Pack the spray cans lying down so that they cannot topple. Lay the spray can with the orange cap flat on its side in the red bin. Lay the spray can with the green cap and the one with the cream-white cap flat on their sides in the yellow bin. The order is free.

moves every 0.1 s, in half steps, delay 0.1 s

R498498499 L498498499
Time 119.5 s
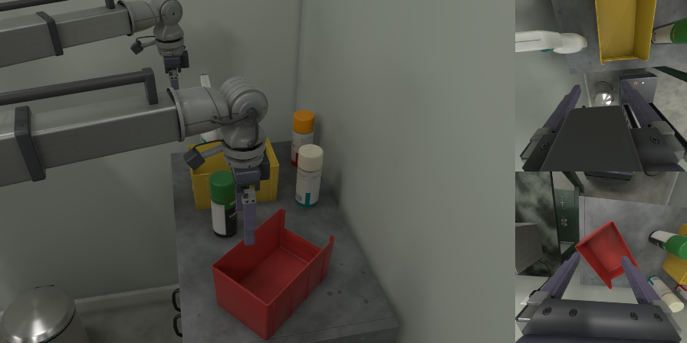C536 R492635395500600500481499598080e469572385 L444635512500600500519500402080e424572496

R496498516504494495500 L486496508507498492500
R492496540511482489500 L467494524516492480500
R482494570520468482500 L440486541528488466500
R473488595524458475500 L418472554538484455500
R467482610526454469500 L404454556546482451500
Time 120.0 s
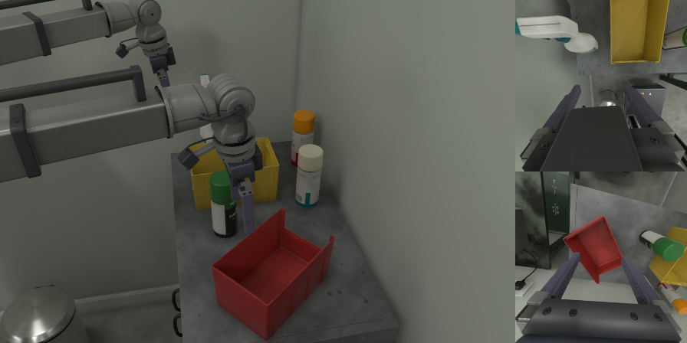C536 R490635404507599509467493594080e464572388 L437634517515598513525509404080e413572494

R463476614528452466500 L397436553551480451500
R460468611529452464500 L409434538543482459500
R457462610529454464500 L430444523533486470500
R453456608527456461500 L462464511519492484500
R448448604526458459500 L483482504511496493500
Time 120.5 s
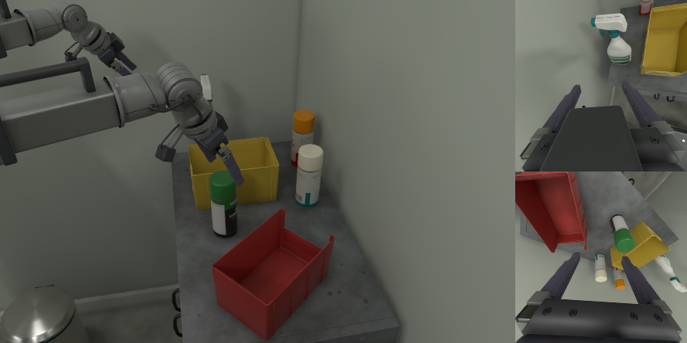C536 R481628432526589538431490572080e445572395 L416622527541578547544528415080e376572480

R452450587523466462500
R462458561518476470500
R478472535511486483500
hold
hold
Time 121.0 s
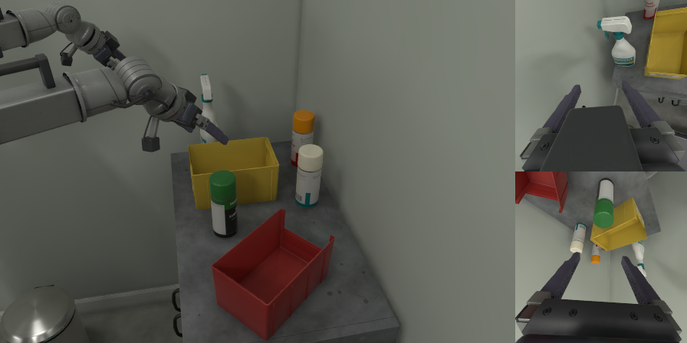C536 R472619449536574556416500553080e429572399 L415620528542576549545530416080e373572477

hold
R499498497
hold
hold
R500498496
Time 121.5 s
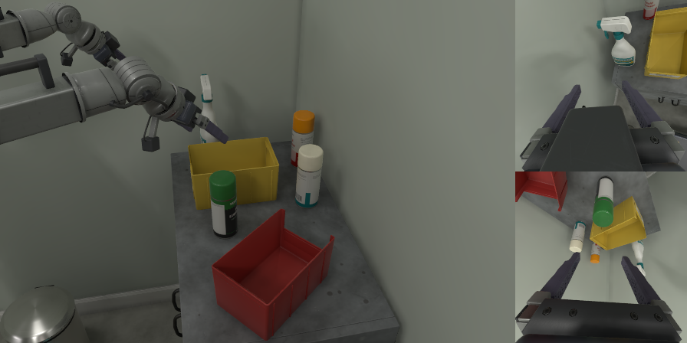C536 R472619449536574556416500554080e429572398 L415620528542576549545530416080e373572477

hold
hold
hold
hold
R498504499 L501504498
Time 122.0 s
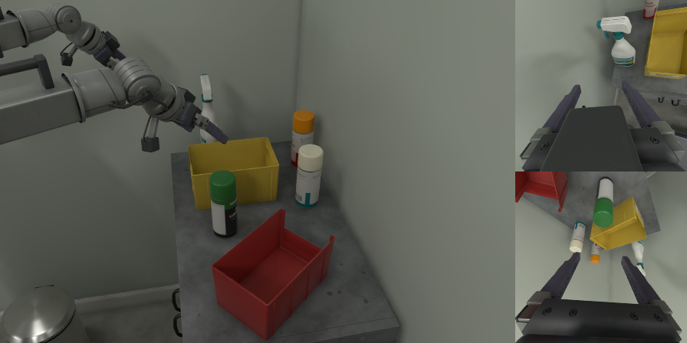C536 R472619448536574556416500554080e429572398 L415620528542576549545530416080e373572477

R498512499e500516500 L501514498e500516500
R499526497e500528500 L501526498e500528500
R501536498e501538498 L499536497e498538499
R501546498e502544501 L499546497e499544502
R501556498e503550503 L501556498e502550505
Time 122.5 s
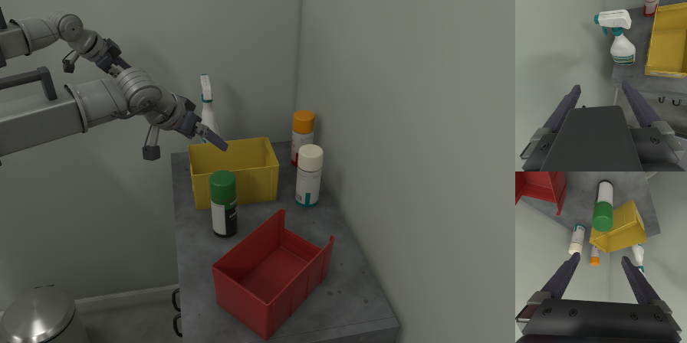C536 R471626448536574556416500554080e429579398 L415627528542576549545530416080e373579477

R501562498e504550506 L501562498e506550507
R501560498e505550504 L501560498e504550506
R501554498e502550501 L501554498e501550503
R499554497e500550500 L501554498e499550502
R499554497e500550500 L499554497e499550502
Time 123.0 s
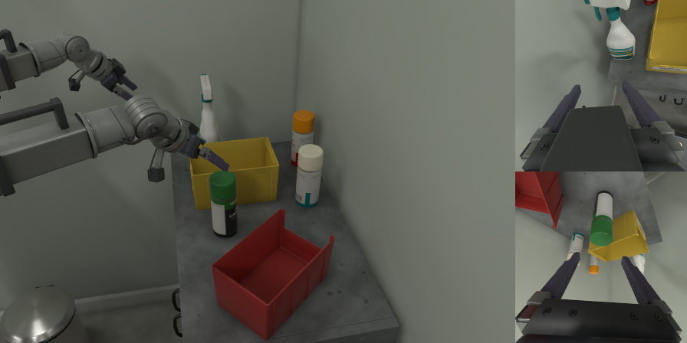C536 R471638448535576555416500554080e429589399 L415639528541577548545529416080e373589478

R501554498e502550501 L499554497e499550502
R501552498e502550501 L501554498e499550502
R501556498e502550501 L501558498e501550503
R501556498e501550503 L501556498e501550503
R500554500e501550503 L501554498e499550502
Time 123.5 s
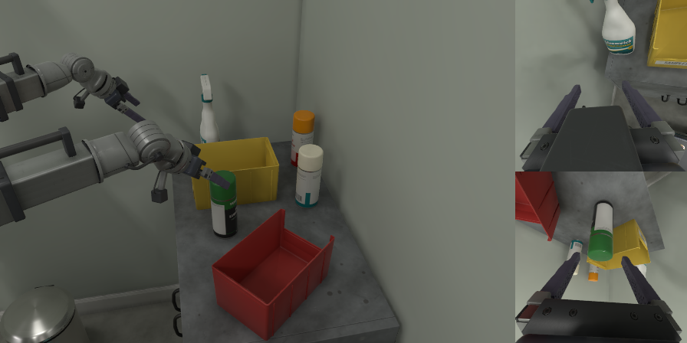C536 R471651448535576555416500554080e429602399 L415652527541578548545529415080e374602478

R498556499e500550500 L501556498e499550502
R499552497e500550500 L499554497e499550502
R501556498e502550501 L499556497e499550502
R501554498e502550501 L498554499503500497500e499550502
R501554498e502550501 L500554500e501550503
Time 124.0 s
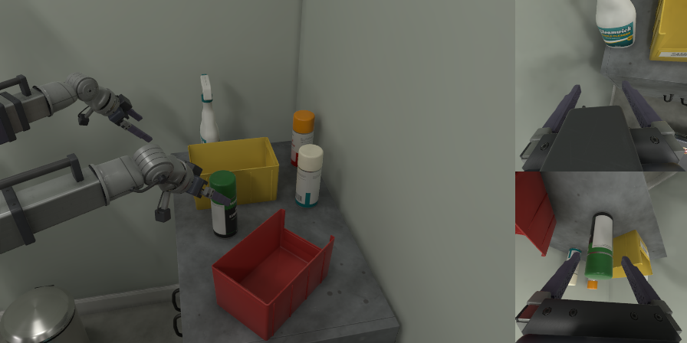C536 R471663448535576555416500554080e429614399 L415664527541578548545529415080e373614478

R499554497e500550500 L500556500e501550503
R501552498e501550498 L501552498e500550500
R500544500e498550495 L501544498e495550496
R500532500e498540495 L501532498e496540494
R499518497e497522497 L501518498e497522497
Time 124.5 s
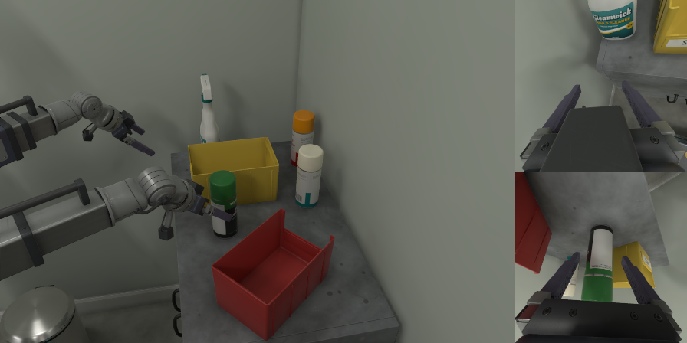C536 R471676448536574556416500554080e429629398 L415677528542576549545529416080e373629478

hold
L499498497
hold
hold
hold
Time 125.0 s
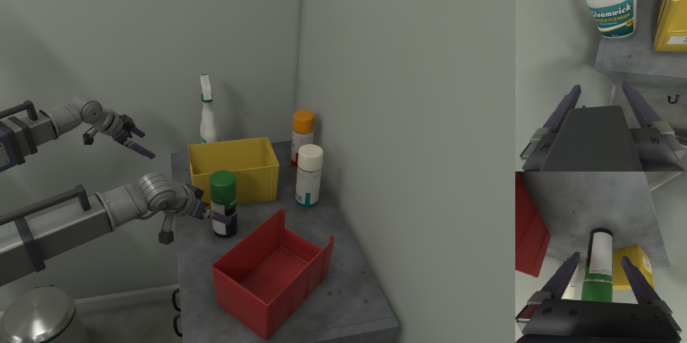C536 R471676448536574556416500554080e429630398 L415678527542576549545530416080e373630477

R507498509
R516498521
R525498535
R528498540501498498500
R526496538
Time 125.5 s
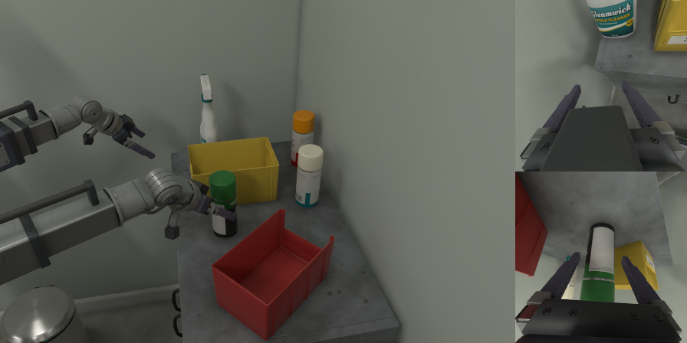C536 R475677453536574556416500554080e431630402 L415678527542576549545530416080e373630477

R521496529
R514498520
R508498512
R502498505
hold
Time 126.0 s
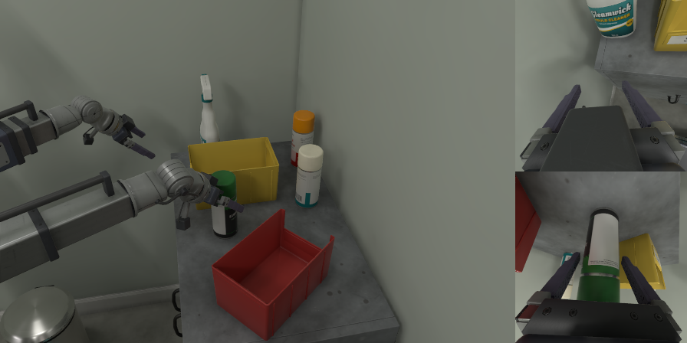C536 R479676459536574557415500553080e436630408 L415678527542576549545530416080e373630477

R498498499500500500470
R501498498
hold
hold
hold
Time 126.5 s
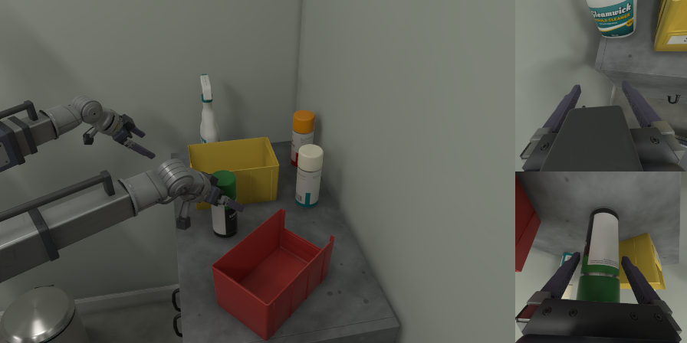C536 R479676459536574557415500553080e436630408 L415678527542576549545530416080e373630477

hold
hold
hold
hold
hold
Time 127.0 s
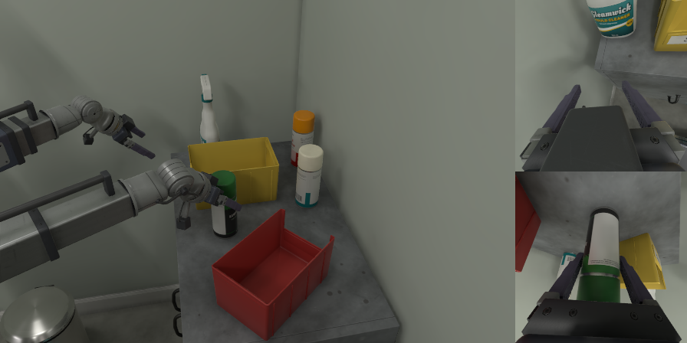C536 R479676459536574557415500553065e436630408 L415678527542576549545530416080e373630477

hold
hold
R499494497 L501494498
R499482497e500484500 L501482498e500484500
R499464497e500468500 L501464498e500468500
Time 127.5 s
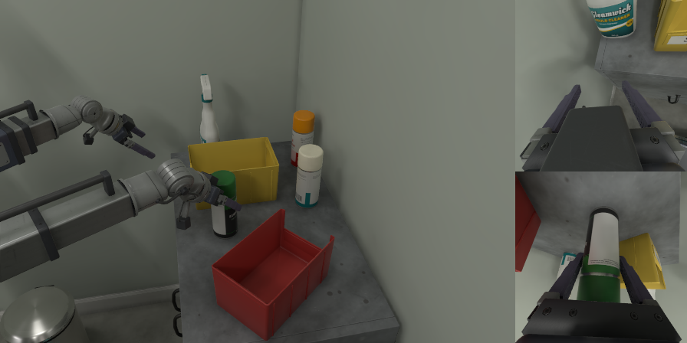C536 R479676459536574557415500553065e436629408 L415677527542576549545530416080e373629477

R500448500e499454497 L499448497e496454499
R501436498e496450494 L499436497e495450496
R499432497e494450493 L499434497e493450495
R499434497e495450492 L498436499e495450496
R499438497e497450497 L500440500e498450499
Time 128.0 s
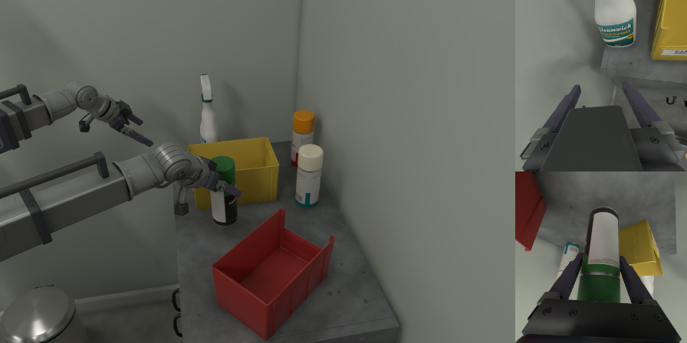C536 R479664459537573558415500553065e436619408 L415666527543575550546530416080e372619477

R499440497e499452497 L500440500e498452499
R499446497e500450500 L501446498e502450501
R499458497e504456506 L499458497e504456506
hold
hold
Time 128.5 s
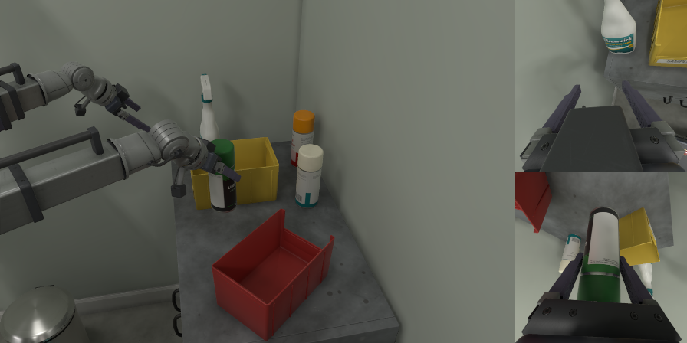C536 R479652459536574557415500553065e436606408 L415654528542576549545530416080e373606478

hold
hold
hold
R496500500492490493500
R492506505481478482500
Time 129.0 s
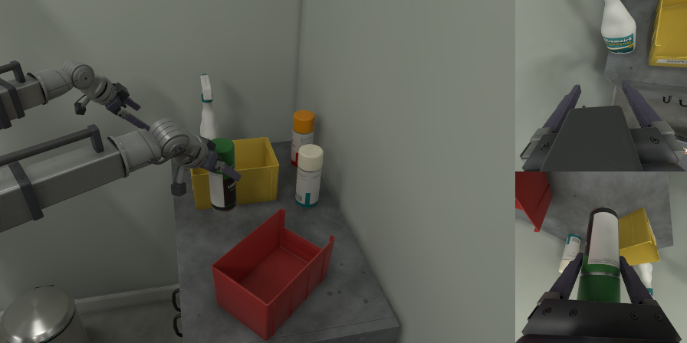C536 R479653459536574557415501553065e436606408 L415654528542576549545529416080e373606478

R488510508470466472500
R488512510461460466500
R488512510458454465500
R488510510458454465500
R490508509458452465500
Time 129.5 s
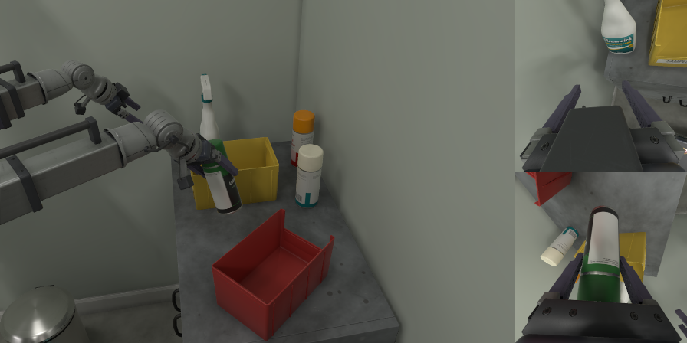C536 R476656462540580545408537515065e432606417 L415654528542577549545529416080e373606478

R489506511457454467500
R493504512457454467500
R496500516455454466500
R499498519454452468500
R500496522454452470500
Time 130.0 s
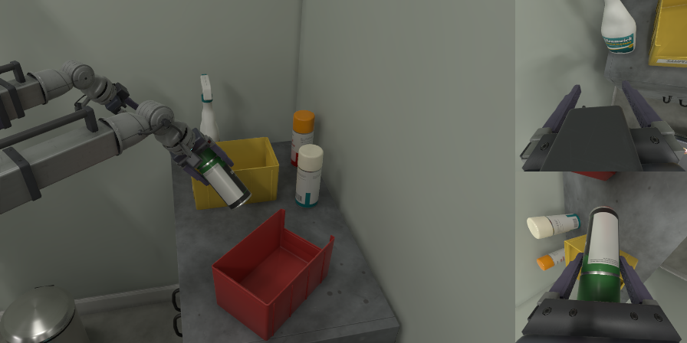C536 R475658465547582533424556468065e428606425 L415654528542576549545529416080e373606478

R504492523454454470500
R505490526454454470500
R505486527453454472500
R505484532451454471500
R504480534449454470500
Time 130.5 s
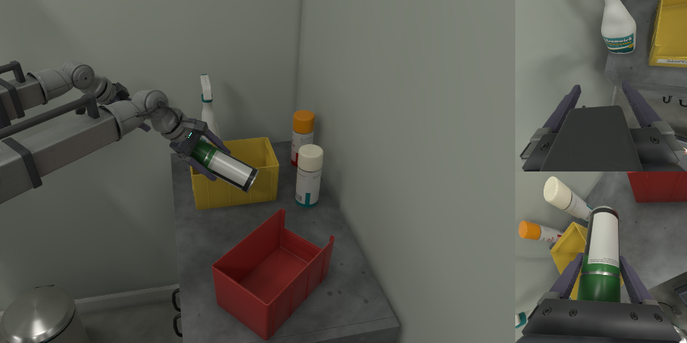C536 R476656473557579520464546419065e424606441 L415654528542577549545529416080e373606478

R506478536449456472500
R506476536449456472500
R508474541448458474500
R513472556448460474500
R519470569452464475500
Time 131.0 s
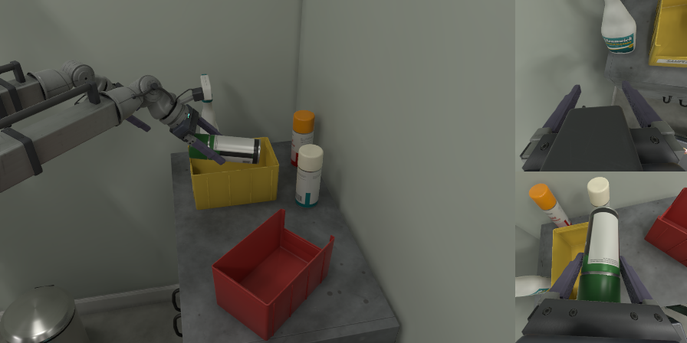C536 R478651483569572509504509400065e420606457 L415654528542576549545529416080e373606478

R524474567464472482500
R523482552479484488500
R515490527491492495500
R505494510
hold
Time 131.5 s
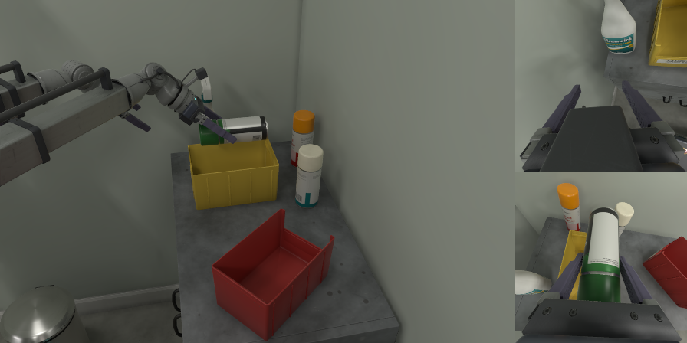C536 R482648495574567507518490402065e422606469 L415654528542577549545529416080e373606477

hold
hold
hold
hold
hold
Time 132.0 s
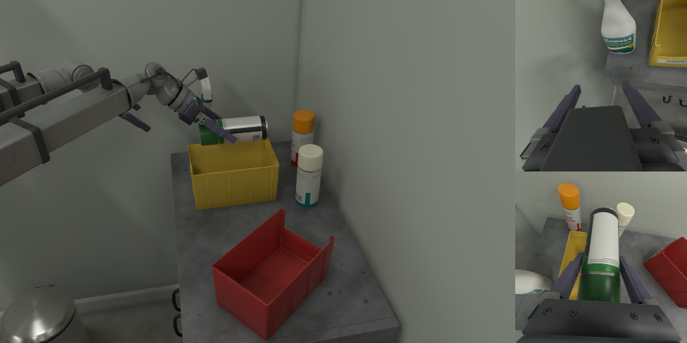C536 R482648495574567507518490402065e422606469 L415654528542577549545529416080e373606477

hold
R501498498 L501500498
R501506498e499512502 L501508498e500512500
R501518498e499524502 L499520497e500524500
R499532497e499536502 L499534497e500536500
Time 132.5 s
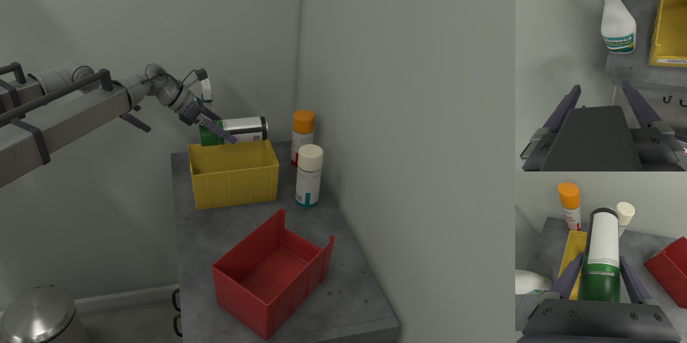C536 R482650495574567507518490402065e422607469 L415656528542576549545529416080e373607478

R499544497e500544500 L499546497e501544503
R499556497e504550501 L501558498e504550506
R499558497e506550502 L501560498e504550506
R499556497e504550501 L501558498e502550505
R499552497500500496500e499550502 L500554496e500550500
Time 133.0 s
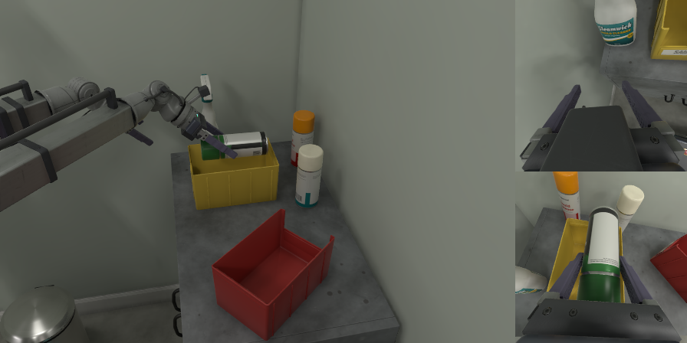C536 R482662495573568507518490402065e422618469 L415668528541578548545529415080e373618478

R499552497e501550503 L500554496e500550500
R499550497e499550502 L499554497e500550500
R499552497e500550500 L499554497e501550503
R501550498e500550500 L499552497e499550502
R501552498e500550500 L499554497e499550502
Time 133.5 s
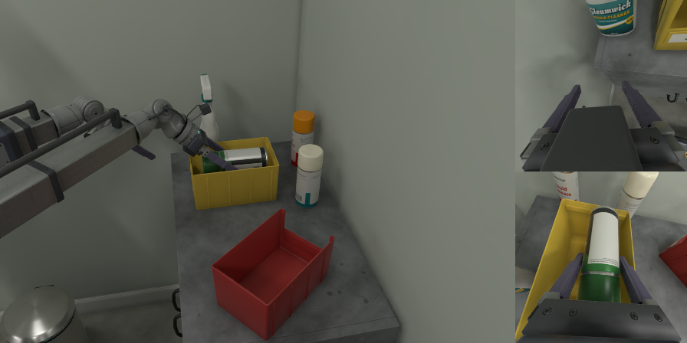C536 R482675495573568507518490402065e423633469 L415681527541578548545529415080e373633478

R501550498e500550500 L501552498e501550503
R499552497e500550500 L501554498e501550503
R499552497e500550500 L501554498e501550503
R499548497e498548499 L499550497e499548502
R499540497e494550500 L499542497e495550496
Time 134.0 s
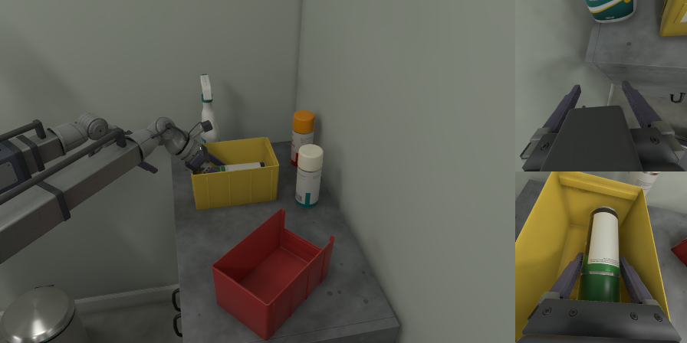C536 R482688495573568507518490402065e423645469 L415694527541578548545529415080e373645478

R499528497e494540500 L499530497e495540496
R498514499e496522500 L500514500e498522499
hold
hold
L499498497
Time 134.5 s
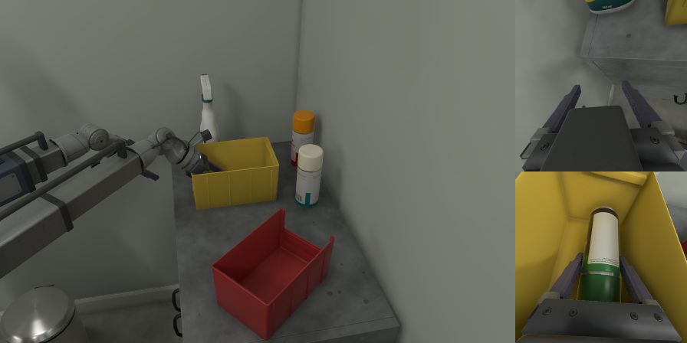C536 R482692495574567507518489402065e422650469 L415698528542576549545530416080e373650477

hold
hold
hold
L501498498
R499498497 L501500498
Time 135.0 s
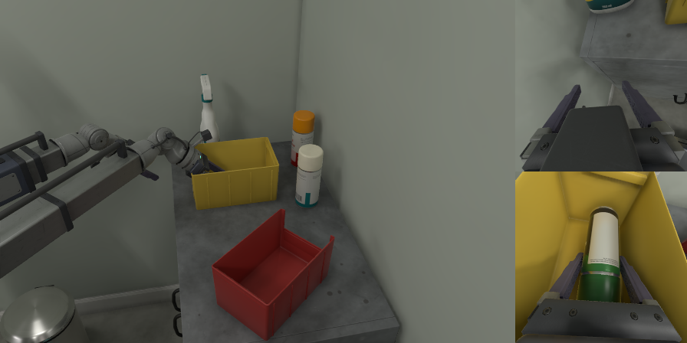C536 R482692495574567507518490402065e422650469 L415698528542577549545529416080e373650477

R499502497 L501502498
R499496497 L501496498
L501496498
hold
hold
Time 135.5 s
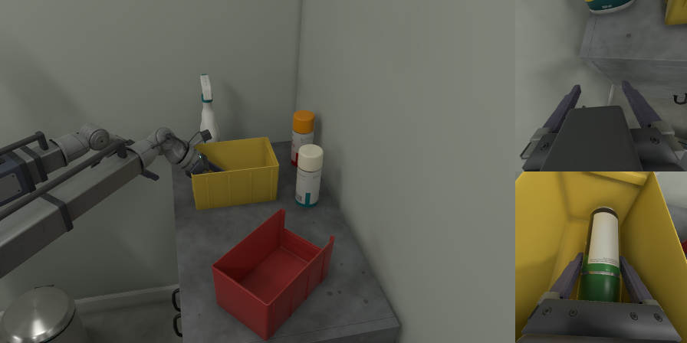C536 R482692495574566507518490402065e422650469 L415699528542577549545529416080e373650477

hold
R501496498500500500510
R501498498500500500507
hold
hold
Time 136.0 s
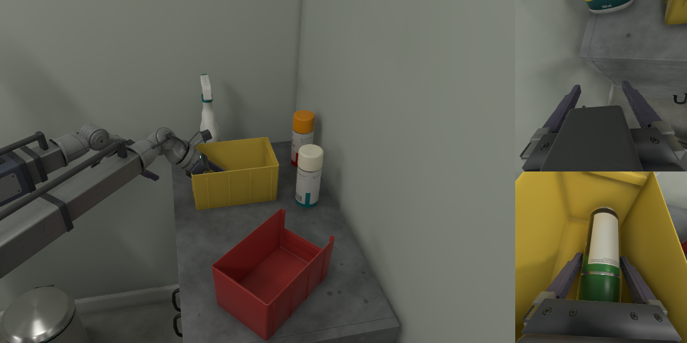C536 R482692495574567507518489402074e422650469 L415698527542577549545529416080e373650477

hold
hold
hold
hold
R499494497 L501494498
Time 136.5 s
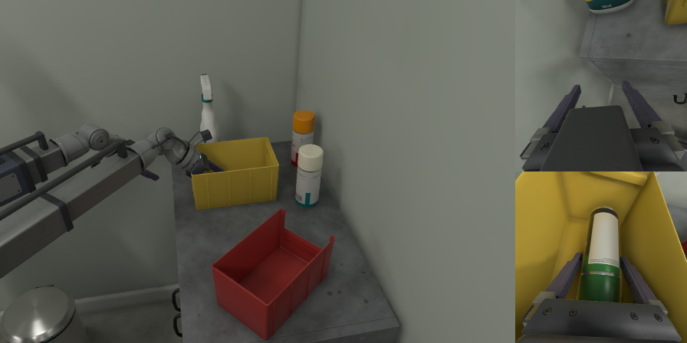C536 R482692495574567507518489402072e422650469 L415698528542577549545529416080e373650477

R499484497e500488500 L501484498e500488500
R501472498e500474500 L499472497e500474500
R501458498e500462500 L499458497e498462499
R501446498e498454499 L499446497e497454497
R499434497e494450500 L501434498e495450496
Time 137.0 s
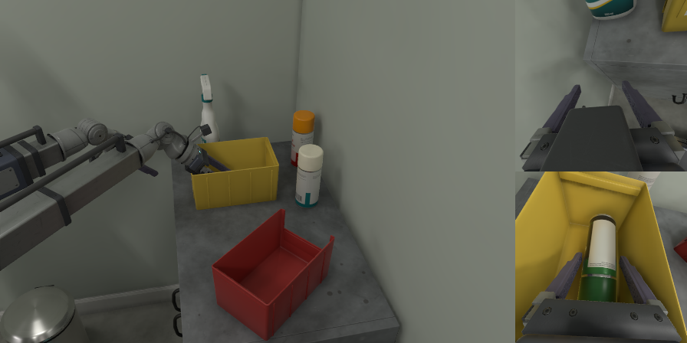C536 R482687495574566507518489402072e422646469 L415693527542576549545530416080e373646477

R499436497e494450500 L501436498e495450496
R499438497e496450499 L501438498e497450497
R501442498e500450500 L501440498e500450500
R501440498e500450500 L501440498e498450499
R501442498e500450500 L499440497e500450500
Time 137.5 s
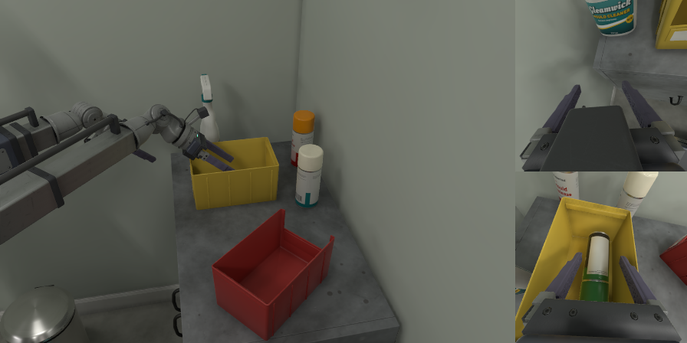C536 R482673495576565507518489402072e421634469 L415680528543575550546530416080e372634477

R501440498e500450500 L499440497e498450499
R501442498e500450500 L501440498e498450499
R501442498e500450500 L501440498e500450500
R499442497e498450499 L501440498e500450500
R500442496e498450499 L499440497e500450500
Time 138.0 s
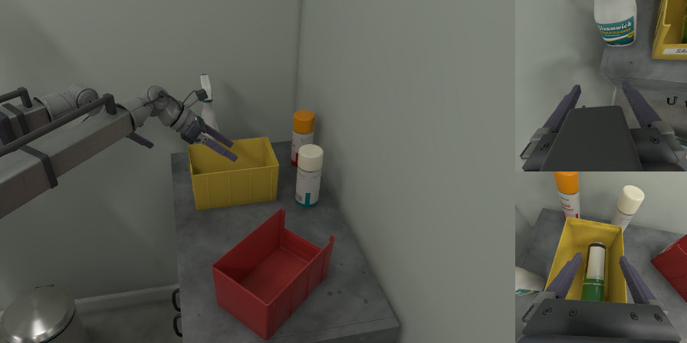C536 R482661495576565507518489402072e421621469 L415667528543575550546530416080e372621477

R500444496e501450498 L501442498e500450500
R501450498e504450500 L501450498e503450503
R501462498e506458502 L501462498e504458506
R501478498e504476501 L499478497e503476503
hold
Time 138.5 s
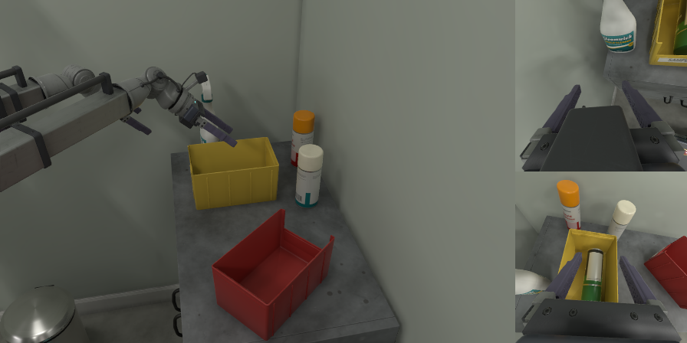C536 R482650495574567507518489402072e422608469 L415656528542576549545529416080e373608478

hold
hold
hold
R490506469504502506508 L522500474496508499500
R477514436508504512500 L548504447493516497500
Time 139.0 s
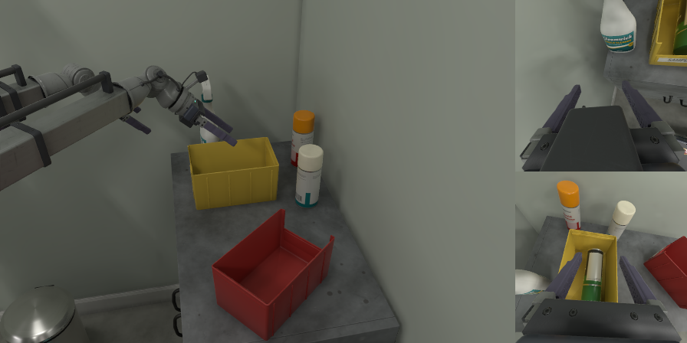C536 R482650495574567507518490402072e422608469 L415656528542577549545529416080e373608478

R463522400513508518500 L573504419488524498500
R450528383515508523500 L586504406488528498500
R442530376517510523500 L603504413486530497500
R436528375516510525500 L617502428487532495500
R430526380519510524500 L626500445487530495500
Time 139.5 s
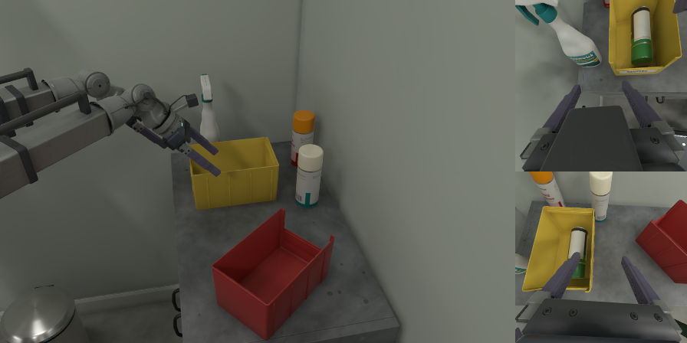C536 R470657467562578511511505401080e416608440 L438658508553579529524519405080e386608472

R426524385519510524500 L626500454489528496500
R420522384519510524500 L629498457489526496500
R416520387519510524500 L629496459489526496500
R410516392521510525500 L629494463491524496500
R408514397521510525500 L628494467491522496500
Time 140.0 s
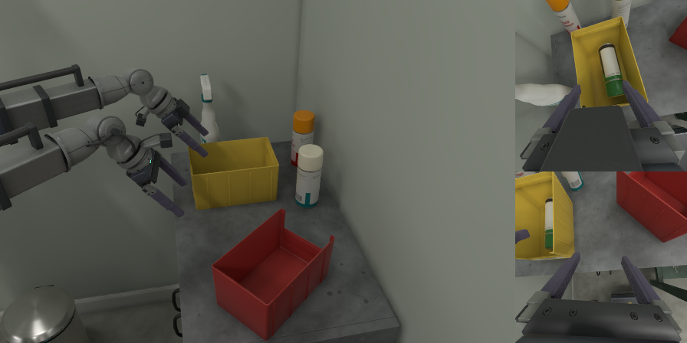C536 R452662443548586519502521402080e407608415 L466658498559580511505510401080e406608476

R403510400521512525500 L628494471491520496500
R405506407521510523500 L628492478493520497500
R419504427516508519500 L632492479493518495500
R444502451512506513500 L631492481493518495500
R471500476 L630494478493518495500
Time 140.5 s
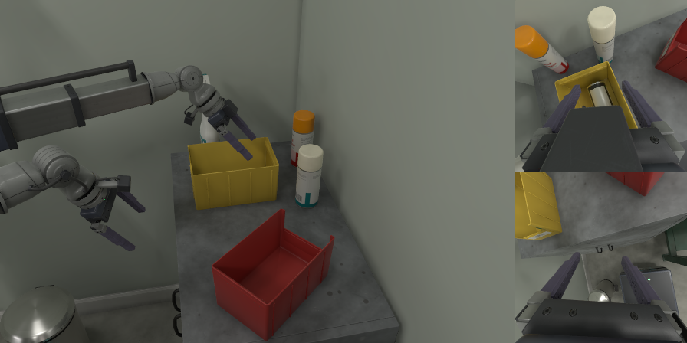C536 R431664421534589530489536407080e392608386 L498657492562578496489504401080e434608482

R489500489 L624494478495516496500
L600492478494512498500
L568494485496508499500
L533494491
L510494495501502498500
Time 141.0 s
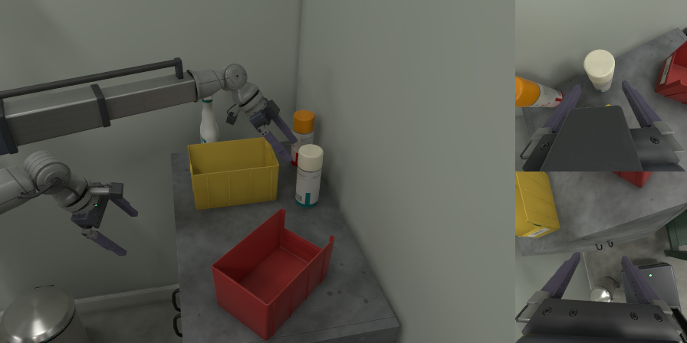C536 R428664419533589531487537408080e389608382 L523657488562577486478500402080e461608485

hold
hold
L498498499
hold
hold
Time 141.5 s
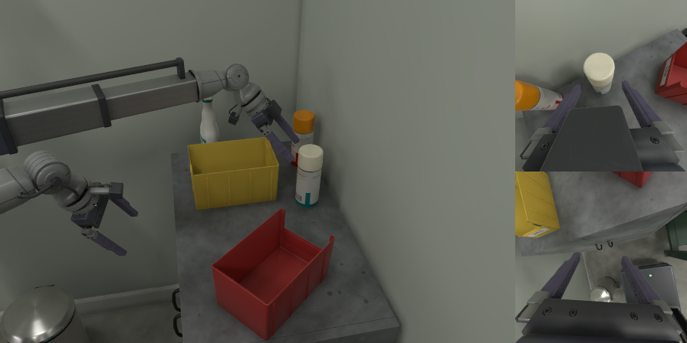C536 R428664419533589531487537408080e389608382 L523656488563576486478500403080e461608485

R500498500 L498498499
hold
hold
hold
R499502497 L498502499
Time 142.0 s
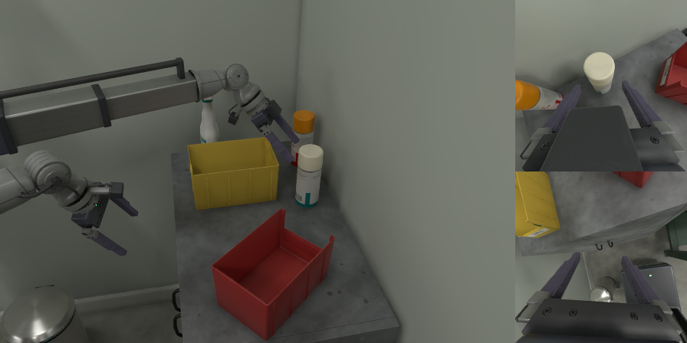C536 R429664420533589531488537408080e389608383 L523657488563577486478500403080e461608485

R499516497e501518498 L498514499e501518503
R499534497e502534501 L500532500e501534503
R500550500e503546503 L501548498e504546501
R500556500e505550504 L501556498e506550500
R500556500e505550504 L499556497e504550500
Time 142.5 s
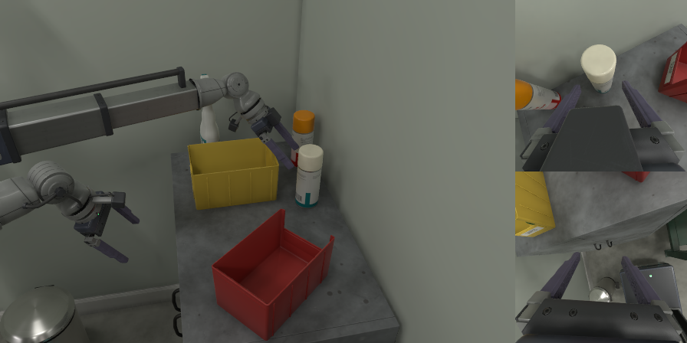C536 R429671420533589531487537408080e389614383 L522663488563577486478500403080e461614485

R499546497e499550497 L498546499e499550502
R499530497e499534497 L498528499e497534503
hold
hold
hold
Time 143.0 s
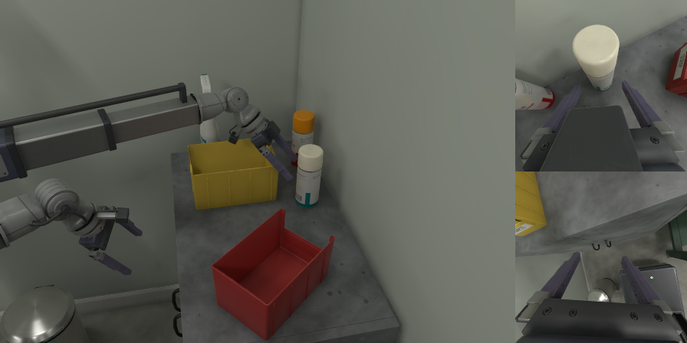C536 R428679420533589531488537408080e389623382 L522671488563576486478500403080e461623485

L512498496
R500498500 L526498493
L543498488499500502500
L547498488
L545498489
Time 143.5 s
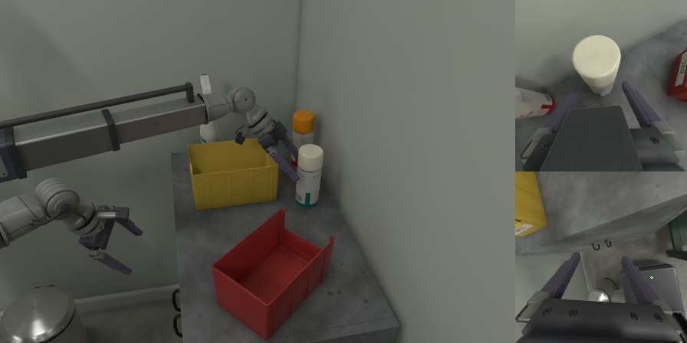C536 R429679420533589531488537408080e389623383 L529672487562577486478500402080e468623484

L534498489
L522496491
L513496494
L505496498
hold
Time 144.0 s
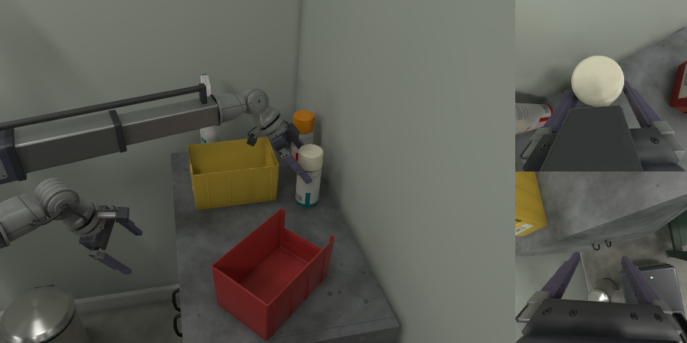C536 R429679420533589531488537408080e389623383 L535672485562577486478500403080e473623483

L501496498500500500470
hold
hold
hold
hold
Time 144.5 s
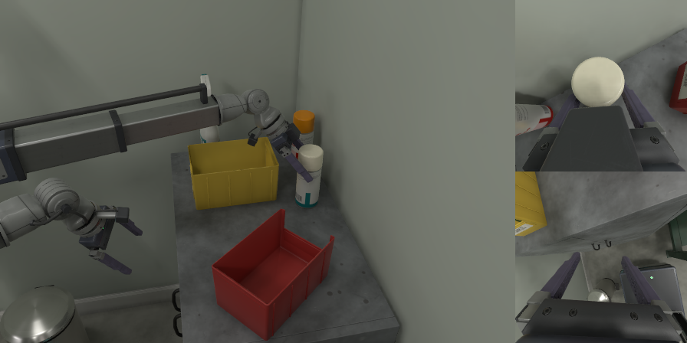C536 R429679420533589531488537408080e389623383 L535672485562577486478500403065e473623483

hold
hold
hold
R499496497 L498494499
R499488497e501490498 L498486499e499490502
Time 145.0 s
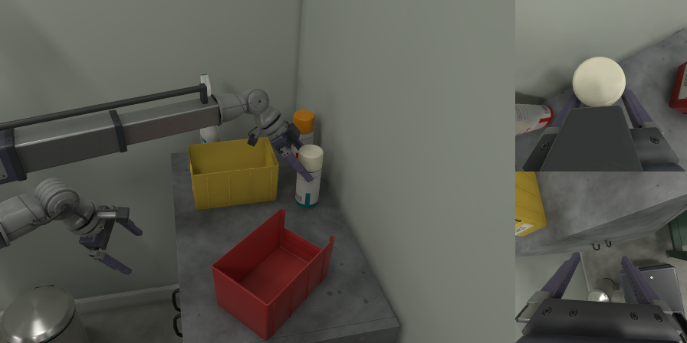C536 R429679420533589531488537408080e389623383 L535672485562577485478500403065e473623483

R499476497e500478500 L498474499e499478502
R498462499e500466500 L498462499e501466503
R498450499e499456497 L498450499e499456502
R498440499e497450497 L498438499e495450502
R499436497e496450494 L499432497e490450503
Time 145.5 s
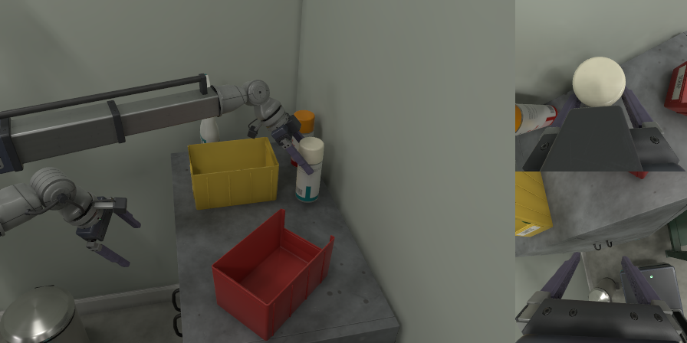C536 R429672420533589532488537408080e389617382 L535664485562577485478500403065e473617484

R499436497e496450494 L499432497e493450502
R499438497e497450497 L499436497e495450502
R500440500e501452498 L498440499e497452501
R500440500e500450500 L498440499e499450502
R498438499e499450497 L498438499e497450501
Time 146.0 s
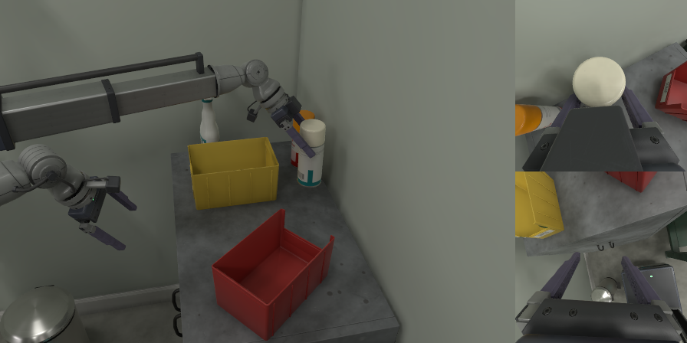C536 R429659420534588532488538408080e389605382 L535651485564576485478500403065e472605484

R499438497e499450497 L499438497e497450501
R499440497e501450498 L499440497e499450502
R498440499e501450498 L499440497e497450501
R498440499e500450500 L498438499e497450501
R498440499e501450498 L496440499e497450501
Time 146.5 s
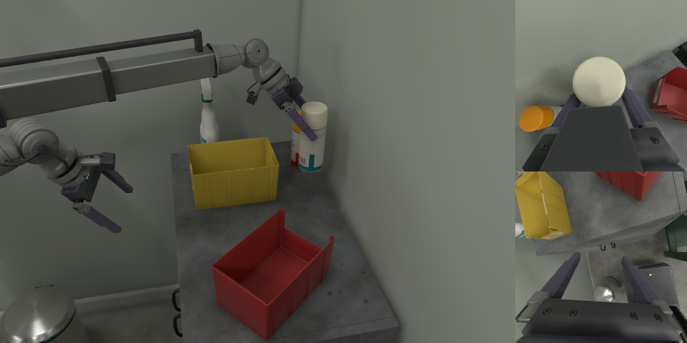C536 R429645420534588532488538408080e389590382 L535637485564576485478500403065e472590484

R499440497e501450498 L496440499e497450501
R499440497e501450498 L499440497e499450502
R499442497e501450498 L499440497e500450500
R499448497e504450501 L499446497e504450501
R498458499e507456505 L499456497e504456500
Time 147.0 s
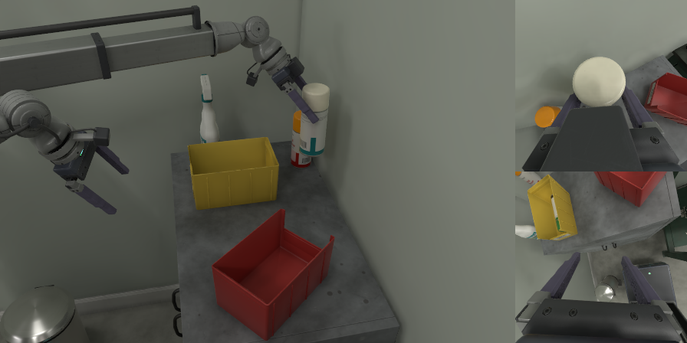C536 R429634420534588532488538408080e389580382 L535626485564576485478500403065e472580484

R498472499e503472503 L499472497e506472500
hold
L498496499
L498496499
hold
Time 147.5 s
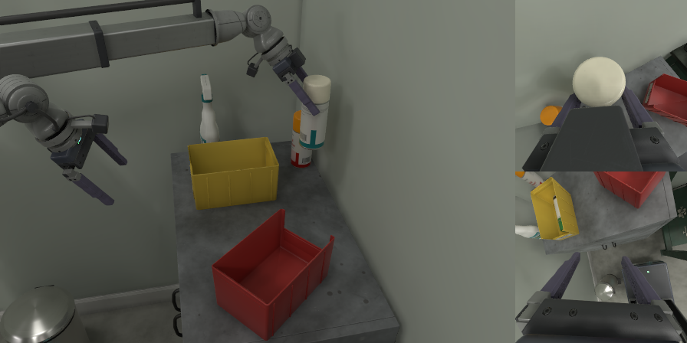C536 R429630420533589531487537408080e389574383 L535622485562577486478500403065e473574483

hold
L476516502501502515500
L451536505503504533500
L420556515506502552500
L401556525510498564500
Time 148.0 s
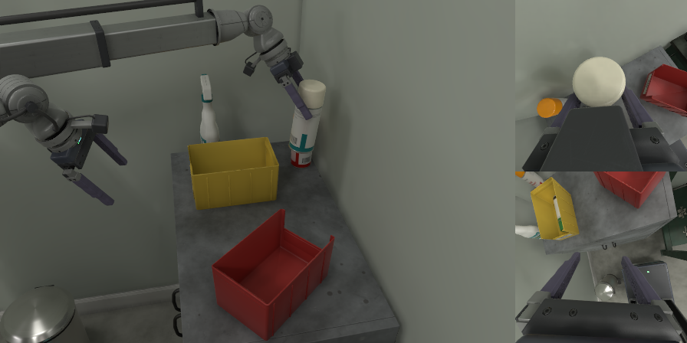C536 R429630420533589531487537408080e389574383 L529627486551585485476497403065e474574484

L387548534513494569500
L382532541514490570500
L381514545516484570500
L380496547519480569500
L383480544520478567500
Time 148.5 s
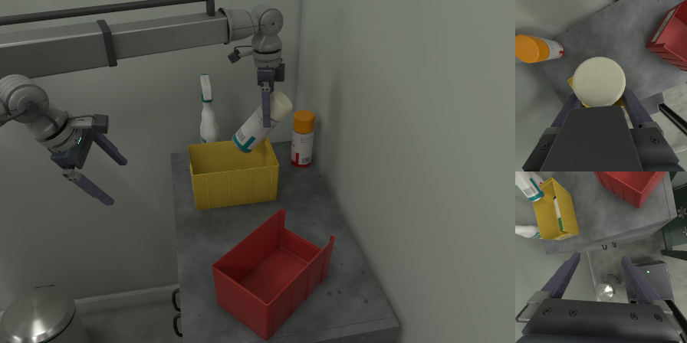C536 R429630420533589531487537408080e389574383 L502637495498600497486497401065e480574486

L389466539521476563500
L415462528518480549500
L442466517514484535500
L470478506508492518500
hold
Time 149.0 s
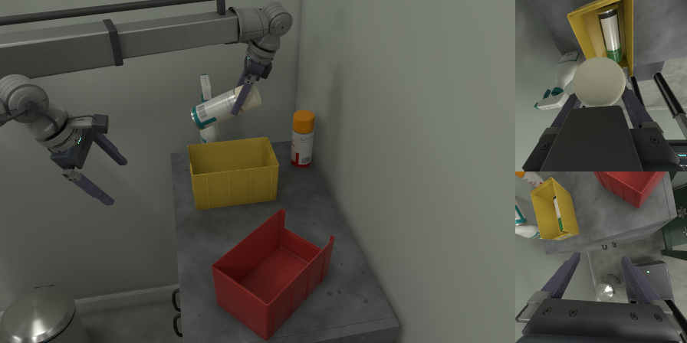C536 R429630420533589531487537408080e389574383 L482631503458590507502509400065e485574488

L496494499
hold
hold
R499500497 L498498499
R499510497e501512498 L499506497e504512501
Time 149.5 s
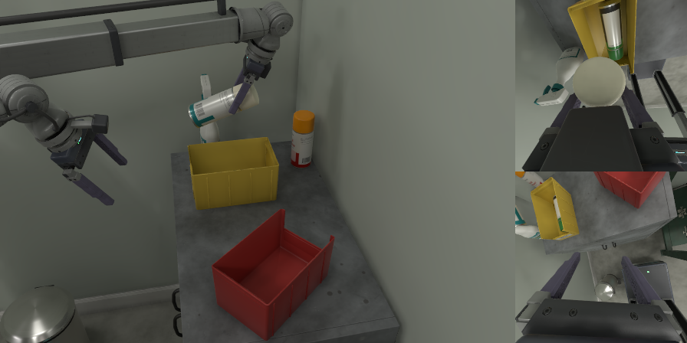C536 R429630420533589531487537408080e389574383 L481630503457590508502509400065e486574488

R499524497e501526498 L499520497e504526501
R499540497e502540501 L499536497e502540501
R499552497e504548501 L498548499e499548502
R498562499e509550505 L498560499e493550502
R498562499e507550505 L499558497e495550502
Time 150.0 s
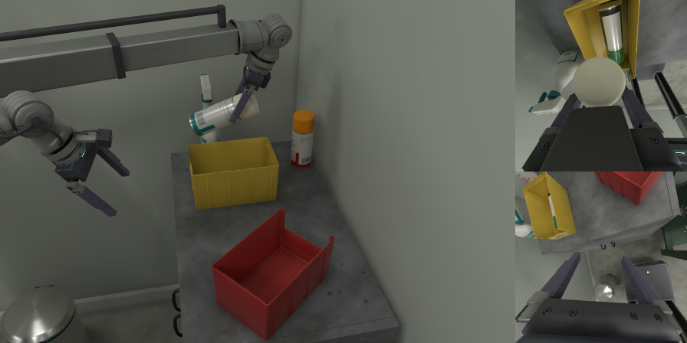C536 R429638420533589531487537408080e390580383 L481638503457590507502509400065e485580488

R498558499503500499500e503550503 L499554497500500504500e500550500
R499558497e502550501 L501554498e502550501
R499554497e500550500 L501552498e502550501
R499556497e500550500 L499554497e500550500
R499556497e500550500 L499554497e498550499
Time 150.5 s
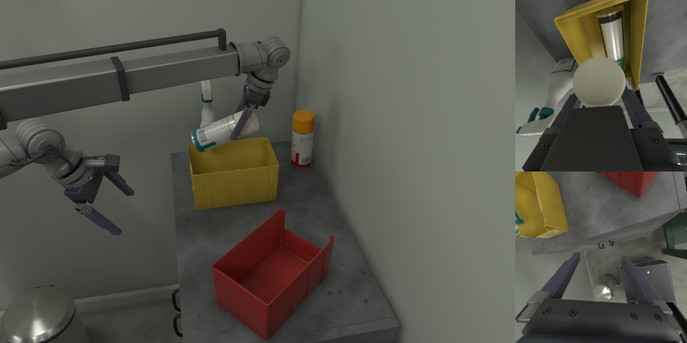C536 R429652420532590531487536408080e390596383 L481652503458590507502509400065e485596488

R499558497e501550503 L499556497e497550501
R498556499e501550503 L498554499e497550501
R498556499e499550502 L498554499e497550501
R498552499e498550499 L498550499e502550501
R499542497e494548493 L499540497e509548499
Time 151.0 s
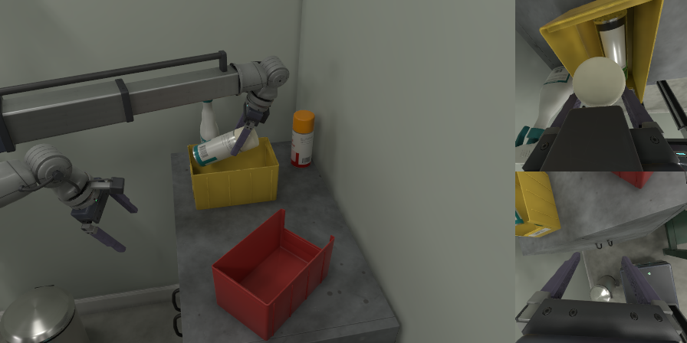C536 R429663420532590531487536408080e390605383 L481664503458590507502509400065e485605488

R499526497e495532496 L499524497e505532498
hold
hold
hold
hold
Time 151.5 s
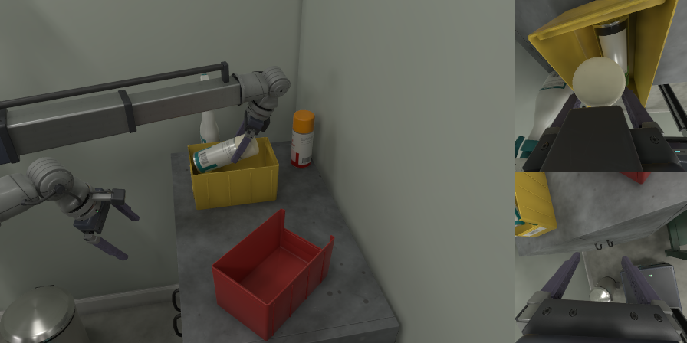C536 R429668420533589532487537408080e390612382 L481668503456590507502509400065e486612488

hold
hold
hold
R499500497 L499498497
hold
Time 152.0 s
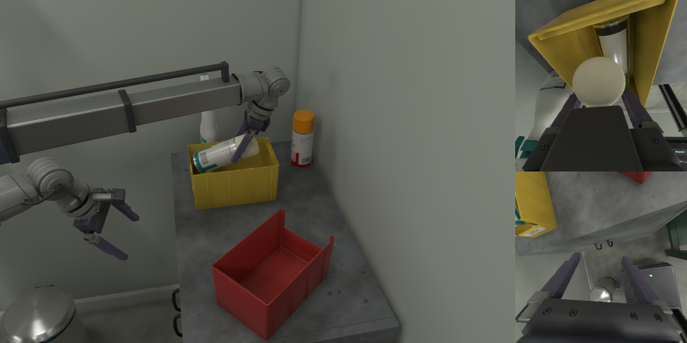C536 R429668420533589532487537408080e390612382 L481668503456590507502509400065e486612488

R499502497 L499500497
R498502499 L499500497
R498504499 L499502497
R500504500 L500502500
R501506498 L500504500
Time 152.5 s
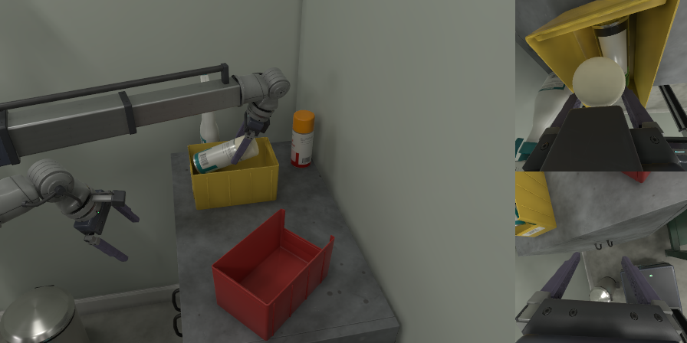C536 R428669420533589532487537408080e390613382 L481669503456590507502509400065e486613488

R499506497 L498504499
R499506497 L499504497
R498506499 L499504497
R498508499 L499506497
R499510497 L499508497
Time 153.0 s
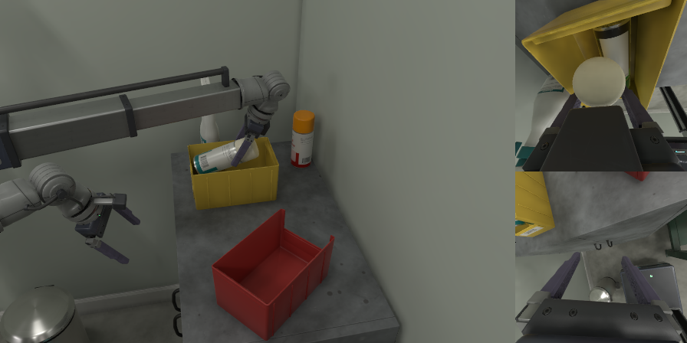C536 R429671420533589532487537408080e390615382 L481671503456590507502509400065e486615488

R499510497 L499508497
R499508497 L500506500
R498508499 L500506500
R498510499 L498508499
R498510499 L499508497
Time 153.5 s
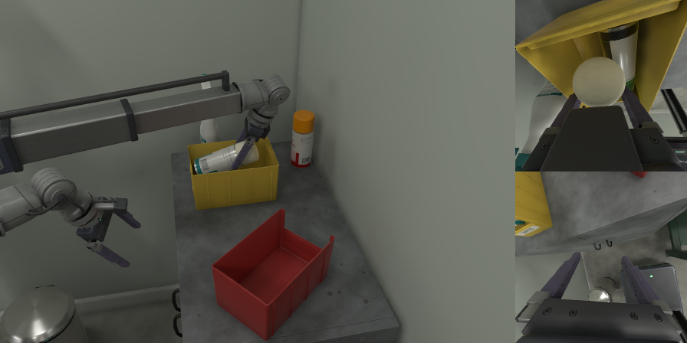C536 R428674420533589532487537408080e390618383 L481674503456590507502509400065e486618488

R499510497 L499508497
R499508497 L499506497
R501510498 L499508497
R501510498 L499508497
R499510497 L498508499
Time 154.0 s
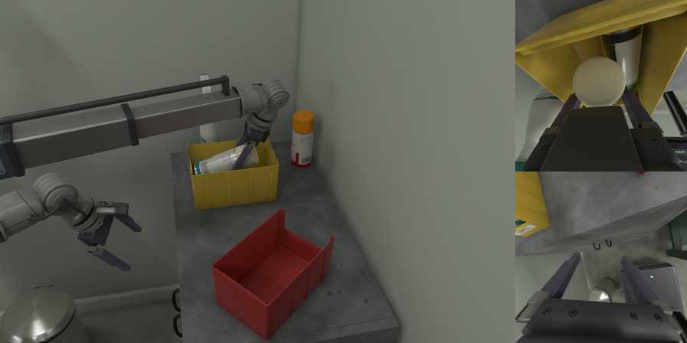C536 R429677420533589532487537408080e390620382 L481677503456590507502509400065e486620488

R498508499 L498506499
R498506499 L498504499
R498506499 L501504498
R499506497 L501504498
R499506497 L499504497
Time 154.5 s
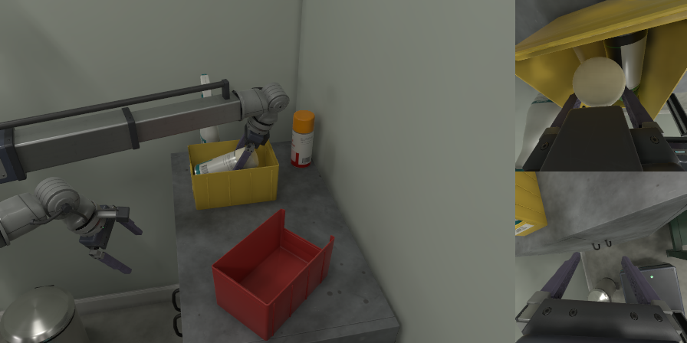C536 R428679420533589532487537408080e390623383 L481679503456590507502509400065e486623488

R500496500e500498500 L498494499e499498497
hold
hold
hold
hold
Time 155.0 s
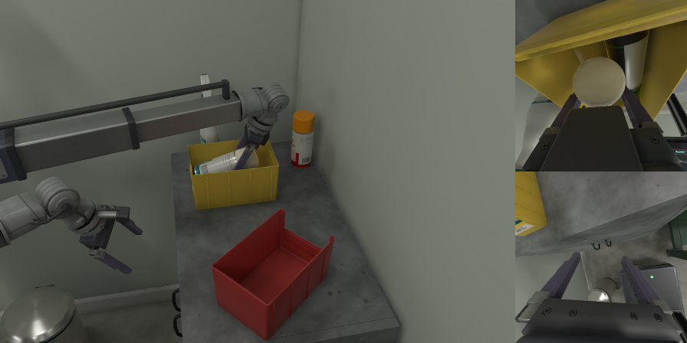C536 R429679420533589532487537408080e390623383 L481679503456590508502509400065e486623488

L500496500500500500510
L500498500500500500507
hold
L499496497
hold
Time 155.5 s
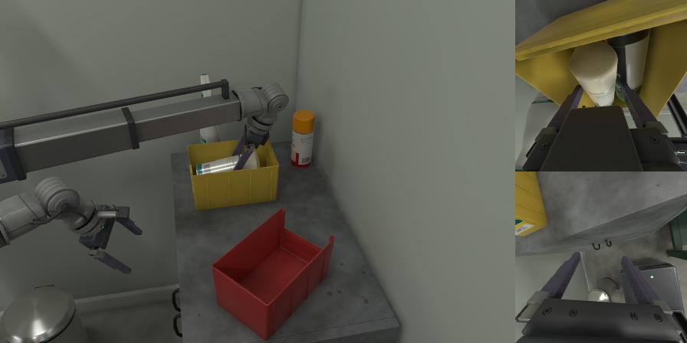C536 R428679420533589532487537408080e390623383 L481679504456590508502509400072e485623488

hold
hold
hold
hold
R499494497 L500494500
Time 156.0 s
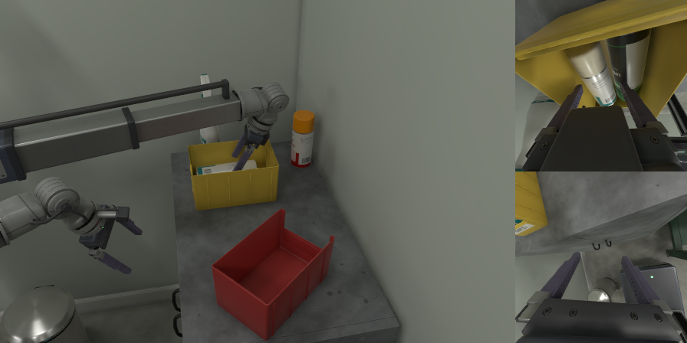C536 R428679420533589532487537408080e390623383 L481679503456590507502509400072e486623488

R499484497e500486500 L500484500e500486500
R501468498e500470500 L498466499e500470500
R500450500e498458499 L499450497e503458499
R498438499e495450496 L499436497e507450498
R498434499e494450493 L499434497e509450499
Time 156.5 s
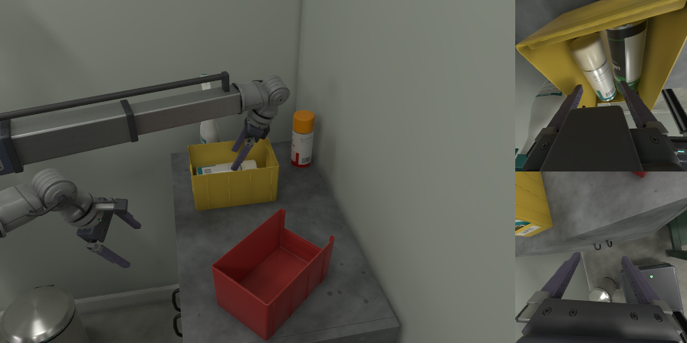C536 R429672420533589532487538408080e390618383 L481673503456589508502509400072e486618488

R499438497e495450496 L498438499e504450500
R501438498e499450497 L498438499e502450501
R499438497e499450497 L500438500e502450501
R498440499e500450500 L501440498e502450501
R498446499e501450503 L499444497e498450499
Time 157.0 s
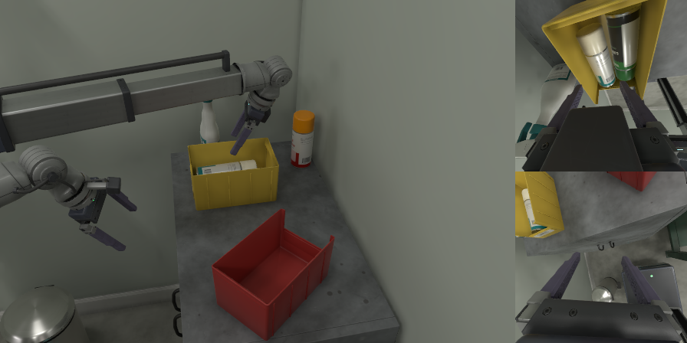C536 R428658420534588533488539409080e389603382 L481659503455589508502510400072e487603488

R500456500e506454507 L499456497e491454501
R501474498e505472504 L498472499e493472502
hold
hold
L501500498
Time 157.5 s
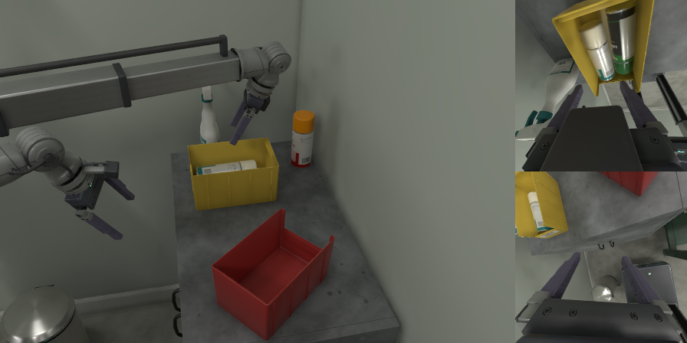C536 R429653420533589531487537408080e390597383 L481653503456590507502509400072e486597488

hold
hold
L517508513509496486508
L535518526517492472500
L557522541525486456500
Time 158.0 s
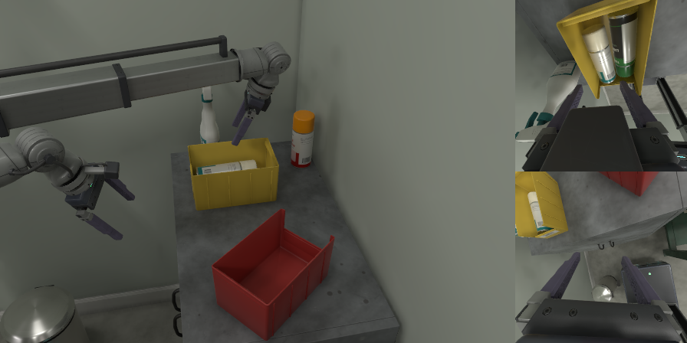C536 R429653420533589532487537408080e390597383 L483654505461591510504513401072e485597488

L572518548529482445500
L583508553530478437500
L585496551527478433500
L587480548525478433500
L586466543522480431500
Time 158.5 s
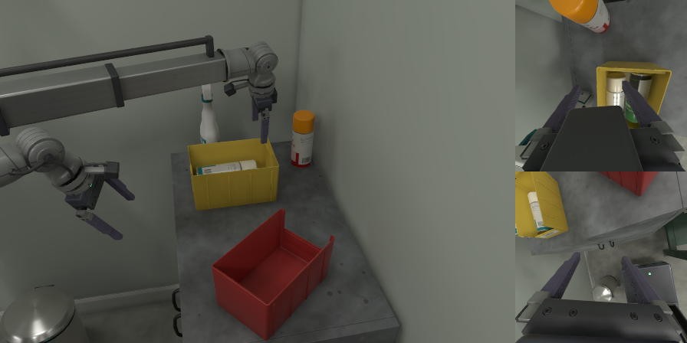C536 R429653420533589532487537408080e390597383 L501657517503596528529526408080e478597488

L582452537518480430500
L578440536514482428500
L572428529512484428500
L566418525509486431500
L548426516507488443500
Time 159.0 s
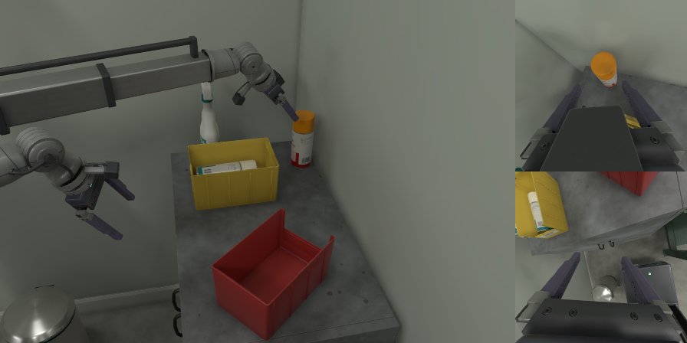C536 R429653420533589532487537408080e390597383 L521645526548576544556512418080e469597487

L530444511505492459500
L513468505
L504484501501500492500
L501494498
hold
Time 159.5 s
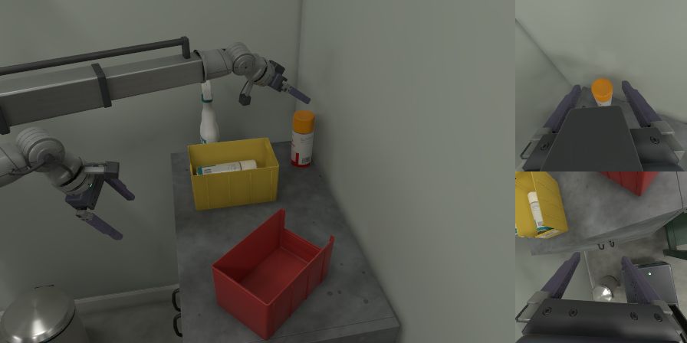C536 R429653420533589532487537408080e390597383 L526636528562562548561500421080e465597486

hold
hold
hold
hold
hold
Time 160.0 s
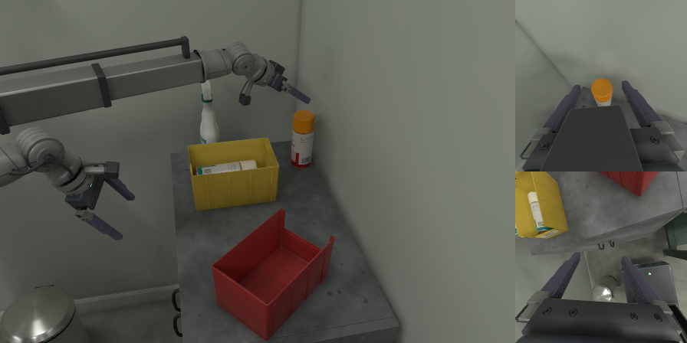C536 R429653420533589532487537408080e390597383 L526636528563562548561500421080e465597486

R498502499 L499500497
R498510499e500512500 L499508497e501512498
R499524497e500526500 L501522498e501526498
R501538498e500538500 L501538498e503538499
R501552498e503548503 L501550498e504548501
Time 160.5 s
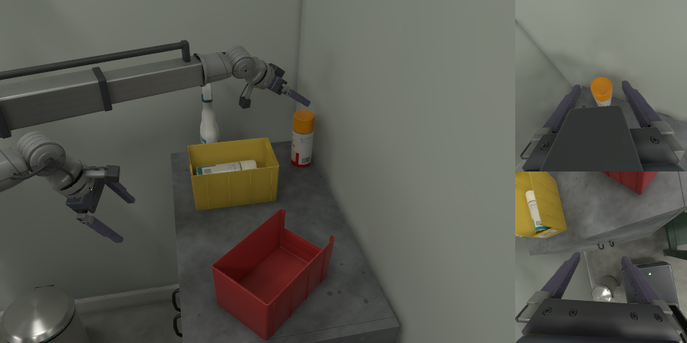C536 R428657420533589532487537408080e390601383 L526640528562562548561500421080e465601486

R500562500e506550507 L499560497e506550502
R498560499e506550507 L498558499e503550503
R498560499e503550503 L498556499e503550503
R499556497e500550500 L498552499e500550500
R499558497e502550501 L499554497e502550501
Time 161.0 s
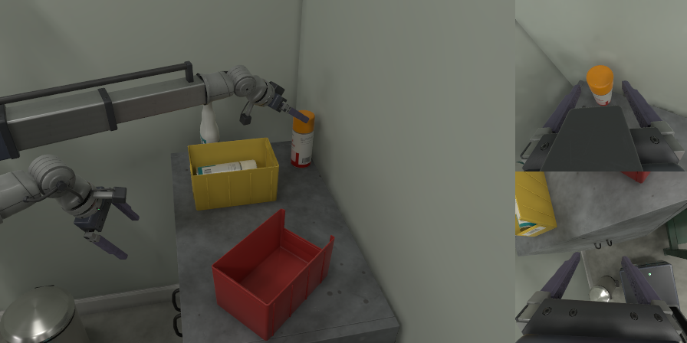C536 R428669420531590530487536408080e390611383 L526652528562563547561500421080e465611487

R501558498e502550501 L501554498e502550501
R501556498e500550500 L501550498e500550500
R501556498e502550501 L501552498e500550500
R498556499e500550500 L499552497e500550500
R498558499e499550502 L499554497e500550500
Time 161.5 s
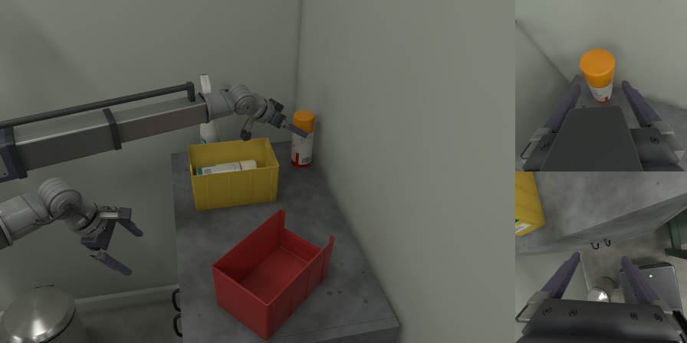C536 R429681420532590531487536408080e390624383 L526664528562563547561500421080e465624487

R498552499e498550499 L498548499e498550499
R499542497e494548493 L498538499e495548496
R499526497e496532494 L498522499e497532497
Re499514497 Le499514497
L501498498
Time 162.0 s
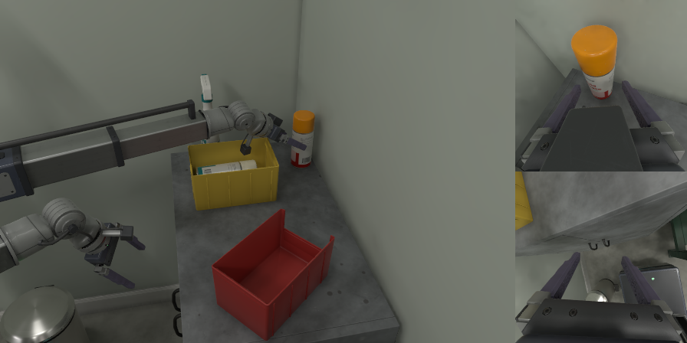C536 R428691420533589532487537408080e390635382 L526674528563562548561500421080e465635486

R500498500
hold
hold
L508496507
L520496516
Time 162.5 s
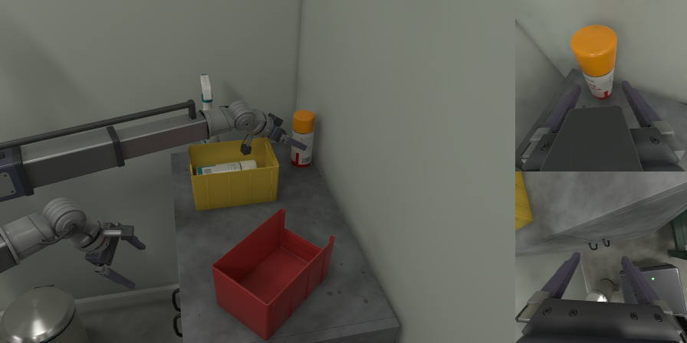C536 R428691420533589531487537408080e390635383 L526674528562562548561500421080e465635486

L533496527
L537496531
L534496528
L526496521
L517496513501500498500
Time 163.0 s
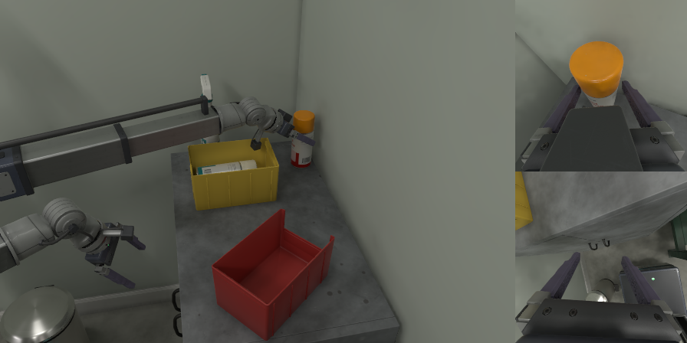C536 R429691420533589532487537408080e390635383 L534674534563562548561500421080e472635492

L510496508
L505496504
hold
L501498498500500500470
L499498497
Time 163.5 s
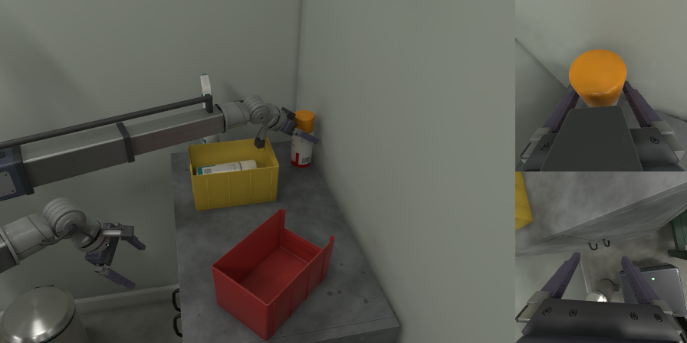C536 R428691420533589532487537408080e390635383 L536674536563561548561500421080e475635494

hold
hold
hold
hold
hold
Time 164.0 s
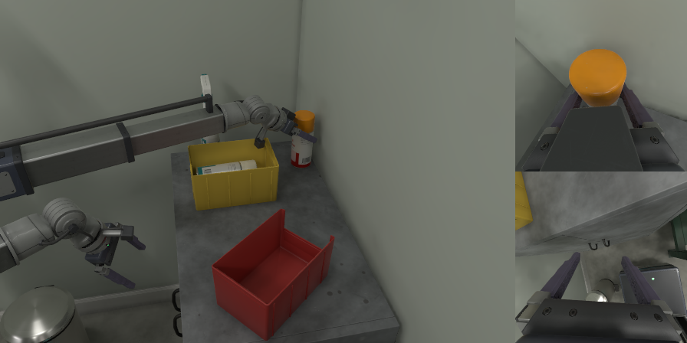C536 R428691420533589532487537408080e390635383 L536674536563561548561500421065e475635494

hold
R499496497 L499494497
R499488497e500490500 L499486497e501490498
R499476497e500478500 L499474497e501478498
R499464497e500466500 L499462497e501466498
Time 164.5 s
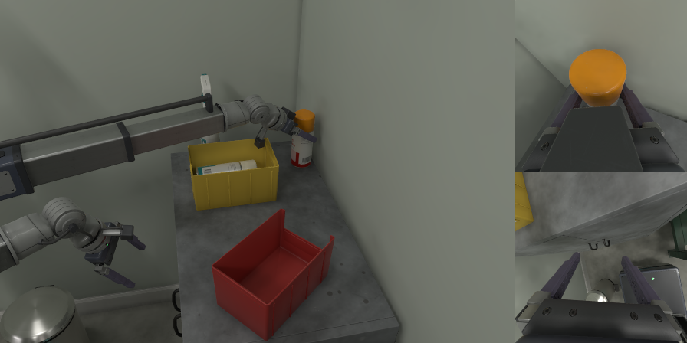C536 R429690420533589532487537408080e390635382 L536673536563561548561500421065e474635494

R498452499e498458499 L498450499e501458498
R498442499e497452497 L498440499e497452497
R498432499e494450493 L498430499e494450493
R499434497e494450493 L499432497e496450494
R499438497e499450497 L499436497e498450495
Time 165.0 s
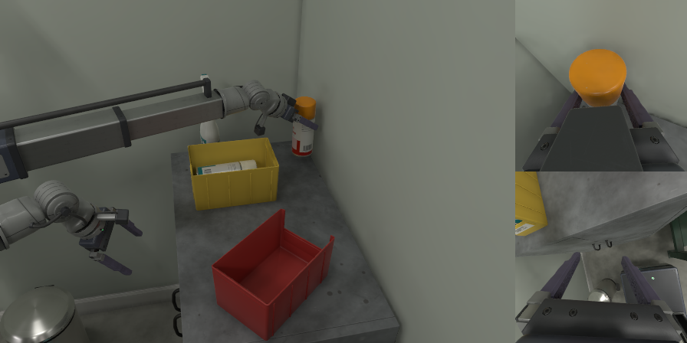C536 R428679420534588533488539409080e389624382 L536661536564560549561500421065e474624494

R501438498e500450500 L499438497e499450497
R501438498e500450500 L499440497e499450497
R499440497e500450500 L499440497e499450497
R498440499e500450500 L499440497e501450498
R498438499e498450499 L499438497e499450497
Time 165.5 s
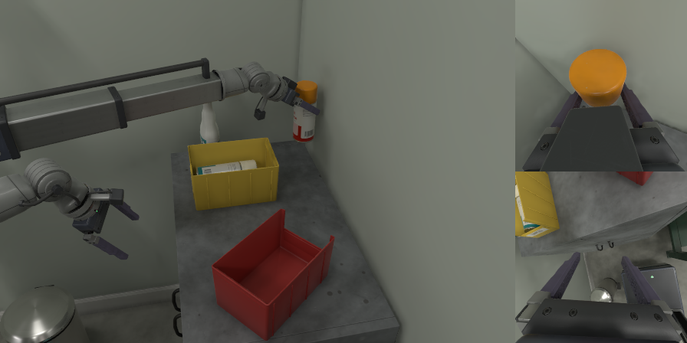C536 R429666420534588533488539409080e389612382 L536648536564560549561500421065e474612494

R498438499e498450499 L499440497e499450497
R499438497e499450497 L497440497e499450497
R499438497e499450497 L496438499e499450497
R499440497e500450500 L498440499e499450497
R499440497e500450500 L498442499e500450500
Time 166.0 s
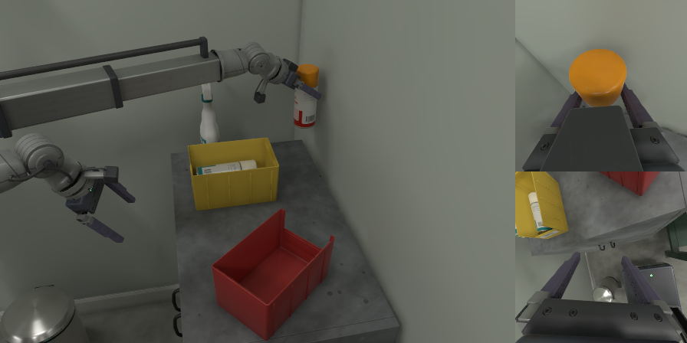C536 R429653420534588533488539409080e389599382 L536636536564560549561500421065e474599493

R499438497e498450499 L499440497e501450498
R499442497e500450500 L499442497e499450497
R499448497e503450503 L499448497e503450499
R498460499e506458507 L499460497e504458501
R498476499e503474503 L499474497e502474501
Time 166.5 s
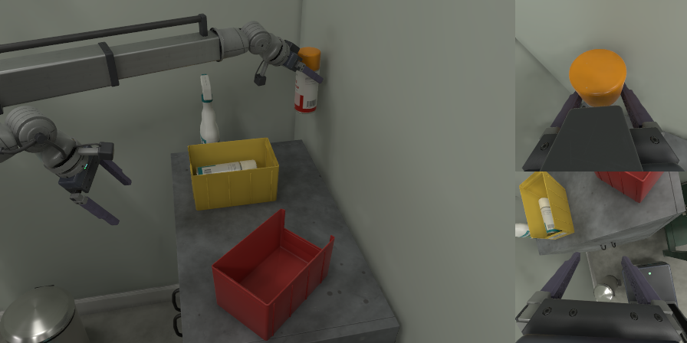C536 R429640420533589532487537408080e390585382 L536623536563561548561500421065e475585494

hold
R499498497
hold
hold
L489516477486494503500
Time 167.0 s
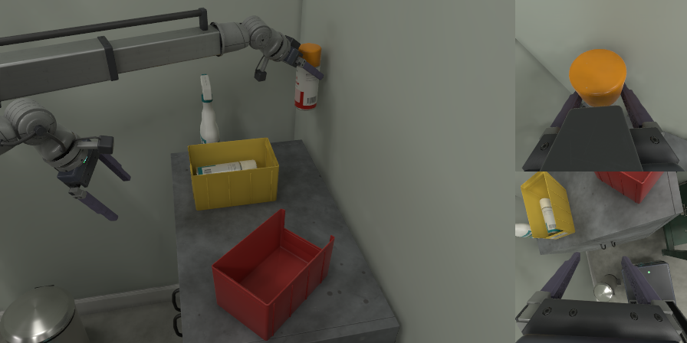C536 R429640420533589532487537408080e390584383 L536622536563561548561500421065e475584494

L483536453471490508500
L476556422454486515500
L470564403444484519500
L467564383438482524500
L464556373437484525500
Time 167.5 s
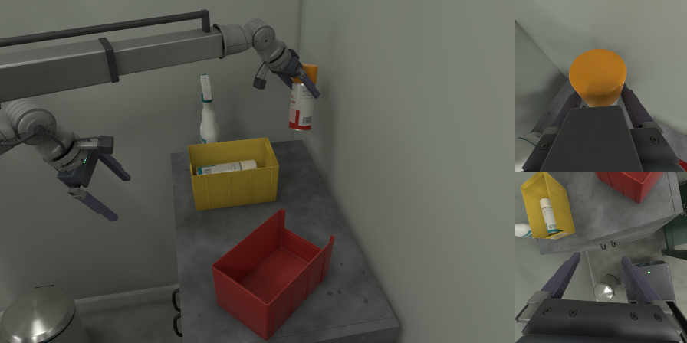C536 R429640420533589532487537408080e390584383 L532634521552580531569482430065e476584491

L466544363441488527500
L468532358443492528500
L471520355449494528500
L473508355453496529500
L473500355457500529500
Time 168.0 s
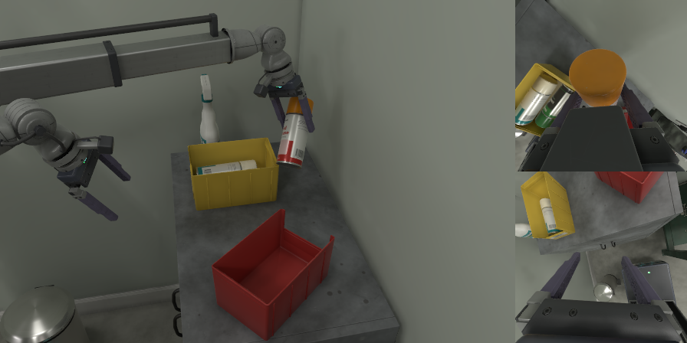C536 R429640420533589532487537408080e390584383 L524644484528595490581470449065e483584481

L472492357459502529500
L471484355461506530500
L470478358463506529500
L472474359468510529500
L471470361470512529500
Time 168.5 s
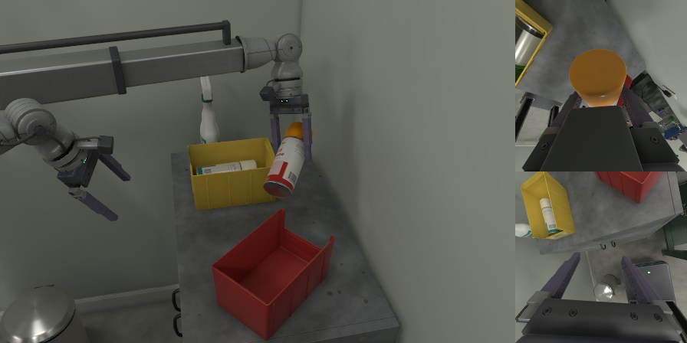C536 R429640420533589532487537408080e390584383 L517641451505591460586476455065e490584468

L477468361475514527500
L481468363478516524500
L483470363481518521500
L483470370484518520500
L484474394487514517500
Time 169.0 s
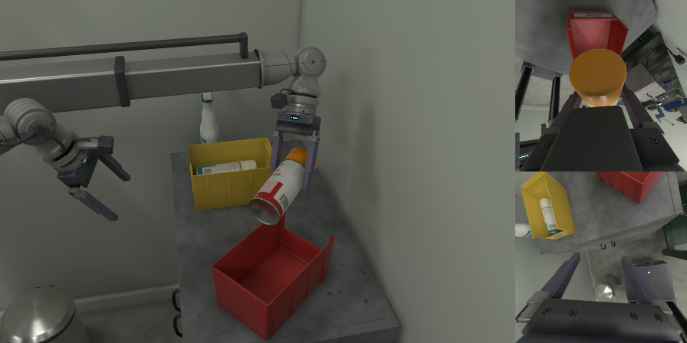C536 R429640420533589532487537408080e390584383 L513635418481582445583484447065e500584447

L489480427491510512500
L492486465
hold
hold
L499496502500500500500
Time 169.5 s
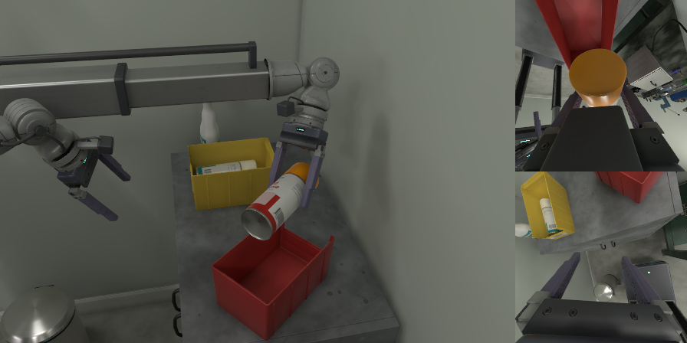C536 R429640420533589532487537408080e390584383 L511633408474578443581486444065e502584440

hold
L498496499
hold
hold
hold
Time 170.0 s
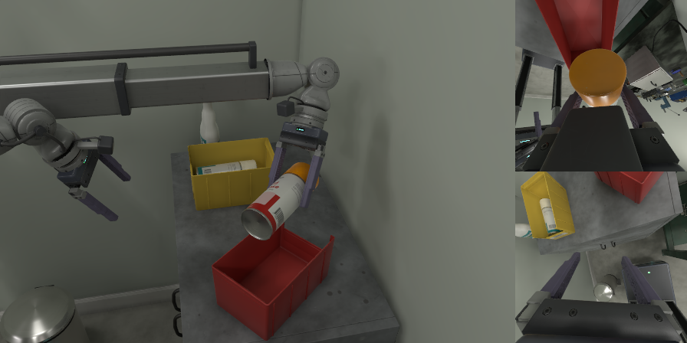C536 R429640420533589532487537408080e390584383 L511633408474578443581486444065e502584440

hold
R498502499 L498500499
R498512499e500514500 L498508499e501514503
R498524499e500526500 L498520499e501526503
R498534499e500538500 L498532499e501538503
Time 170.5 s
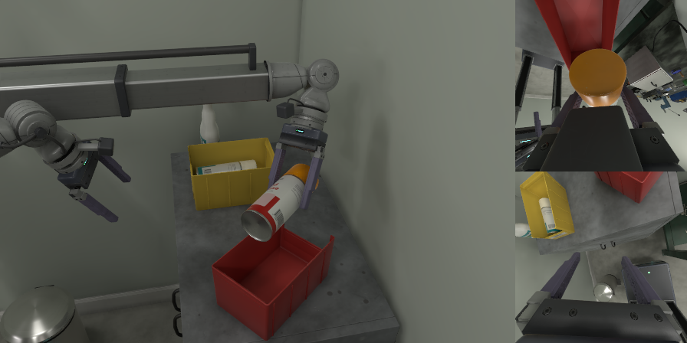C536 R429641420533589532487537408080e390584383 L511634408474578443581486444065e502584440

R498544499e502544501 L497542501499500502500e500544500
R498552499e503548503 L498550499e499548497
R498562499e508550507 L498560499e498550495
R500560500e506550507 L498558499e496550494
R500560500e505550504 L498556499e496550499
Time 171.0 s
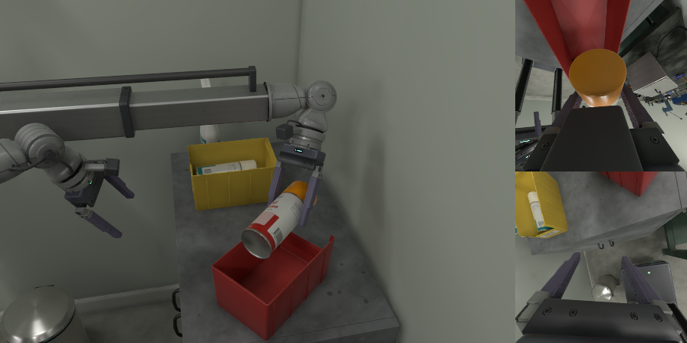C536 R429653420532590531487536408080e390595383 L511646408474579445581487443065e502595439

R499556497e502550501 L500552500e499550502
R499556497e500550500 L500552500e499550502
R498558499e502550501 L498554499e498550499
R498558499e501550503 L498554499e498550499
R498558499e501550503 L498554499e498550499
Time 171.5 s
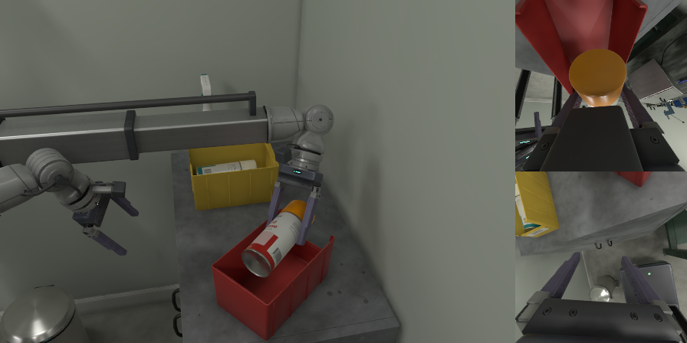C536 R429665420531590530487536408080e390608383 L511659409474579445581487443065e502608439

R498556499e500550500 L498554499e500550500
R498556499e500550500 L498552499e499550502
R498556499e500550500 L498552499e499550502
R498558499e502550501 L498554499e500550500
R498556499e500550500 L498552499e499550502
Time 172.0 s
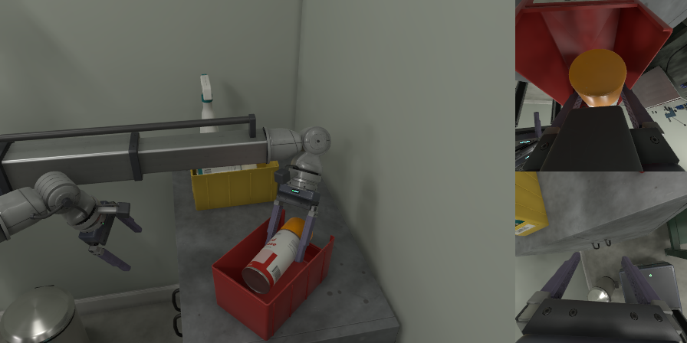C536 R429678420531590531487536408080e390620383 L511671408474579445581487443065e502620439

R498558499e502550501 L500554500e500550500
R498556499e500550500 L500552500e499550502
R498556499e502550501 L500552500e499550502
R498556499e500550500 L498552499e499550502
R498554499e500550500 L498550499e499550502
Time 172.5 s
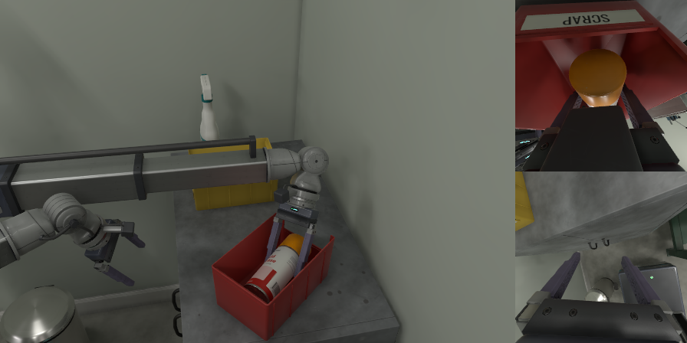C536 R428690420532590531487536408080e390633383 L511684408474579445581487443065e502633439

R500548500e499550497 L498546499e500550504
R500540500e496546494 L498536499e502546507
R499526497e497532497 L498524499e500532504
R498512499e499514497 L498510499e499514502
hold
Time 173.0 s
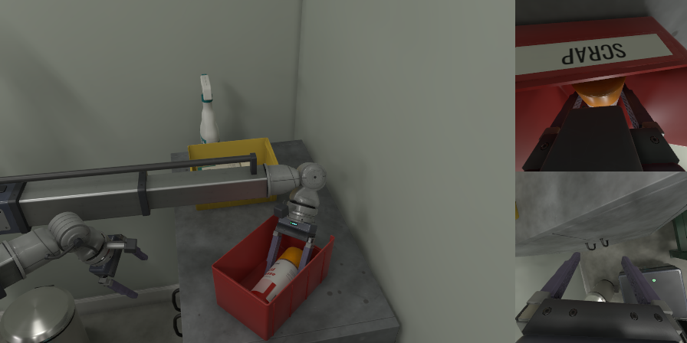C536 R429700420533589532487537408080e390644383 L511693408473578443581486444065e503644440

hold
hold
L500498500500500500500
hold
hold
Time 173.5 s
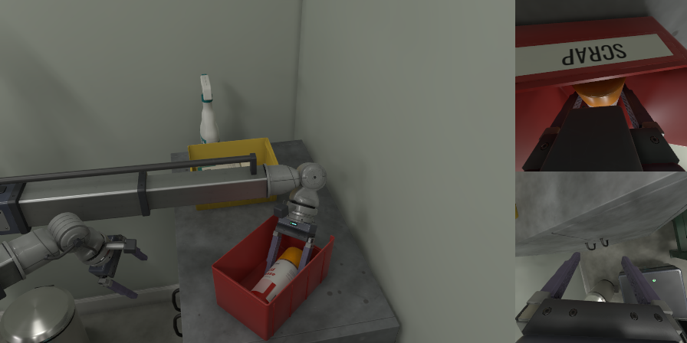C536 R428700420533589532487537408080e390644383 L511693408474578443581486444065e503644440

hold
L500498500500500500515
hold
hold
hold
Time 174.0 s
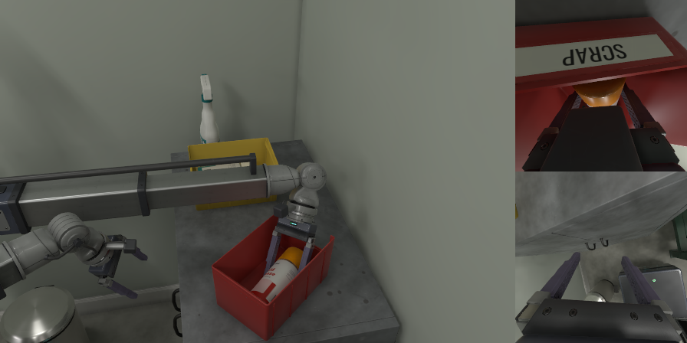C536 R428700420533589532487537408080e390644383 L511693408474578443581486444072e503644440

hold
hold
hold
hold
hold
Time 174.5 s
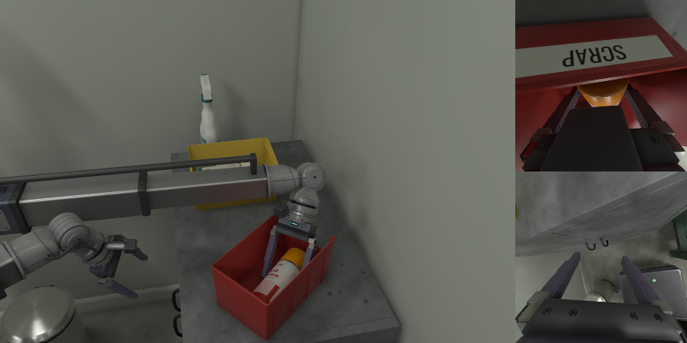C536 R428700420533589532487537408080e390644383 L511693408474578443581486444080e503644440

hold
L500500500
L500500500503500499500
hold
hold
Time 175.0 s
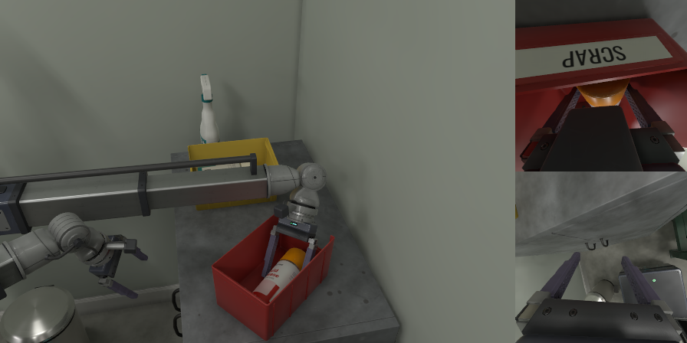C536 R428700420533589532487537408080e390644383 L511693409474578443581486444080e503644440

L500498500500500500500
hold
R499496497 L500496500
R499488497e500490500 L498488499e500490500
R500476500e500478500 L498476499e500478500
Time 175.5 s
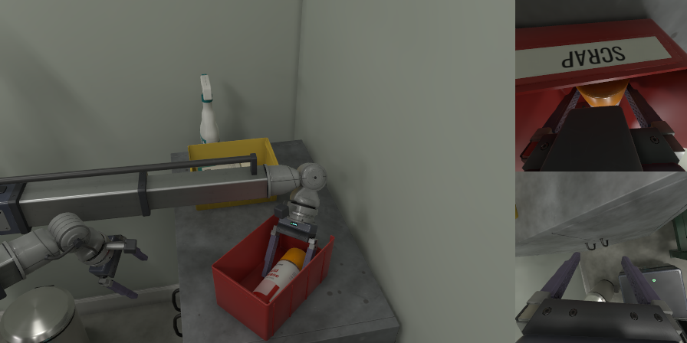C536 R428700420533589532487537408080e390644383 L511693409474578443581486444080e503644440

R500464500e502466501 L498462499e500466500
R500452500e498458499 L500452500e502458501
R498442499e495452496 L500442500e503452503
R498434499e494450493 L498434499e504450506
R498436499e493450495 L498436499e502450505
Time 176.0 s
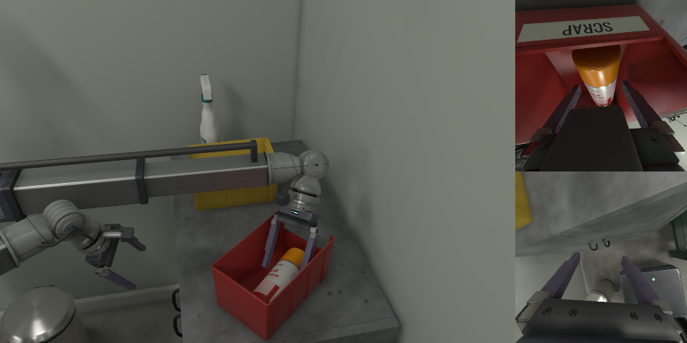C536 R429690420533589532488538408080e390636382 L511683409473578443581486444080e503636440

R498436499e497450497 L499436497e503450503
R500438500e498450499 L501440498e502450501
R500440500e500450500 L499442497e500450500
R500438500e498450499 L498440499e500450500
R498438499e498450499 L498440499e500450500
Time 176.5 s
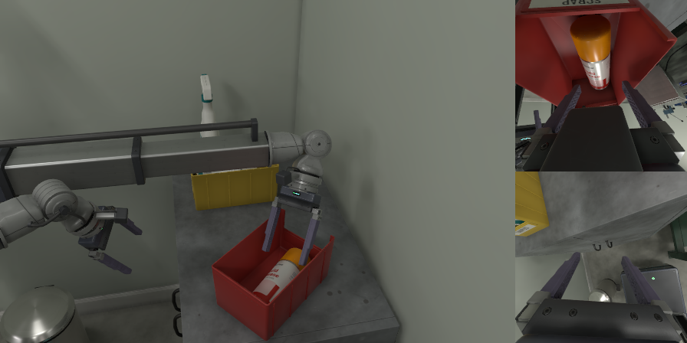C536 R429676420534588533488539409080e389621382 L511669408473577442582486444080e503621441

R498440499e498450499 L500442500e502450501
R498440499e500450500 L500442500e500450500
R500440500e500450500 L498442499e500450500
R499438497e499450497 L498440499e501450503
R499440497e499450497 L498440499e500450500
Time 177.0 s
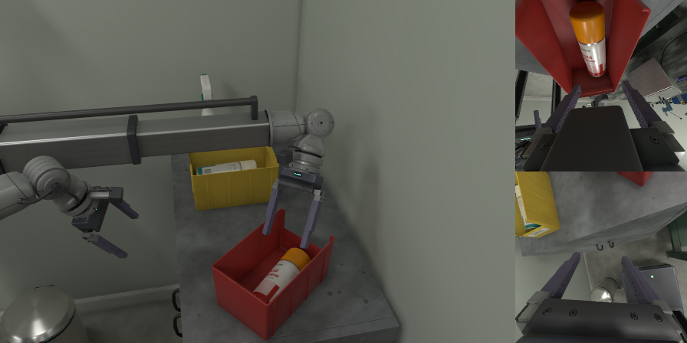C536 R429665420534588533488539409080e389611382 L511658409473577442582486444080e503611441

R498440499e498450499 L501440498e502450501
R500444500e501450503 L499444497e501450498
R500452500e506450507 L498454499e496450494
R500466500e505464504 L498466499e496464494
R498482499e501482503 Le499482497
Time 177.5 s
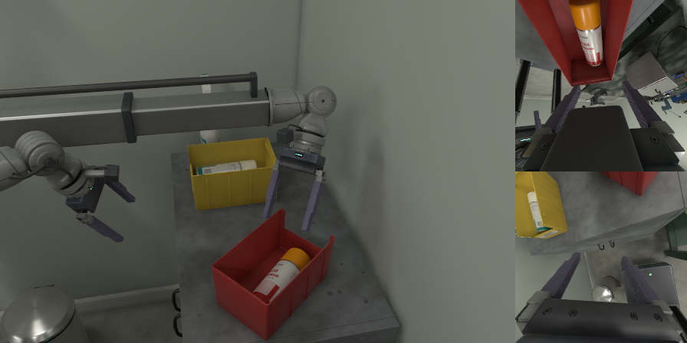C536 R429652420533589532487537408080e390597383 L511646408474578443581486444080e503597440

hold
hold
hold
hold
hold
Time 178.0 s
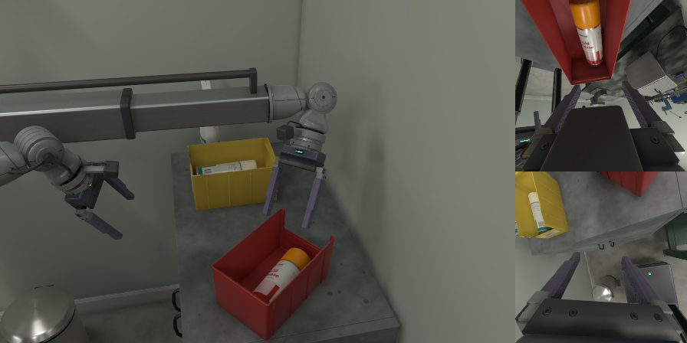C536 R428652420533589532487537408080e390596383 L511645408474578443581486444080e503596440

hold
hold
hold
hold
hold
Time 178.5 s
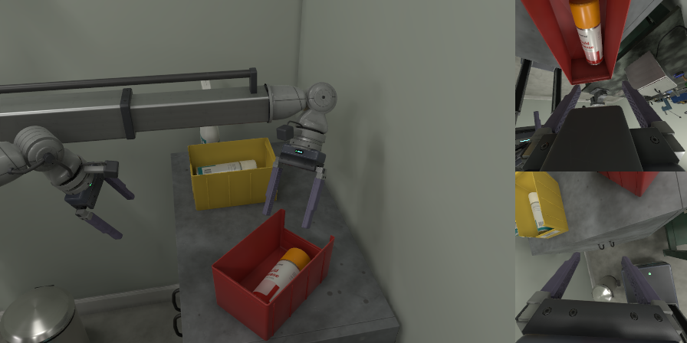C536 R428652420533589532487537408080e390596383 L511645408474578443581486444080e503596440

hold
hold
hold
hold
hold
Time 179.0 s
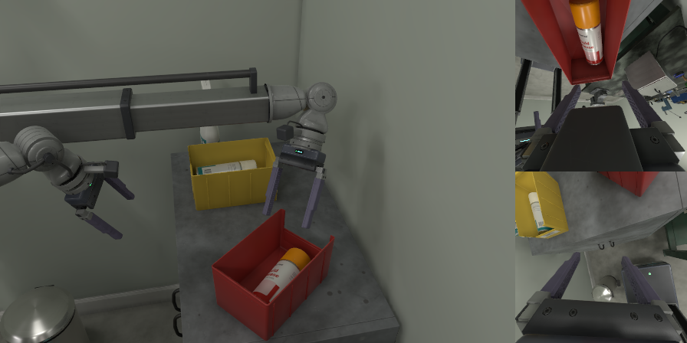C536 R428652420533589532487537408080e390596383 L511645408474578443581486444080e503596440

hold
hold
hold
hold
hold
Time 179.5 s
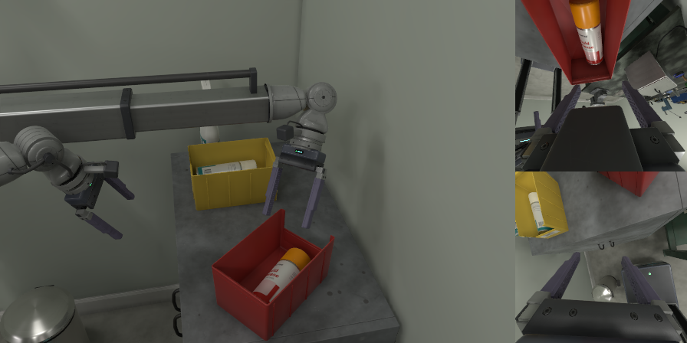C536 R428652420533589532487537408080e390596383 L511645409474578443581486444080e503596440

done
